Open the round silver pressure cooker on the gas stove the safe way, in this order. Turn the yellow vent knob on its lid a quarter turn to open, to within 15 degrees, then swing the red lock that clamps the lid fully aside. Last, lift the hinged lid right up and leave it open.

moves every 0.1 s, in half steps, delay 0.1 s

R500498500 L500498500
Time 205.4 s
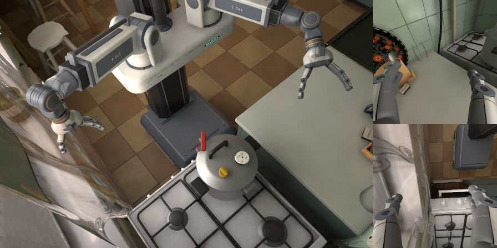C561 R388710358500600500578500563126t500425646i512574647m488574647e398657379 L596706391510539409403525500126t500575645i512426647m488426647e569682461

hold
hold
R500498503 L500498503
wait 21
R519492497t500506500i500494500m500494500 L489500494504504499500t500493500i500507500m500507500
R540488491t500512500i500488500m500488500 L475502487511508498500t500488500i500512500m500512500
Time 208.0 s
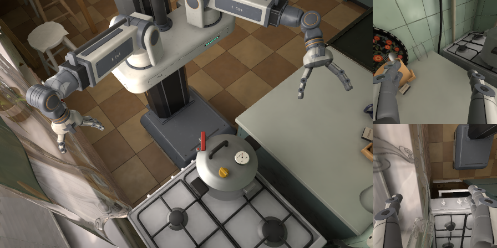C561 R388710358500600500578500563126t500425646i512574647m488574647e398657379 L596706391510539409403525500126t500575645i512426647m488426647e569682461

R562484485i500489500m500489500 L463504480516510497500t500488500i500512500m500512500
R576482480t500510499i500490499m500490499 L455504474520514495500t500490500i500511500m500511500
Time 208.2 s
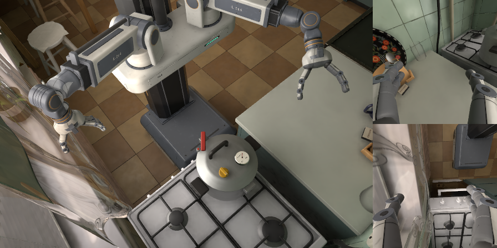C561 R391709357500600500578500563120t500431646i512568647m488568647e401656379 L594707390508543410403525503119t500569646i512433647m488433647e569681459

R592480476t500507500i500490500m500490500 L445504469523518495500t500493500i500511500m500511500
R600480474t500506500i500489500m500489500 L439504466526520496500t500495500i500511500m500511500
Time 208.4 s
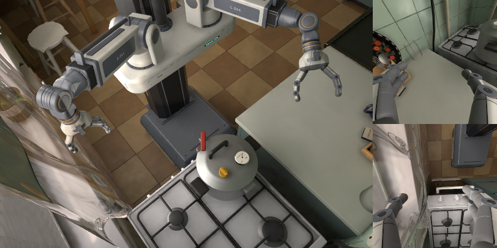C561 R399707354500600500578500563106t500437646i512561647m488561647e407655377 L589707387505548413404527509106t500562646i512439647m488439647e567678456

R606482474t500505500i500488500m500488500 L437506463526520496500t500495500i500504500m500504500
R608484473t500506500i500489500m500489500 L437506463527522497500t500494500i500504500m500504500
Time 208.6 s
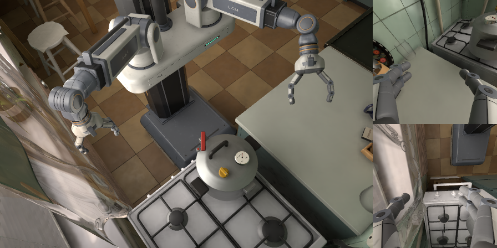C561 R409705352500600500578500563096t500442646i512555647m488555647e415653375 L583708384500556417405527518095t500558646i512446647m488446647e564675451

R606484471t500507500i500489500m500489500 L437506463527524497500t500493500i500503500m500503500
R605484473t500508500i500488500m500488500 L438506464526524496500t500498500i500506500m500506500
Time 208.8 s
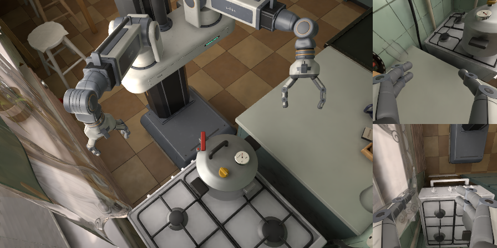C561 R421704349500600500578500563086t500445646i512548647m488548647e423652372 L576709380495564423408526528090t500555646i512448647m488448647e562673444

R605486473t500509500i500488500m500488500 L437506463524524497500i500502500m500502500
R606486474t500509500i500488500m500488500 L437508463524524500500t500498500
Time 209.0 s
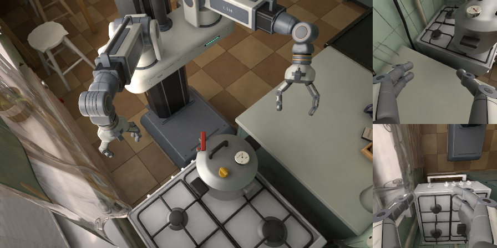C561 R431702346500600500578500563075t500449646i512542647m488542647e432651369 L570710376490571430411524538084t500552646i512451647m488451647e560670438

R606488474t500509500i500488500m500488500 L437508463524524500500t500491500i500507500m500507500
R606488474t500509500i500495500m500495500 L438508464524524500500t500497500i500499500m500499500
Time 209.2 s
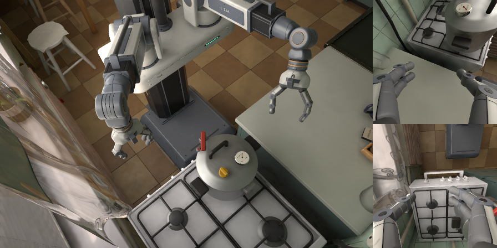C561 R443701343500600500578500563063t500454646i512534647m488534647e441649366 L563712372484577438415521548084t500553646i512452647m488452647e558668430

R605490473t500511500i500494500m500494500 L438510464523526501500t500495500i500504500m500504500
R605490473t500512500 L440510463523526501500t500503500i500497500m500497500
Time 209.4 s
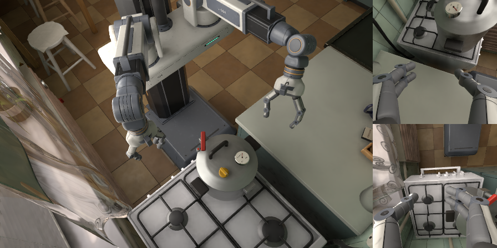C561 R454700340500600500578500563052t500460646i512529647m488529647e449648363 L556713369480582446419517557075t500547646i512455647m488455647e555666422

R608492473t500508500i500499500m500499500 L444512465520524501500
R608492473t500507498i500493498m500493498 L449512471517520501500
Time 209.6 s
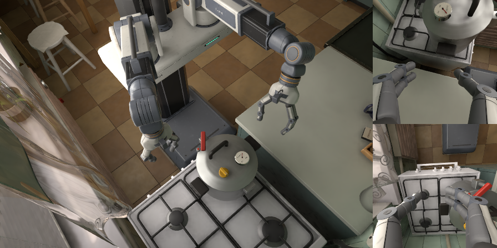C561 R465699337500600500578500563043t500466646i512527647m488527647e458647360 L550714365475586455425512565076t500547646i512454647m488454647e553665414

R606494474t500504500i500499500m500499500 L457512477515518502500
R603496474t500507499i500495499m500495499 L466510480513516502500
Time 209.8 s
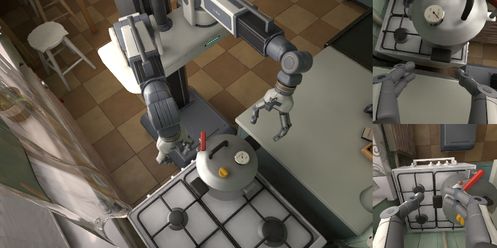C561 R476699334500600500578500563038t500471646i512526647m488526647e468646356 L544716362472588463430507571080t500550646i512452647m488452647e551665407

R597498477t500512497i500492498m500492498 L477510486510512502500
R586500479t500501500i500501500m500501500 L485508492507508502500
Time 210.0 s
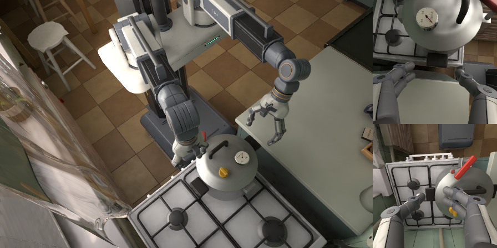C561 R487699331500600500578500563033t500474645i512524646m488524646e477646353 L541717360469590469434503575081t500550646i512452647m488452647e549665401

R572504484t500497501 L492504497
R559506487 L494502500
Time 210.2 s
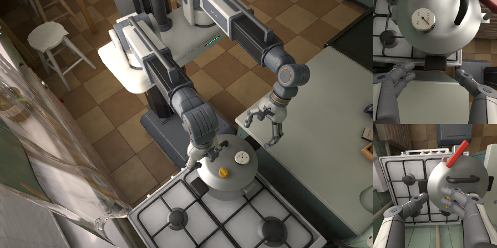C561 R496699328500600500578500563022t500480644i512519645m488519645e485646350 L539719359468591473437501577081t500550646i512452647m488452647e549666398

R541510492i500503501m500503501 L496500501
R526512496
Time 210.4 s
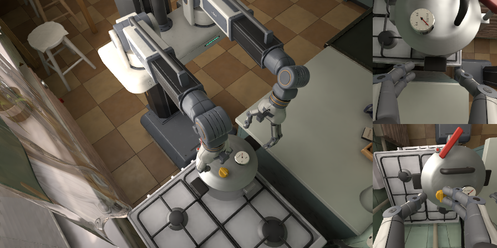C561 R503700327500600500578500563031t500475645i512523646m488523646e491646348 L538719358467591473437500578081t500550646i512452647m488452647e548666398

R513508499 L499498501500502500500
R506502500
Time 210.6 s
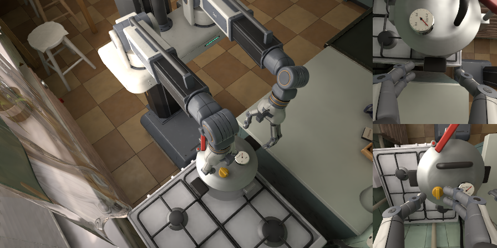C561 R506701326500600500578500563033t500474645i512524647m488524647e494648347 L538719358467591473437500578081t500550646i512452647m488452647e548666398

L500498503500500500500
R499498501 L500496503
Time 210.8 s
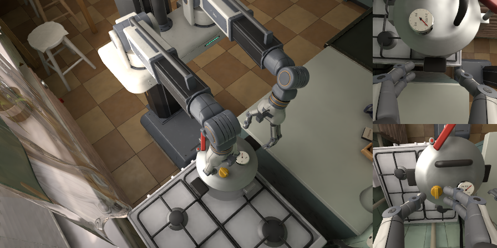C561 R507702325500600500578500563033t500474645i512525647m488525647e494648346 L538719358467591474438500578081t500550646i512452647m488452647e548667397

hold
hold
hold
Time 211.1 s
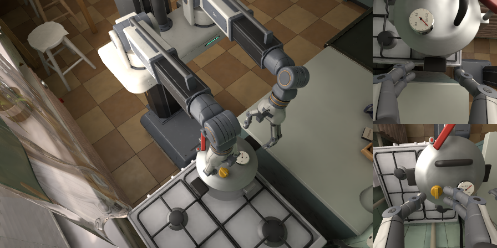C561 R507702325500600500578500563033t500474645i512525647m488525647e494648346 L538719358467591474437500578081t500550646i512452647m488452647e548666397

hold
R498496504
R498494504 L498496504
R498494504 L498494504
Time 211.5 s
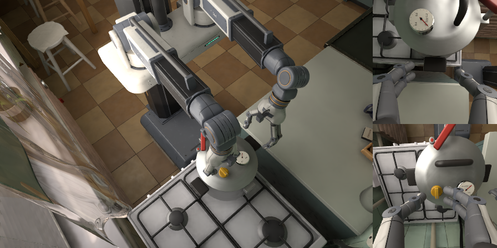C561 R507702325500600500578500563033t500474645i512525647m488525647e494648346 L538719358467591474437500578081t500550646i512452647m488452647e548666397

hold
hold
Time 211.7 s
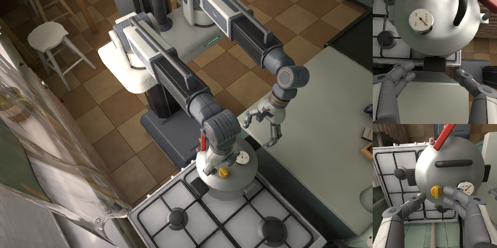C561 R507702326500600500578500563033t500474645i512525647m488525647e494648347 L538719358467591474437500578081t500550646i512452647m488452647e548666398

L499498501
R501502501499502501500t500505500i500495500m500495500 L497504500t500494500i500504500m500504500
R504512502 L493514498
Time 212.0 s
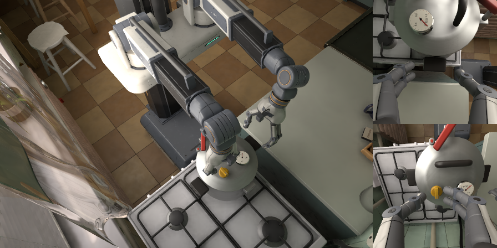C561 R507702326500600500578500563033t500474645i512525647m488525647e494648347 L538719358467591474437500578081t500550646i512452647m488452647e548666397

R507518502t500505500i500495500m500495500 L492524497500498500500i500504500m500504500
R506522500t500503499i500498499m500498499 L489530494t500495500i500503500m500503500
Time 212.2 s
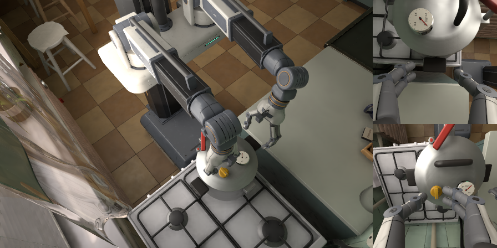C561 R507703326500600500578500562027t500478645i512522647m488522647e495649347 L538720358467591474437500578075t500546646i512454647m488454647e548667397

R503520500t500508497i500493498m500493498 L488530492t500501500
R500516503t500503499i500498499m500498499 L489528494t500498499i500504499m500504499
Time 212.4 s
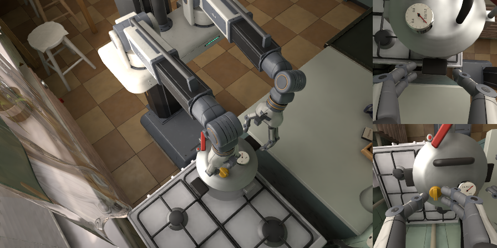C561 R508705325500600500578500562023t500480645i512520647m488520647e495651347 L537724357467591474437500578071t500544646i512456647m488456647e547670397

R500510503t500507498i500494499m500494499 L490522495t500489498i500511499m500511499
R500506503t500501502i500498501m500498501 L492514497t500496500i500505500m500505500
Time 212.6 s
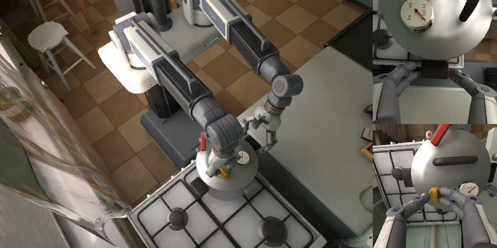C561 R508708325500600500578500562016t500484644i512517645m488517645e495653347 L536727356467591474437500577069t500544646i512457647m488457647e546673396

R499504501i500498501m500498501 L496508498t500495500i500505500m500505500
R499502501t500501502i500498501m500498501 Lt500495500i500504500m500504500
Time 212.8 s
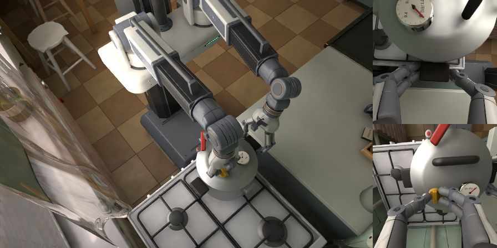C561 R508709325500600500578500562012t500486644i512515645m488515645e496654347 L535729356467591473437500577058t500538645i512463646m488463646e545674395

R499502501t500507497i500495498m500495498 Lt500489498i500508499m500508499
R500504503t500501500i500498500m500498500 Lt500488498i500509499m500509499
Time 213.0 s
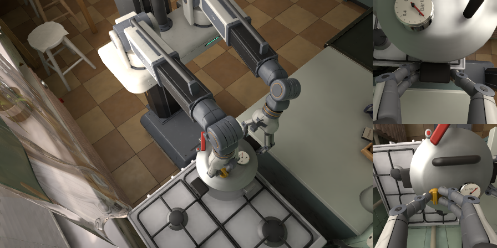C561 R508709325500600500578500562012t500485645i512514646m488514646e495654347 L535729356467591473437500577058t500538646i512463646m488463646e545675395

R498504504t500505498i500497499m500497499 L499498501i500510499m500510499
Rt500508497i500495498m500494498 Lt500491499i500508499m500508499
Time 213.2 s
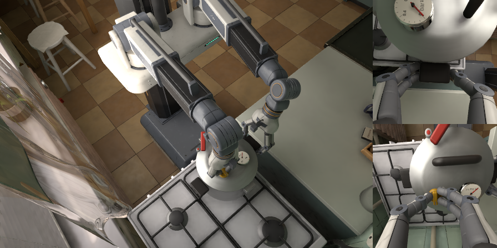C561 R508710325500600500578500562007t500488644i512512645m488512646e495655347 L535730356467591473437500577056t500537645i512464646m488464646e545675395

Rt500510496i500494498 Lt500493499i500506499m500506499
Rt500508497 Lt500494500i500505500m500505500
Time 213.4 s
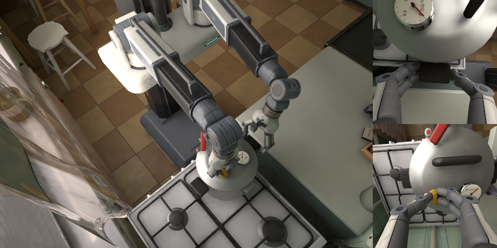C561 R508710325500600499578500562006t500488644i512511645m488512645e495655347 L535730356467591473437500577055t500537645i512464646m488464646e545675395

Ri500496499m500495499 Lt500495500i500504500m500504500
R500500503500504500500t500512494i500492497m500491497 Lt500496500i500503500m500503500
R501500501501516499500t500520489i500486494m500485494
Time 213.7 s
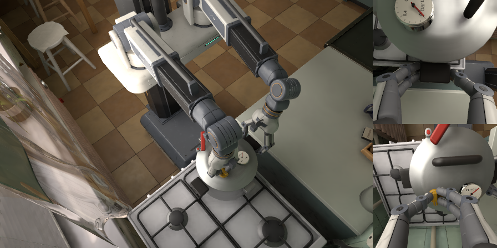C561 R508710326500600499578501562005t500489644i512511645m488512645e495655347 L535729356467591473437500577056t500537646i512464647m488464647e545675395

R503500503501536499500t500523488i500484493m500483493 Lt500496499
R503500503500564500500m500483492
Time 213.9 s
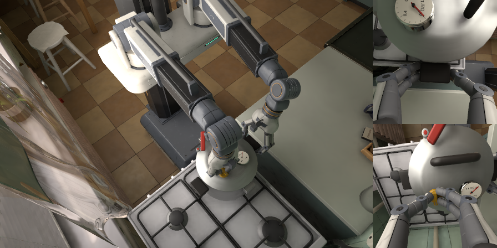C561 R508710326500600500583500556004t500489644i512509645m488511645e495655347 L535729356467591473437500577057t500537646i512464647m488464647e545675395

R506500503500588500500t500523488m500482492
R508500503500604500500i500487494 Lt500495499
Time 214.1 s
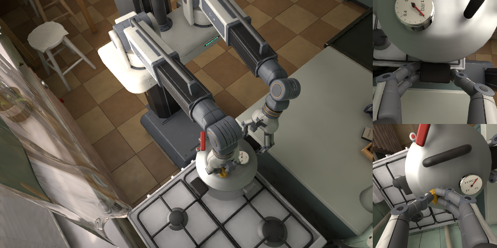C561 R508710326500600500594500534004t500489644i512508645m488512645e495655347 L535729356467591473437500577057t500538645i512464647m488464647e545675395

R508500500500610500500 Lt500494499m500504499
R508500500500612500500 Li500504499
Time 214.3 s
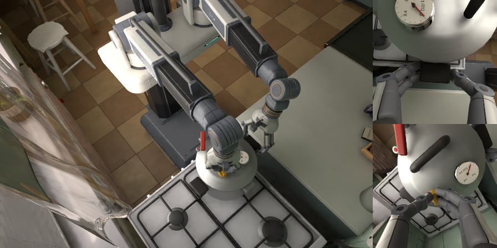C561 R509710326500600500600500498004t500489644i512508645m488512645e496655347 L535729356467591473437500577057t500538645i512464647m488464647e545675395

R509500498500612500500
R507500496499612499500 Lm500504500
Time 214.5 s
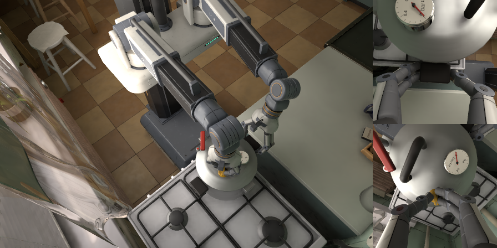C561 R509710326500600500587500451004t500489644i512508645m488512645e497655347 L535729356467591473437500578056t500537645i512464646m488464646e545675395

R506500495499608499500
R505500493500600500500
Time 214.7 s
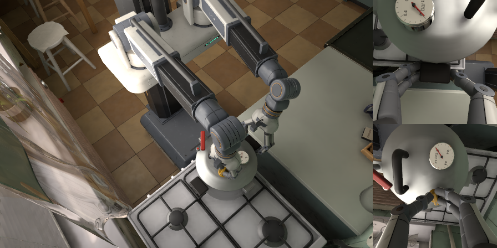C561 R510710326500600500563500422004t500489644i512508645m488512645e497655347 L535729356467591473437500578056t500537645i512464646m488464647e545675395

R505500493500578500500
R503500494499550499500
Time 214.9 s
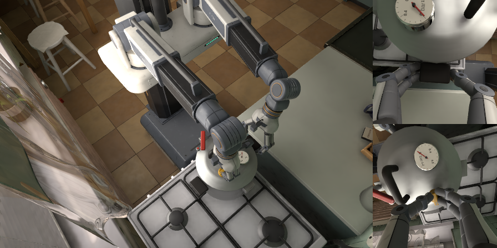C561 R510710325500600501543501410004t500489644i512507645m488512645e497655346 L535729356467591473437500578056t500537645i512464646m488464647e545675395

R502500496499526499500t500524487i500490495 L499498501
Ri500491496m500479491
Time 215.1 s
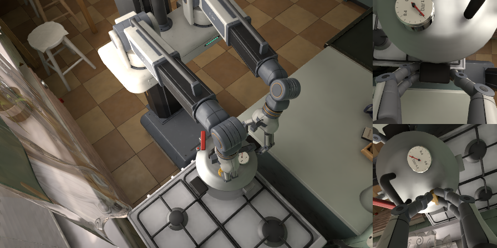C561 R510710325500600500530500404004t500488645i512506644m488513646e497655346 L535729356467591473437500578056t500537645i512463646m488463647e545675395

Li500505500m500506499
hold
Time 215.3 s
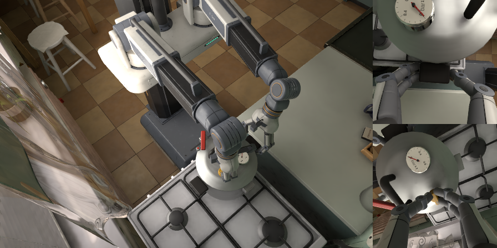C561 R510710325500600500529500404004t500488645i512506644m488513646e497655346 L535729356467591473437500578056t500537645i512463646m488463647e545675395

hold
R503496497500496500500t500514493i500496498m500488495 Lt500492499i500508499m500508499
R503492497500488500500t500501500i500499500m500499500 Lt500483497i500514498m500514498
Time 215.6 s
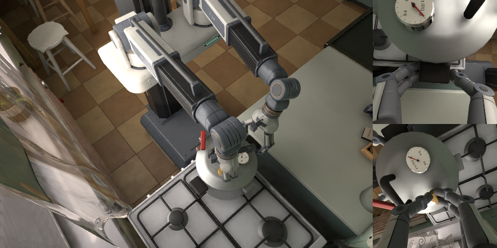C561 R510710325500600500531500405005t500488645i512506644m488513646e497655346 L535729356467591473437500578056t500537645i512464647m488463647e545675395

R503488497500480500500t500499500i500501500m500501500 Lt500474493i500521495m500522495
R501482499499478499500t500498500i500503500m500503500 Lt500472492i500522495m500523495
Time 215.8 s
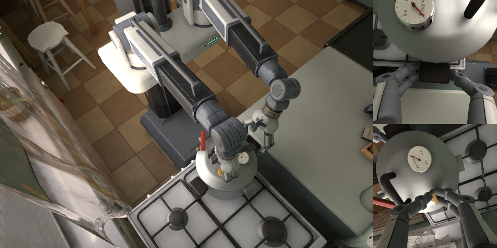C561 R510709325500600500537501407008t500485646i512506645m488514646e497654346 L535730356467591473437500578054t500536645i512465646m488464647e545675395

R501474501499484499500t500498499i500504500m500504500 Lt500471492i500522495
R497468506t500494499i500510500m500508500 Li500522495
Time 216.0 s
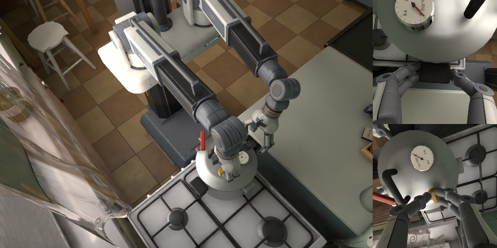C561 R510708325500600500543500410009t500485646i512507645m488515646e497653346 L535730356467591473437500578054t500536645i512465646m488465646e545675395

R492462515503492494500t500490500i500514501m500509500
R485460525505488488500i500513501
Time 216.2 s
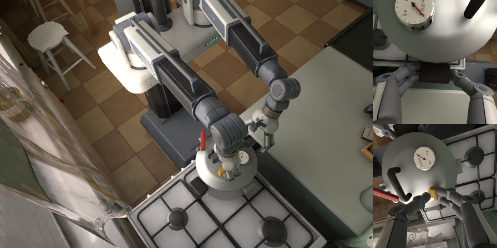C561 R510703326502600501545500411020t500480645i512514645m488520646e496649346 L535730356467591473437500578054t500536645i512465646m488465646e545675395

R477462537508482479500
R468468548511478476500i500505501
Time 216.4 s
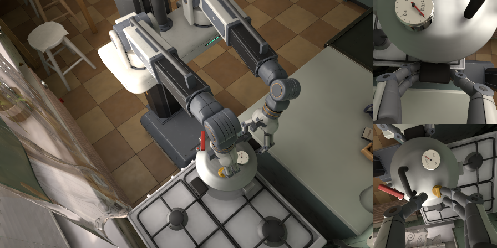C561 R509700328506600502549499413029t500476645i512521646m488523646e494648347 L535730356467591473437500578054t500536645i512465646m488465646e545675395

R465480556511474474500t500499500
R463488560511474474500i500502501
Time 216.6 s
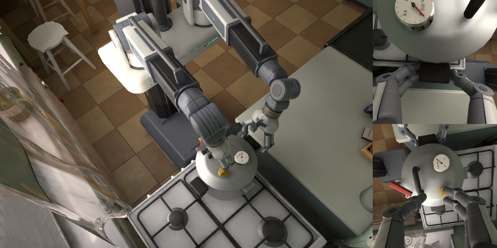C561 R505698333515599507556498417032t500475645i512523646m488524646e487646350 L535730356467591473437500578054t500536645i512465646m488465646e545675395

R460500563511476474500
R461508562513476475500
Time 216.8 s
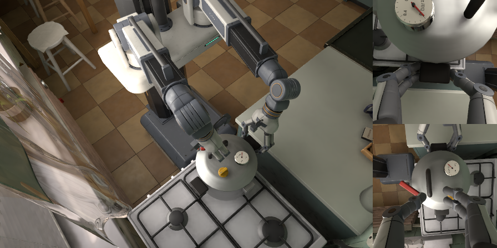C561 R502697340523596512563495423032t500475645i512524646m488524646e480646353 L535730356467591473437500578054t500536645i512465646m488465646e545675395

R465518556513474475500
R469524549511476476500
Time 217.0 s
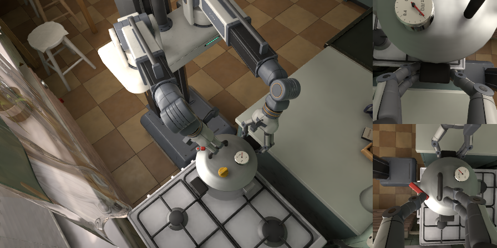C561 R497699347532592520571491430033t500475645i512524647m488524646e469651357 L535730356467591473437500578054t500536645i512465646m488465646e545675395

R475526538510480478500
R483526529508482482500
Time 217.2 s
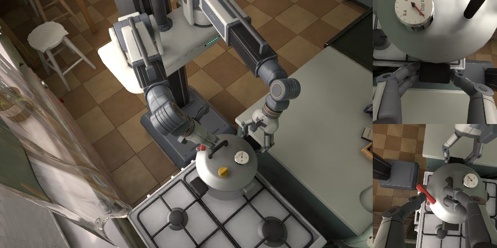C561 R495701351537590525574488434033t500475645i512524647m488524646e466653358 L535730356467591473437500578054t500536645i512465646m488465646e545675395

R489522518506486486500
R492514510503490492500
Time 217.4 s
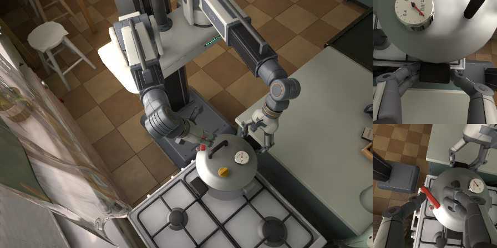C561 R494704353540587529577485438033t500475645i512524647m488524646e462657359 L535730356467591473437500577054t500536645i512465646m488465646e545675395

R497508506502494496500
R498504504
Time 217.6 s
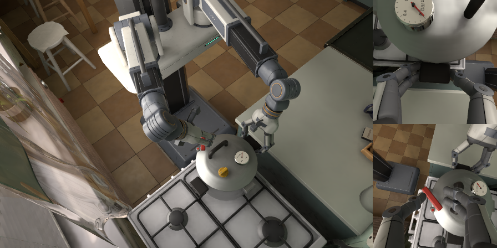C561 R493706354542585531579483441033t500475645i512524647m488524646e461659359 L535730356467591473437500577054t500536645i512465646m488465646e545675395

R500500503501500499500
hold
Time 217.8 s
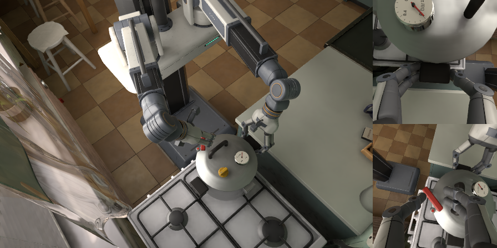C561 R493706354542585532579483441033t500475645i512524647m488524646e461660358 L535730356467591473437500577054t500536645i512465646m488465646e545675395

R499498501
hold
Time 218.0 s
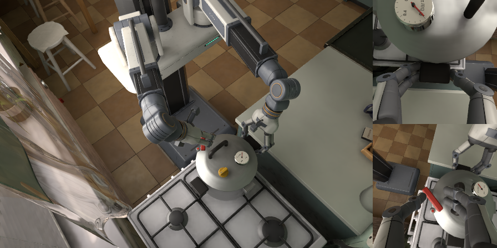C561 R493706354542585532579483441033t500475645i512524647m488524646e460660358 L535730356467591473437500577054t500536645i512465646m488465646e545675395

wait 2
R500510503
R498522504
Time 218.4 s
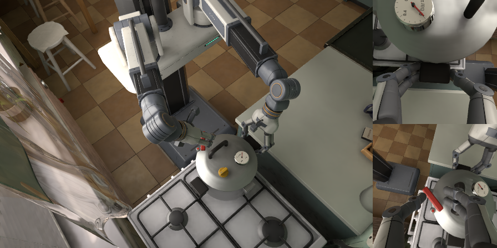C561 R493706354542585532579483441033t500475645i512524647m488524646e460660358 L535730356467591473437500577054t500536645i512465646m488465646e545675395

R498528504
R498528504
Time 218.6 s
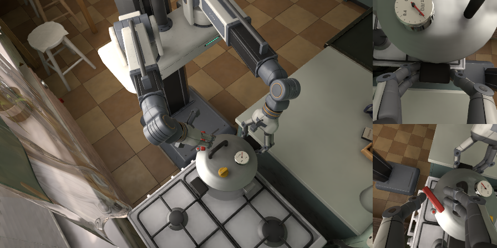C561 R493709354542585532579483441033t500475645i512524647m488524646e460662358 L535730356467591473437500577054t500536645i512465646m488465646e545675395

R500524503
R499516501499502501500
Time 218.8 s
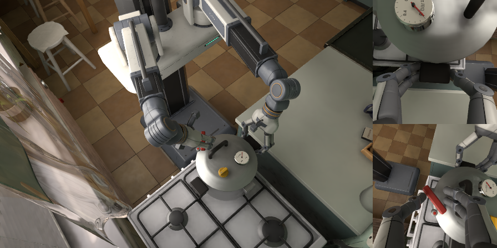C561 R493713354542585532579483441033t500475645i512524647m488524646e460665359 L535730356467591473437500577054t500536645i512465646m488465646e545675395

R500508503496510504500
R500502503494520505500
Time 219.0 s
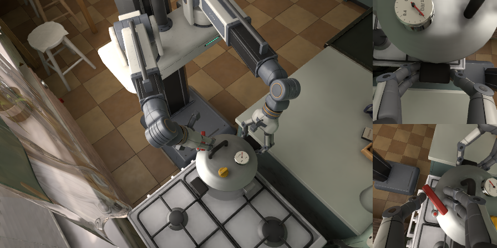C561 R493714354542585531578483440033t500475645i512524647m488524646e460667359 L535730356467591473437500577054t500536645i512465646m488465646e545675395

R500496506492528510500
R501496504492534512500
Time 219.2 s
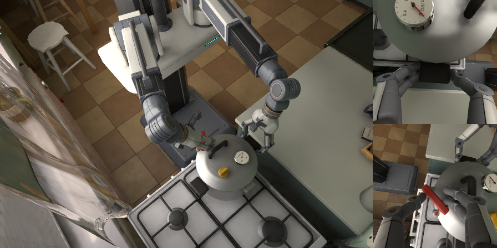C561 R493715354543587526573484434033t500474645i512524647m488524646e460666362 L535730356467591473437500577054t500536645i512465646m488465646e545675395

R501496504492536512500
R498496504494538511500m500499500
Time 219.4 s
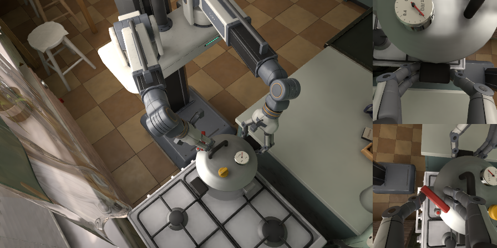C561 R493715354541589519565485426035t500474645i512524647m488526647e460665366 L535730356467591473437500577054t500536645i512465646m488465646e545675395

R498498504495538510500m500497500
R498498504497540508500t500503500i500498500m500496499
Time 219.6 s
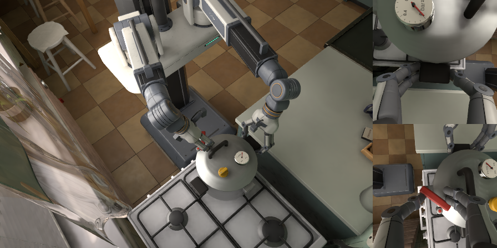C561 R493714355539591512556486418036t500473645i512524647m488529648e461664370 L535730356467591473437500578054t500535645i512465646m488464647e545675395

R499498501497540511500t500506499i500495499m500493498
R499498501498540513500t500510498i500493498m500490497 Lt500473492i500523495m500524494
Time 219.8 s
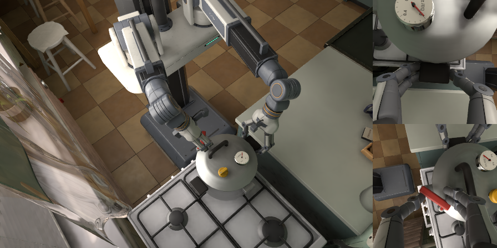C561 R493714355538592506546487412037t500472645i512524647m488529648e461664373 L535730355467591473437500578054t500535645i512464646m488464647e545675395

R499498501496540514500
R499498501498540515500t500509498i500497499m500491497
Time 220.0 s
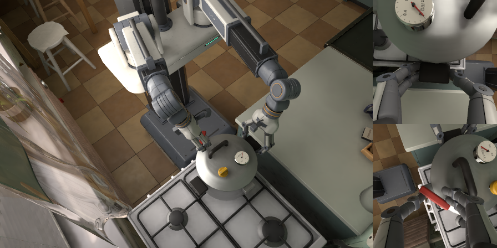C561 R492715355533594501535489407035t500472645i512519646m488529648e463663376 L535730355467591473437500578054t500535645i512464647m488464647e545675395

R499498501499540520500t500508498
R500498500500540518500i500501500m500492497
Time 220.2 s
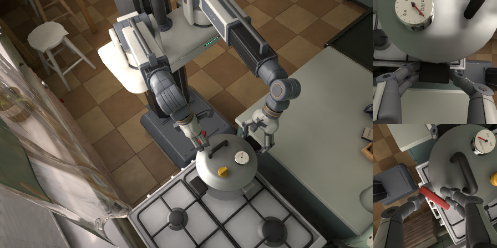C561 R492715355525597497522491403034t500472645i512518645m488528648e466662379 L535730355467591473437500578054t500535645i512464647m488464647e545675395

R500498500500538518500t500507499m500493498
R500498500502538520500
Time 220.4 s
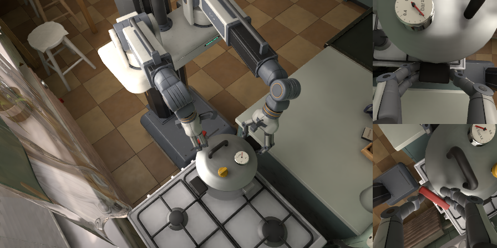C561 R491715355520598495513492401035t500471645i512518645m488528647e468662380 L535730355467591473437500578054t500535645i512464647m488464647e545675395

R500500500503540519500t500511498i500499500m500491498
R500500500505540517500t500512497i500498500m500490497
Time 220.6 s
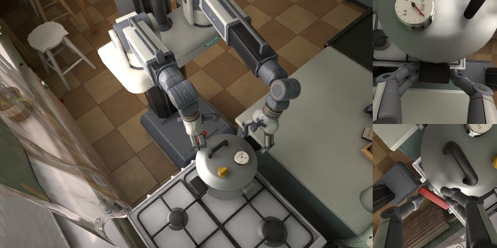C561 R491715355511599495499495400036t500471646i512519645m488529647e472661380 L535730355467591473437500578054t500535645i512464647m488464647e545675395

R500500500505538517500
R500500500506538519500
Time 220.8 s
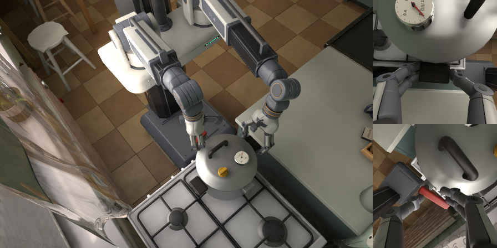C561 R491715356506600496490496401035t500471645i512518645m488529647e474661380 L535730355467591473437500578054t500535645i512464647m488464647e545675395

R500500500506534516500t500511498
R501500499505528512500
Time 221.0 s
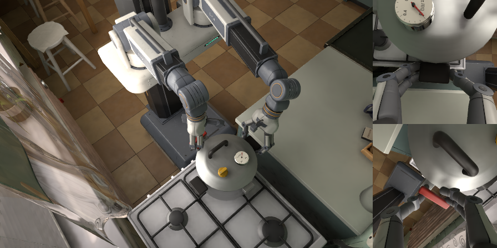C561 R490715356500600498480498402034t500472645i512517645m488529647e477660378 L535730355467591473437500578054t500535645i512464647m488464647e545675395

R501500499504520510500t500510498i500501500m500491497
R500500497502516509500t500510498
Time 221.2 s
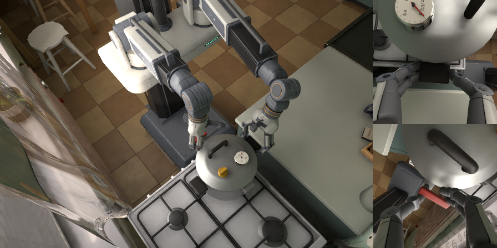C561 R490715356496600501473500404035t500471646i512517645m488530647e479660377 L535730355467591473437500578054t500535645i512464647m488464647e545675395

R500500497m500489497
Rt500512497i500499500m500488497
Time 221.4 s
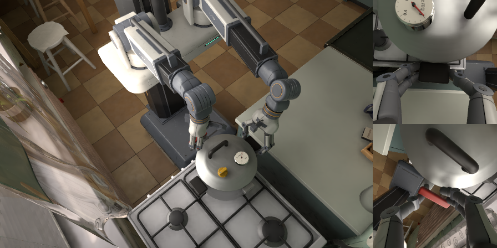C561 R490715356494600502472500404036t500471646i512517645m488530647e481660376 L535730355467591473437500578054t500535645i512464647m488464647e545675395

Rt500513497m500487497
Rt500514497i500498500
R500500497499508501500t500510498m500490498 Lt500480495i500518496m500519496
R500500497499498501500t500503500i500501500m500497500 Lt500493499i500506499m500507499
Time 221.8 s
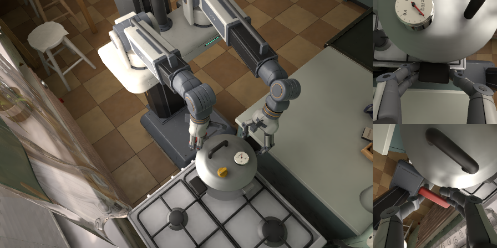C561 R490715356494600502472501404035t500471646i512517645m488530647e481660376 L535730355467591473437500578054t500534645i512464647m488463647e545675395

R501498499499484501500t500499500i500502500m500501500 Lt500501500i500499500m500499500
R503494500499474501500t500497500i500504500m500503500 Lt500502500i500498500m500498500
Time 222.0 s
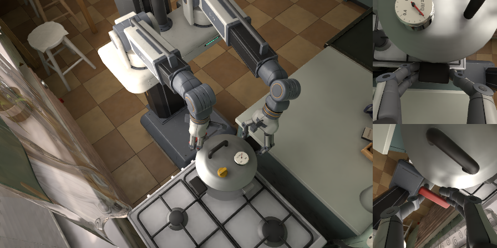C561 R490715356494600502475501403035t500471646i512516645m488530647e481660375 L535730355467591473437500578055t500535645i512463647m488463647e545675395

R503488500499472501500t500496500i500505500m500505500 Lt500504500i500498500m500498500
R497476500497480494500t500496500m500504500 L501492504t500504500i500497500m500497500
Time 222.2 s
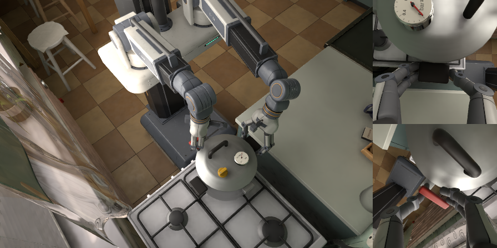C561 R490715356493600501484500401037t500470646i512518645m488531647e481660376 L534730355467591473437500578058t500536645i512461647m488461647e545675395

R493464498499492487500i500503500m500501500 L503484506497500500500t500496500i500500499m500500499
R488462495500496476500t500500499i500509501m500498500 L504470507494500497500t500488500i500501500m500501500
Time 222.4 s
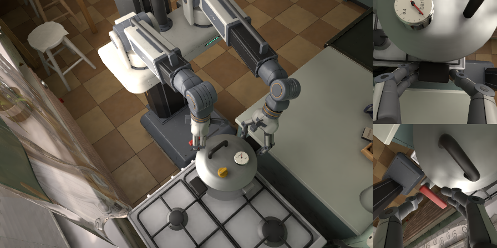C561 R491713355494600500492500400043t500467646i512521645m488534647e481659376 L535729356467591474437500578061t500538645i512460647m488460647e545675395

R486468494502496466500i500509501m500498499 L504460510492500497500i500501500m500501500
R481476493501496462500t500501500i500508501 L499448511490500495500t500501500i500501500m500501500
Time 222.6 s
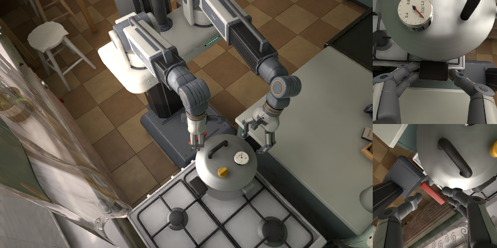C561 R490709355502600500494500400045t500466646i512523645m488534647e476655376 L535727356468590472437502578058t500535645i512460646m488460646e545673397

R479478492501496462500t500504500i500497501m500495499 L492442512489502494500t500497499i500508500m500508500
R479480489501496462500t500511501i500490501m500488500 L481440509488502495500t500496499i500509500m500509500
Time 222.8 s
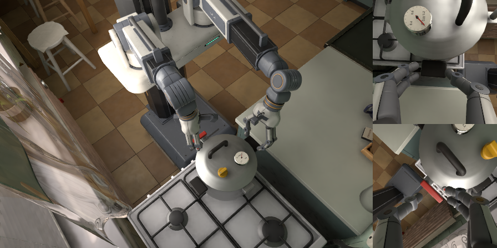C561 R488706354516599501495501400046t500467645i512529646m488532647e468654375 L535722357469590469437505578051t500529645i512461646m488460646e545669399

R478482488501496462500t500512500m500488500 L473442506486502494500t500495500i500506500m500506500
R478486488501496462500t500507500i500495500m500494500 L463448501486502494500t500496501i500511500m500511500
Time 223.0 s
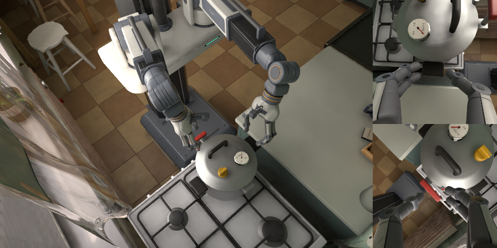C561 R486704353529596501497502400039t500471645i512526647m488528647e461654375 L534716358471589465438510578046t500529645i512466646m488465646e543665402

R478488488501496462500t500505500i500497500m500495500 L456454499486502494500t500497501i500511500m500511500
R479488489501494462500t500505499i500495499m500497499 L451460496485502495500t500495499i500504499m500504499
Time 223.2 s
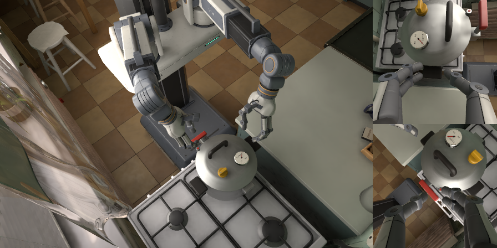C561 R484703351542591502499502400026t500478646i512520647m488521647e453656374 L530710358473588461439515578040t500526645i512469647m488469647e538661405

R479490489501494462500t500502500i500498500m500497500 L446466494485502495500t500483495i500510497m500510497
R482492489501496462500 L444474492486502494500t500498500i500501500m500501500
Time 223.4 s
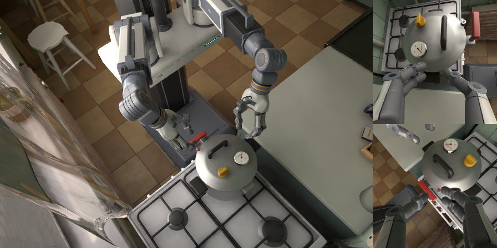C561 R483702350554584503501502400022t500480645i512519647m488520647e446658372 L525706357474586457440521577031t500524645i512476646m488475646e534659407

R482496489501496462500i500501500 L443482487486502494500t500493498i500508499m500508499
R485496492501496462500 L441488483483502493500t500508503i500499502m500500502
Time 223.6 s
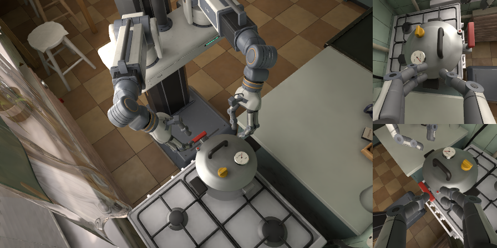C561 R481701349565576504503502400020t500481645i512518647m488519646e439661371 L520704356476585453441526576019t500515643i512479645m488479645e528657409

R486498494499496463500 L444496483482504492500
R492498497500496467500 L454504482483504493500t500506502m500498501
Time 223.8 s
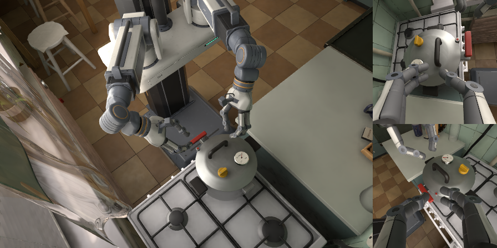C561 R479700347577564505506502400021t500481645i512518647m488518647e431667369 L512703354478582447442533575021t500518644i512480646m488480646e519658411

R494498497500496473500 L467510484486502494500
R497498500501498480500 L482510486490500495500
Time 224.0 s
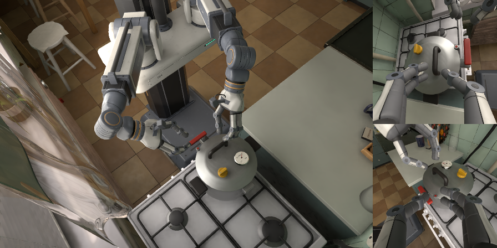C561 R479700347582557506507501400021t500481645i512518647m488518647e429670368 L509703352479580444444537574026t500522646i512479647m488479647e517659411

R499498501499500487500 L490508492493500498500
R500498503499500493500 L496504496494500500500
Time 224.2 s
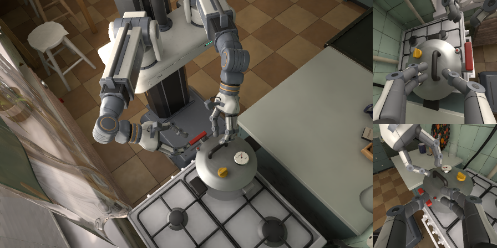C561 R478700346586550507508500400021t500481645i512518647m488518647e427672367 L506704350480578441445541572027t500522646i512479647m488479647e515661411

L499502499
R500498503501498499500 L499500501499502499500
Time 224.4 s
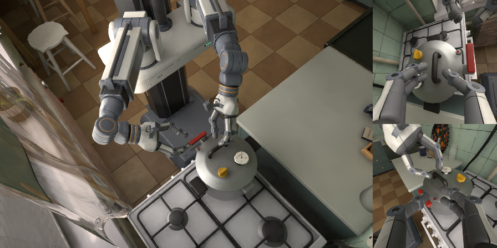C561 R478700346588548507508500400021t500481645i512518647m488518647e427674368 L506705350481577439445543572027t500523646i512479647m488479647e514663411

hold
R501498501500500500500 L500498503500500500500
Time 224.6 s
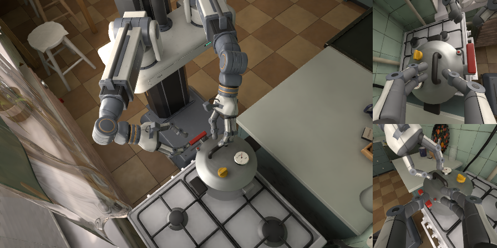C561 R478700347588547507508500400021t500481645i512518647m488518647e426674367 L506705349481577439445543572027t500523646i512479647m488479647e514663411

hold
hold
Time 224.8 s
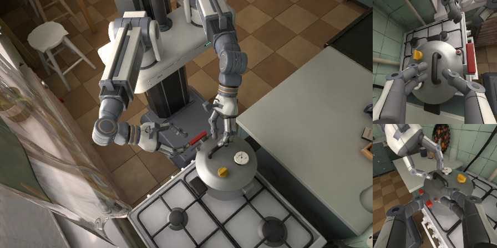C561 R478700346588547507508500400021t500481645i512518647m488518647e426674367 L506705350481577439445543572027t500523646i512479647m488479647e514663411

R500498503
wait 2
R501500501
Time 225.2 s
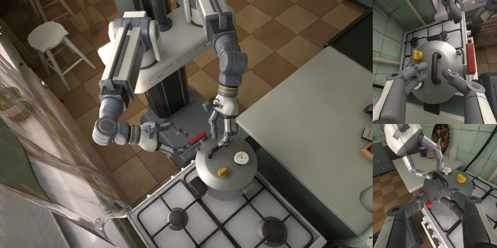C561 R478700347588547507508500400021t500481645i512518647m488518647e426674367 L506705350481577439445543572027t500523646i512479647m488479647e514663411

hold
hold
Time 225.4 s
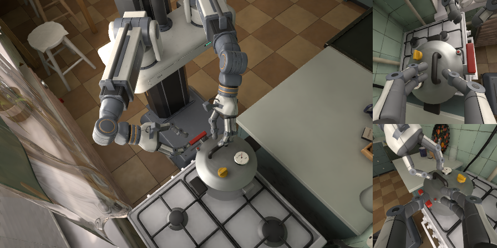C561 R478700346588547507508500400021t500481645i512518647m488518647e426674367 L506705350481577439445543572027t500523646i512479647m488479647e514663411

hold
L498510491t500498500i500502500m500501500
L497522481t500493498i500506499m500505499
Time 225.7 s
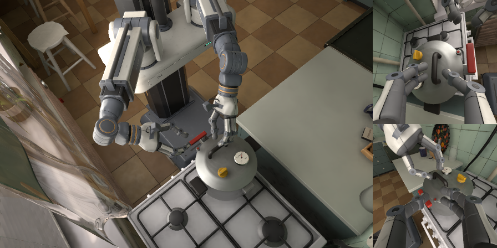C561 R478700346588547507508500400021t500481645i512518647m488518647e427674367 L506706349481577439445543572027t500523646i512479647m488479647e514663411

L495528477t500497499i500502499m500502499
L494524481t500492497i500506498m500506498
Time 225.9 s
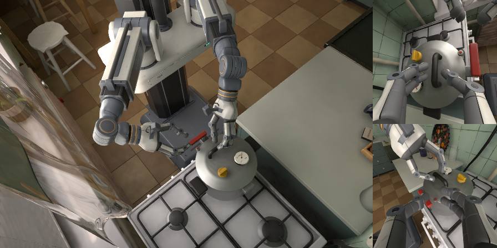C561 R478700346588547507508500400021t500481645i512518647m488518647e427674367 L505709347481577439445543572021t500519645i512481646m488481646e514665409

L495518486t500502501i500499501m500500501
L496512490t500502501i500499501
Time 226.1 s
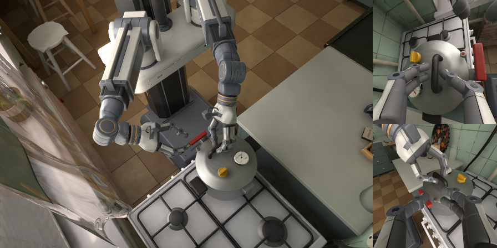C561 R478700346588547507508500400021t500481645i512518647m488518647e427674367 L504711345481577439445543572016t500516644i512483646m488483645e513667407

L499506496
hold
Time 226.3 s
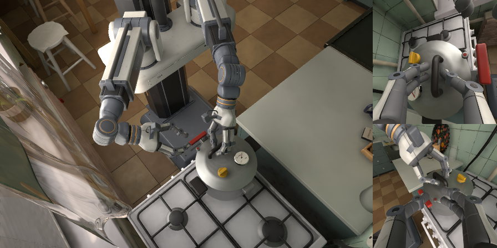C561 R478700346588547507508500400021t500481645i512518647m488518647e427674367 L504713344481577439445543572020t500519645i512482647m488481647e513669406

hold
Lt500497501i500504500m500505500
Lt500496500i500505500m500506500
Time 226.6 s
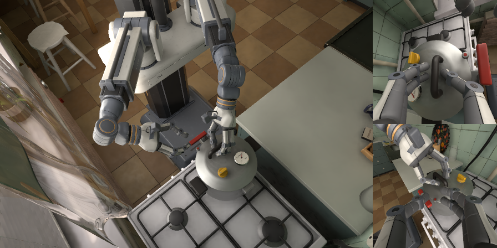C561 R478700346588547507508500400021t500481645i512518647m488518647e427674367 L504713344481577439445543572021t500519645i512482647m488481647e513669406

Lt500495500i500505500
Lt500497499i500502499m500503499
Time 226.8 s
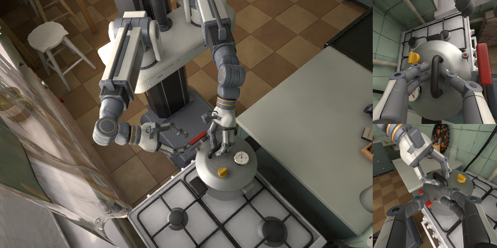C561 R478700346588547507508500400021t500481645i512518647m488518647e427674367 L504713344481577439445543572016t500517646i512484647m488484647e513669406

Lt500490496i500507497m500507497
Lt500498499i500502499m500503499
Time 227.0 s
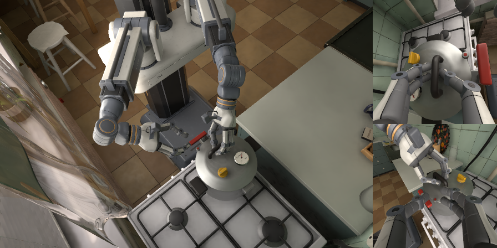C561 R478700346588547507508500400021t500481645i512518647m488518647e427674367 L504713344481577439445543572011t500515645i512486647m488487647e513669406

Lt500493497i500507498m500506498
Lt500489495i500511496m500508497
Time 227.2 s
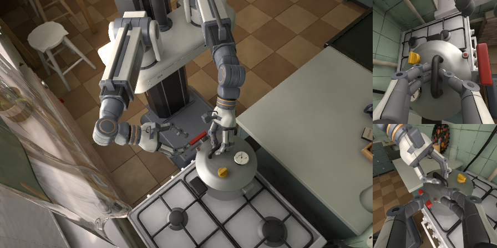C561 R478700346588547507508500400021t500481645i512518647m488518647e427674367 L504713344481577439445543572006t500512644i512487646m488490645e513669406

Lt500487495i500512496m500509497
Lt500489496i500511496m500506498
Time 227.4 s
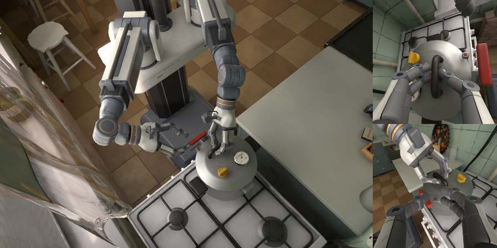C561 R478700346588547507508500400021t500481645i512518647m488518647e427674367 L504713344481577439445543572004t500511644i512488646m488493644e513669406

L501494501t500491496
L501488499t500493497i500509497m500500501
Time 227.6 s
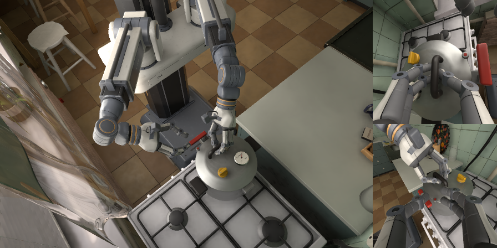C561 R478700346588547507508500400021t500481645i512518647m488518647e427674367 L504713344481577439445543572001t500510644i512488646m488497643e513669406

L503478497500500503500t500495498i500507498m500498501
L507466493503500506500t500496498i500505498m500497501
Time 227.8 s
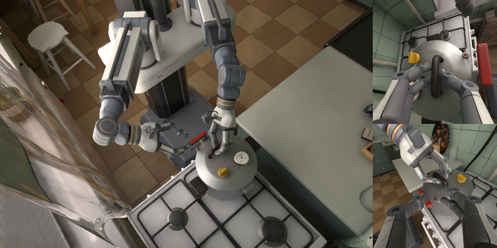C561 R478700346588547507508500400021t500481645i512518647m488518647e427674367 L504713343481577439445543572001t500511644i512489646m488497643e513669406

L511456488504502507500t500497499i500504499m500497501
L517448480505502509500t500497499i500503499m500496501
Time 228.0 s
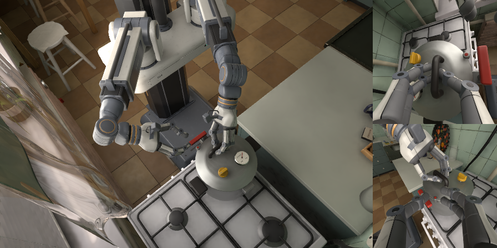C561 R478700346588547507508500400021t500481645i512518647m488518647e427674367 L505710343479577440444541572003t500512645i512488646m488496644e514666404

L521442476505502512500t500497499
R500498503 L526440469506502513500i500501500
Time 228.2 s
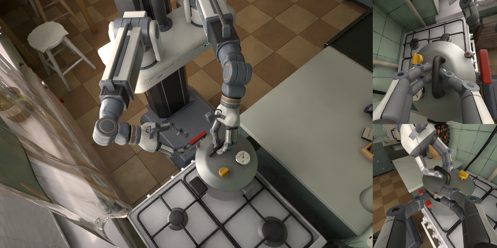C561 R478700346588547507508500400021t500481645i512518647m488518647e427674367 L506705341477577441444538573005t500514645i512489646m488494644e517662401

L529444466506502513500
L530452465507502510500t500494498
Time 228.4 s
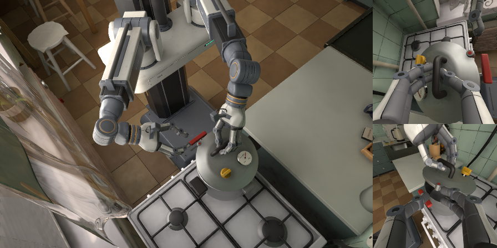C561 R478700347588547507508500400021t500481645i512518647m488518647e427674367 L509698337472578444442533575007t500515646i512489646m488492645e523655394

L527460467505502509500i500503499m500501500
L526468472504500507500
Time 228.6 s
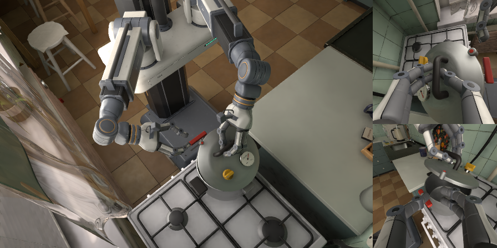C561 R478700347588547507508500400021t500481645i512518647m488518647e427674367 L511695334469578446442530576007t500515646i512489646m488492645e525653392

L521476476503500506500
L516482482503500506500i500502499
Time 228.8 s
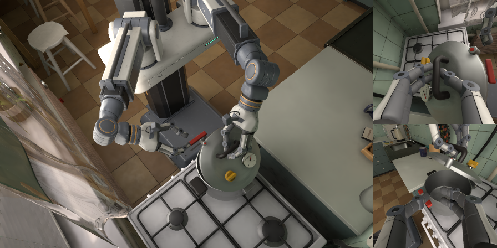C561 R478700347588547507508500400021t500481645i512518647m488518647e427674367 L514692331467578447441527576006t500515646i512490646m488492645e528650388

L513486488t500495498m500499500
L507492493i500501499
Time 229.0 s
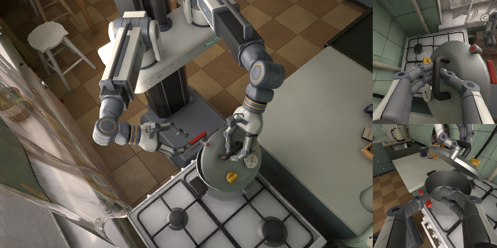C561 R478700347588547507508500400021t500481645i512518647m488518647e427674367 L515690329465578448441525577006t500514646i512490646m488493645e531648384

hold
hold
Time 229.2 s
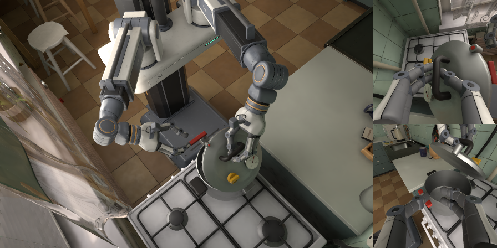C561 R478700347588547507508500400021t500481645i512518647m488518647e427674367 L516689328465578448441525577006t500514646i512490646m488492645e532648384

Li500502499
R504498502 Lt500493498i500503499m500501500
R520504501500502497500
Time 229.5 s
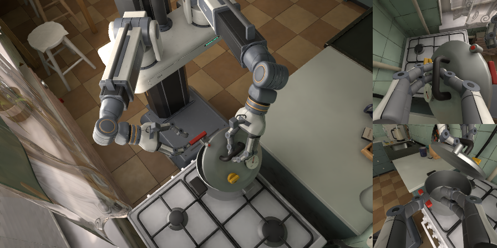C561 R479700347588547507508500400021t500481645i512518647m488518647e427674367 L516690328465578448441525577006t500514645i512489646m488492645e532648384

R541510501500502494500 L503496500t500495498
R565514500500504492500 L504496499t500499499i500501500
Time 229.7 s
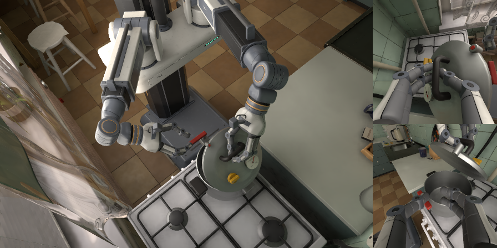C561 R481701346588546507508500400021t500480645i512518647m488518647e428675368 L516689328465578448441525577006t500514646i512489646m488493645e532648384

R581514497499506490500 L506496497t500501500i500499500m500498500
R580510493501508489500 L507496496t500502500i500497500m500497500
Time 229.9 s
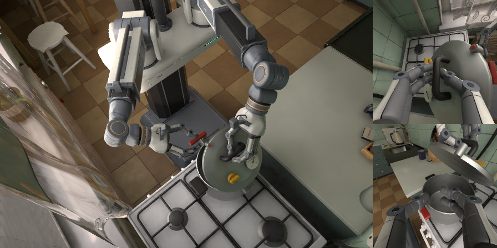C561 R491703346590542505506500400021t500480645i512518647m488518647e435679368 L516689328465578448441525577008t500516646i512490646m488493645e532648383

R569502489501508489500 L507496496t500503500i500496500m500495500
R549492485501508489500 L506496495t500503499i500495500m500495500
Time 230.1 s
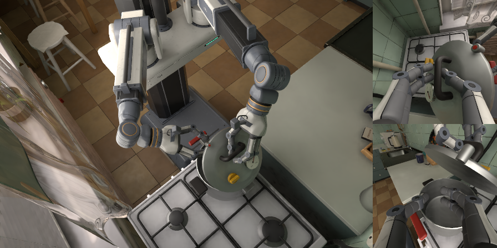C561 R497704345592540504504500400021t500480645i512518647m488518647e438680368 L517689327465578448441525577012t500518646i512488646m488491645e532648383

R533484486499508490500 L506494497t500504499i500493501m500491501
R519480488 L510484505i500494501m500492502
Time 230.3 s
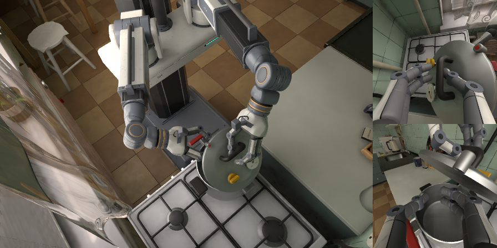C561 R501703343593536501501500400021t500480645i512518647m488518647e441681368 L517689327465578448441525577018t500522646i512486646m488488645e533647382

R512480492500504500500 L516472515m500493501
R506482495500504503500 L528456526t500498498i500497500m500496501
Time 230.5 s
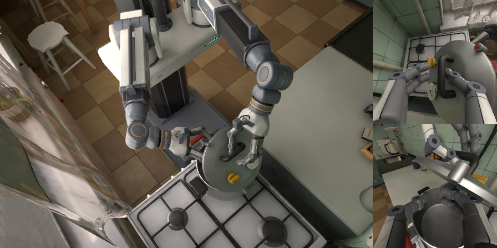C561 R503701342594535500499500400021t500480645i512518647m488518647e443681368 L518688327465578448441525577027t500526646i512482647m488483646e533647382

R504482496500506503500 L541448536t500496498
R509478492500508506500 L554448554499498499500t500496498
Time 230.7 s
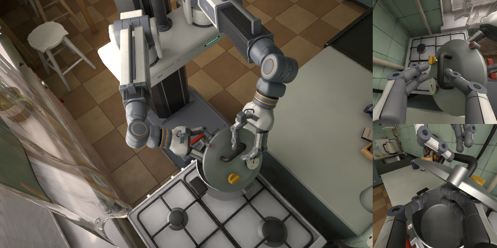C561 R504700341593536498498501400021t500480645i512518647m488518647e443679367 L521683330465578448441525577027t500525645i512480647m488480646e535643384

R511472488501508510500 L563454570497494497500t500503500i500494500m500494500
R516464482502512511500i500501500 L567466583495490494500t500512501i500486500m500485500
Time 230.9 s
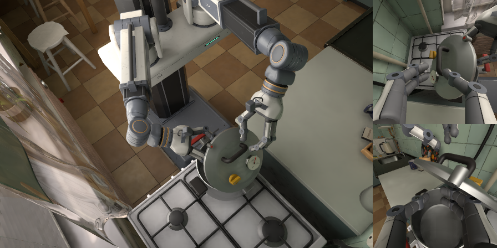C561 R505698340592538495495501400020t500480645i512518646m488518647e444678368 L527678335466578447440526576026t500523644i512480646m488480647e540639389

R522458477503516516500 L564480588493488490500t500521501i500478500m500478500
R527454470503518519500 L558496594492488488500t500526501i500474500m500473500
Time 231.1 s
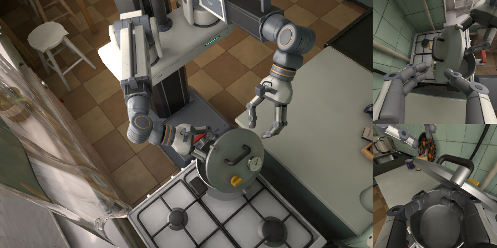C561 R506695338590542492490502401020t500480645i512517646m488518647e446673367 L535675344470577444438529573040t500529645i512472647m488472647e544637397

R532450463503520521500 L550510597492488491500t500528500i500472500m500472500
R538452455503522521500i500503501 L539520597493490493500t500528500i500473500m500476500
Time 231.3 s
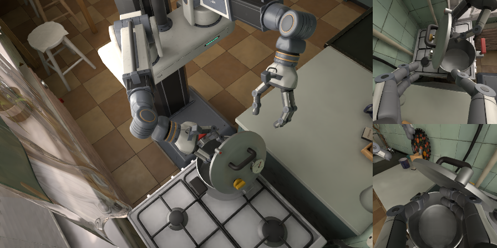C561 R509690334586549487483503401020t500480645i512517646m488518647e450667367 L541675353476576440436534569072t500545646i512456647m488456647e545637408

R542456451505524523500 L529524592496492493500t500524500i500477500m500478500
R545464448505524523500 L521526580496492493500t500514500i500486500
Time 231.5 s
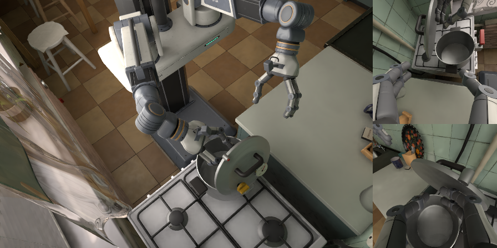C561 R514685328579558479473503404020t500480645i512518646m488518647e459657364 L545678365481575437434538565113t500567646i512436647m488437647e546642424

R544470450503522521500 L515526570496494496500t500506500i500490499m500489499
R539480454503520519500i500503501 L508524557497496497500t500505499m500494499
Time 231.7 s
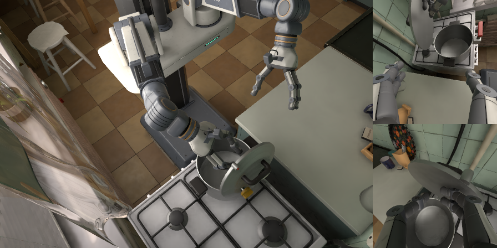C561 R518682323574563475467502406021t500480645i512518647m488518647e463654362 L547680371483575436433540563125t500572646i512430647m488430647e546643428

R532486461502518514500 L505518544500496497500t500503499
R526492469502514511500 L502508526
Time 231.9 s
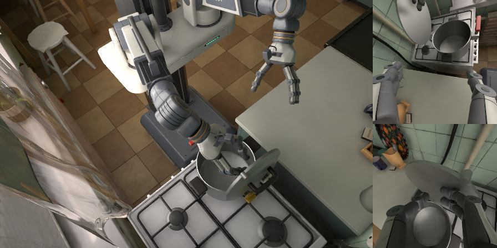C561 R521681319568568472460501408021t500480645i512518647m488518647e469649359 L548683376485574435433541562126t500574646i512426647m488427647e545646435

R520494477501510510500i500503500
R513496485501506507500 L499498501500500500500
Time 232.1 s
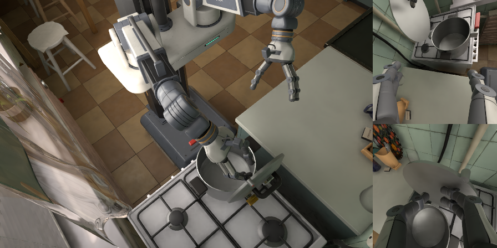C561 R524680315563571469455500411021t500480645i512519647m488518647e476646356 L548684378486575435433541562126t500575645i512426646m488426646e544647438

R507496493
hold
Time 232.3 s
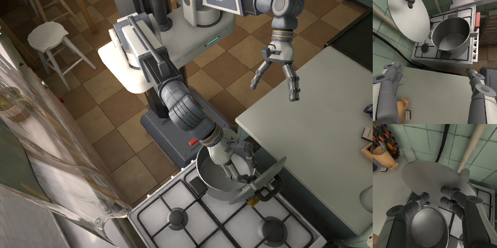C561 R525680314562572468454500411021t500480645i512520647m488518647e477645355 L548684378486574435433541562126t500575645i512426646m488426646e544647438

R500498500i500501500
hold
Ri500500501
hold
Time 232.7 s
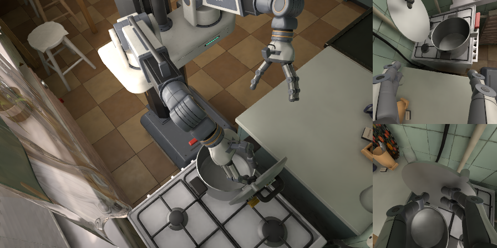C561 R525680313562572468454500411022t500480645i512520647m488518647e478645355 L548684378486575435433541562126t500575645i512426646m488426646e544648438

Ri500499501
R493496507i500499500
R480494513500498500500
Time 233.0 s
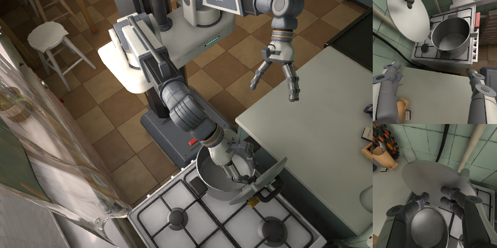C561 R525680313562572468454500411021t500480645i512520647m488518647e477645355 L548684378486575435433541562126t500575645i512426646m488426646e544648437

R462492521500494500500t500492500i500508499m500508500
R443490527501490501500t500483500i500516499m500517500
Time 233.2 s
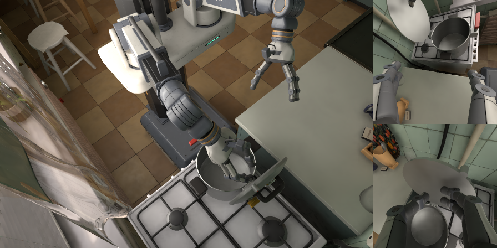C561 R523680315562572469455500411021t500480645i512519647m488518647e476645355 L548684378486575435433541562126t500575645i512426646m488426646e544648437

R428492528501490501500t500476500i500524500m500524500
R417494524501488501500t500473500i500527500m500528500
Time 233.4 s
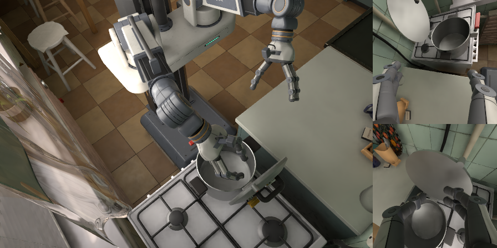C561 R516679318563572471459500409041t500470646i512528647m488528647e471644357 L548684378486575435433541562126t500575645i512426646m488426646e544648437

R411496521501488501500t500472500i500528500m500529500
R409498515501490501500t500472500i500527500m500527500
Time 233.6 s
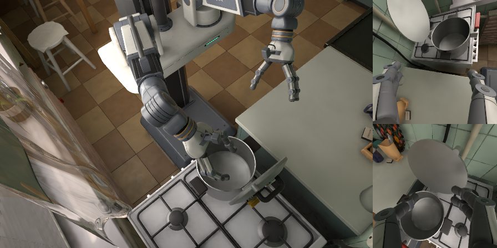C561 R508679320564573474462500407074t500454646i512545647m488544647e464644358 L548684378486575435433541562126t500575645i512426646m488426646e544648437

R413500511500490500500t500478500i500525499m500525499
R423500507500492500500m500516499
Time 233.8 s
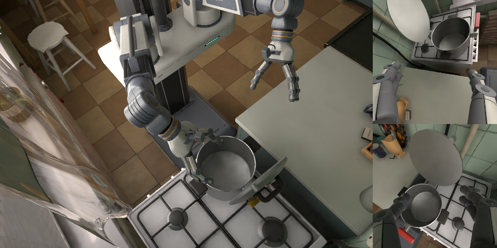C561 R498679321564573476465500406108t500436646i512562648m488562648e456644359 L548684378486575435433541562126t500575645i512426646m488426646e544648437

R437502505501494501500t500494500
R452502503501496501500t500495499
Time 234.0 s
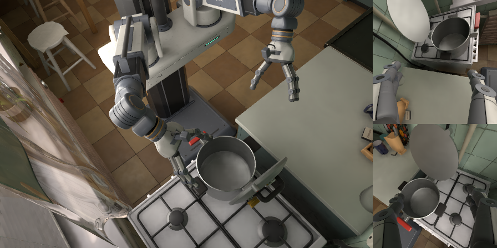C561 R491679322565573478468500405126t500428646i512573646m488573647e449645359 L548684378486575435433541562126t500575645i512426646m488426646e544648438

R469500501t500497499
R486498502500498500500
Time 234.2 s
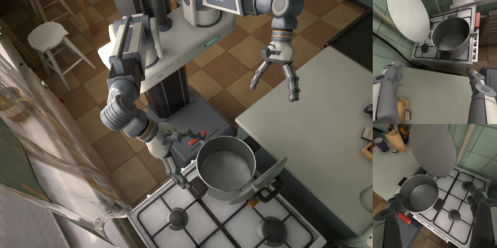C561 R486680322565573479469500405126t500426646i512574646m488574646e444645358 L548684378486575435433541562126t500575645i512426646m488426646e544648438

hold
hold
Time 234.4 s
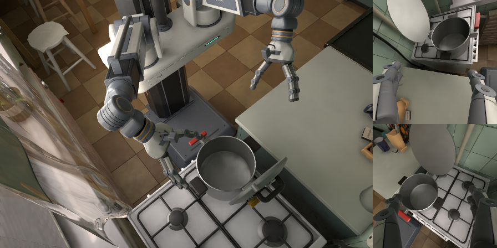C561 R485680322566573480470500405126t500425645i512574646m488574646e443645358 L548684378486575435433541562126t500575645i512426646m488426646e544648437

hold
hold
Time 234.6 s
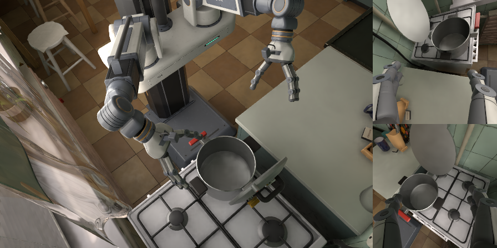C561 R485680322565573480470500405126t500425645i512574646m488574646e443645358 L548684378486575435433541562126t500575645i512426646m488426646e544648437

hold
hold
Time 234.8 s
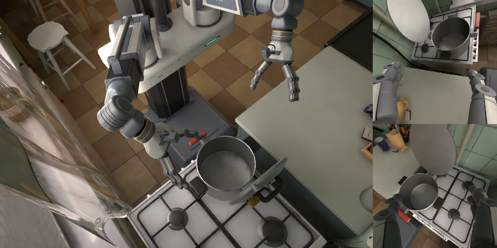C561 R485680322565573480470500405126t500425645i512574646m488574646e443645358 L548684378486575435433541562126t500575645i512426646m488426646e544648437

hold
hold
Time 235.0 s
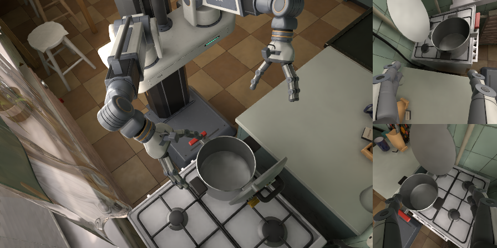C561 R485680322565573480470500405126t500425645i512574646m488574646e443645358 L548684378486575435433541562126t500575645i512426646m488426646e544648437

done
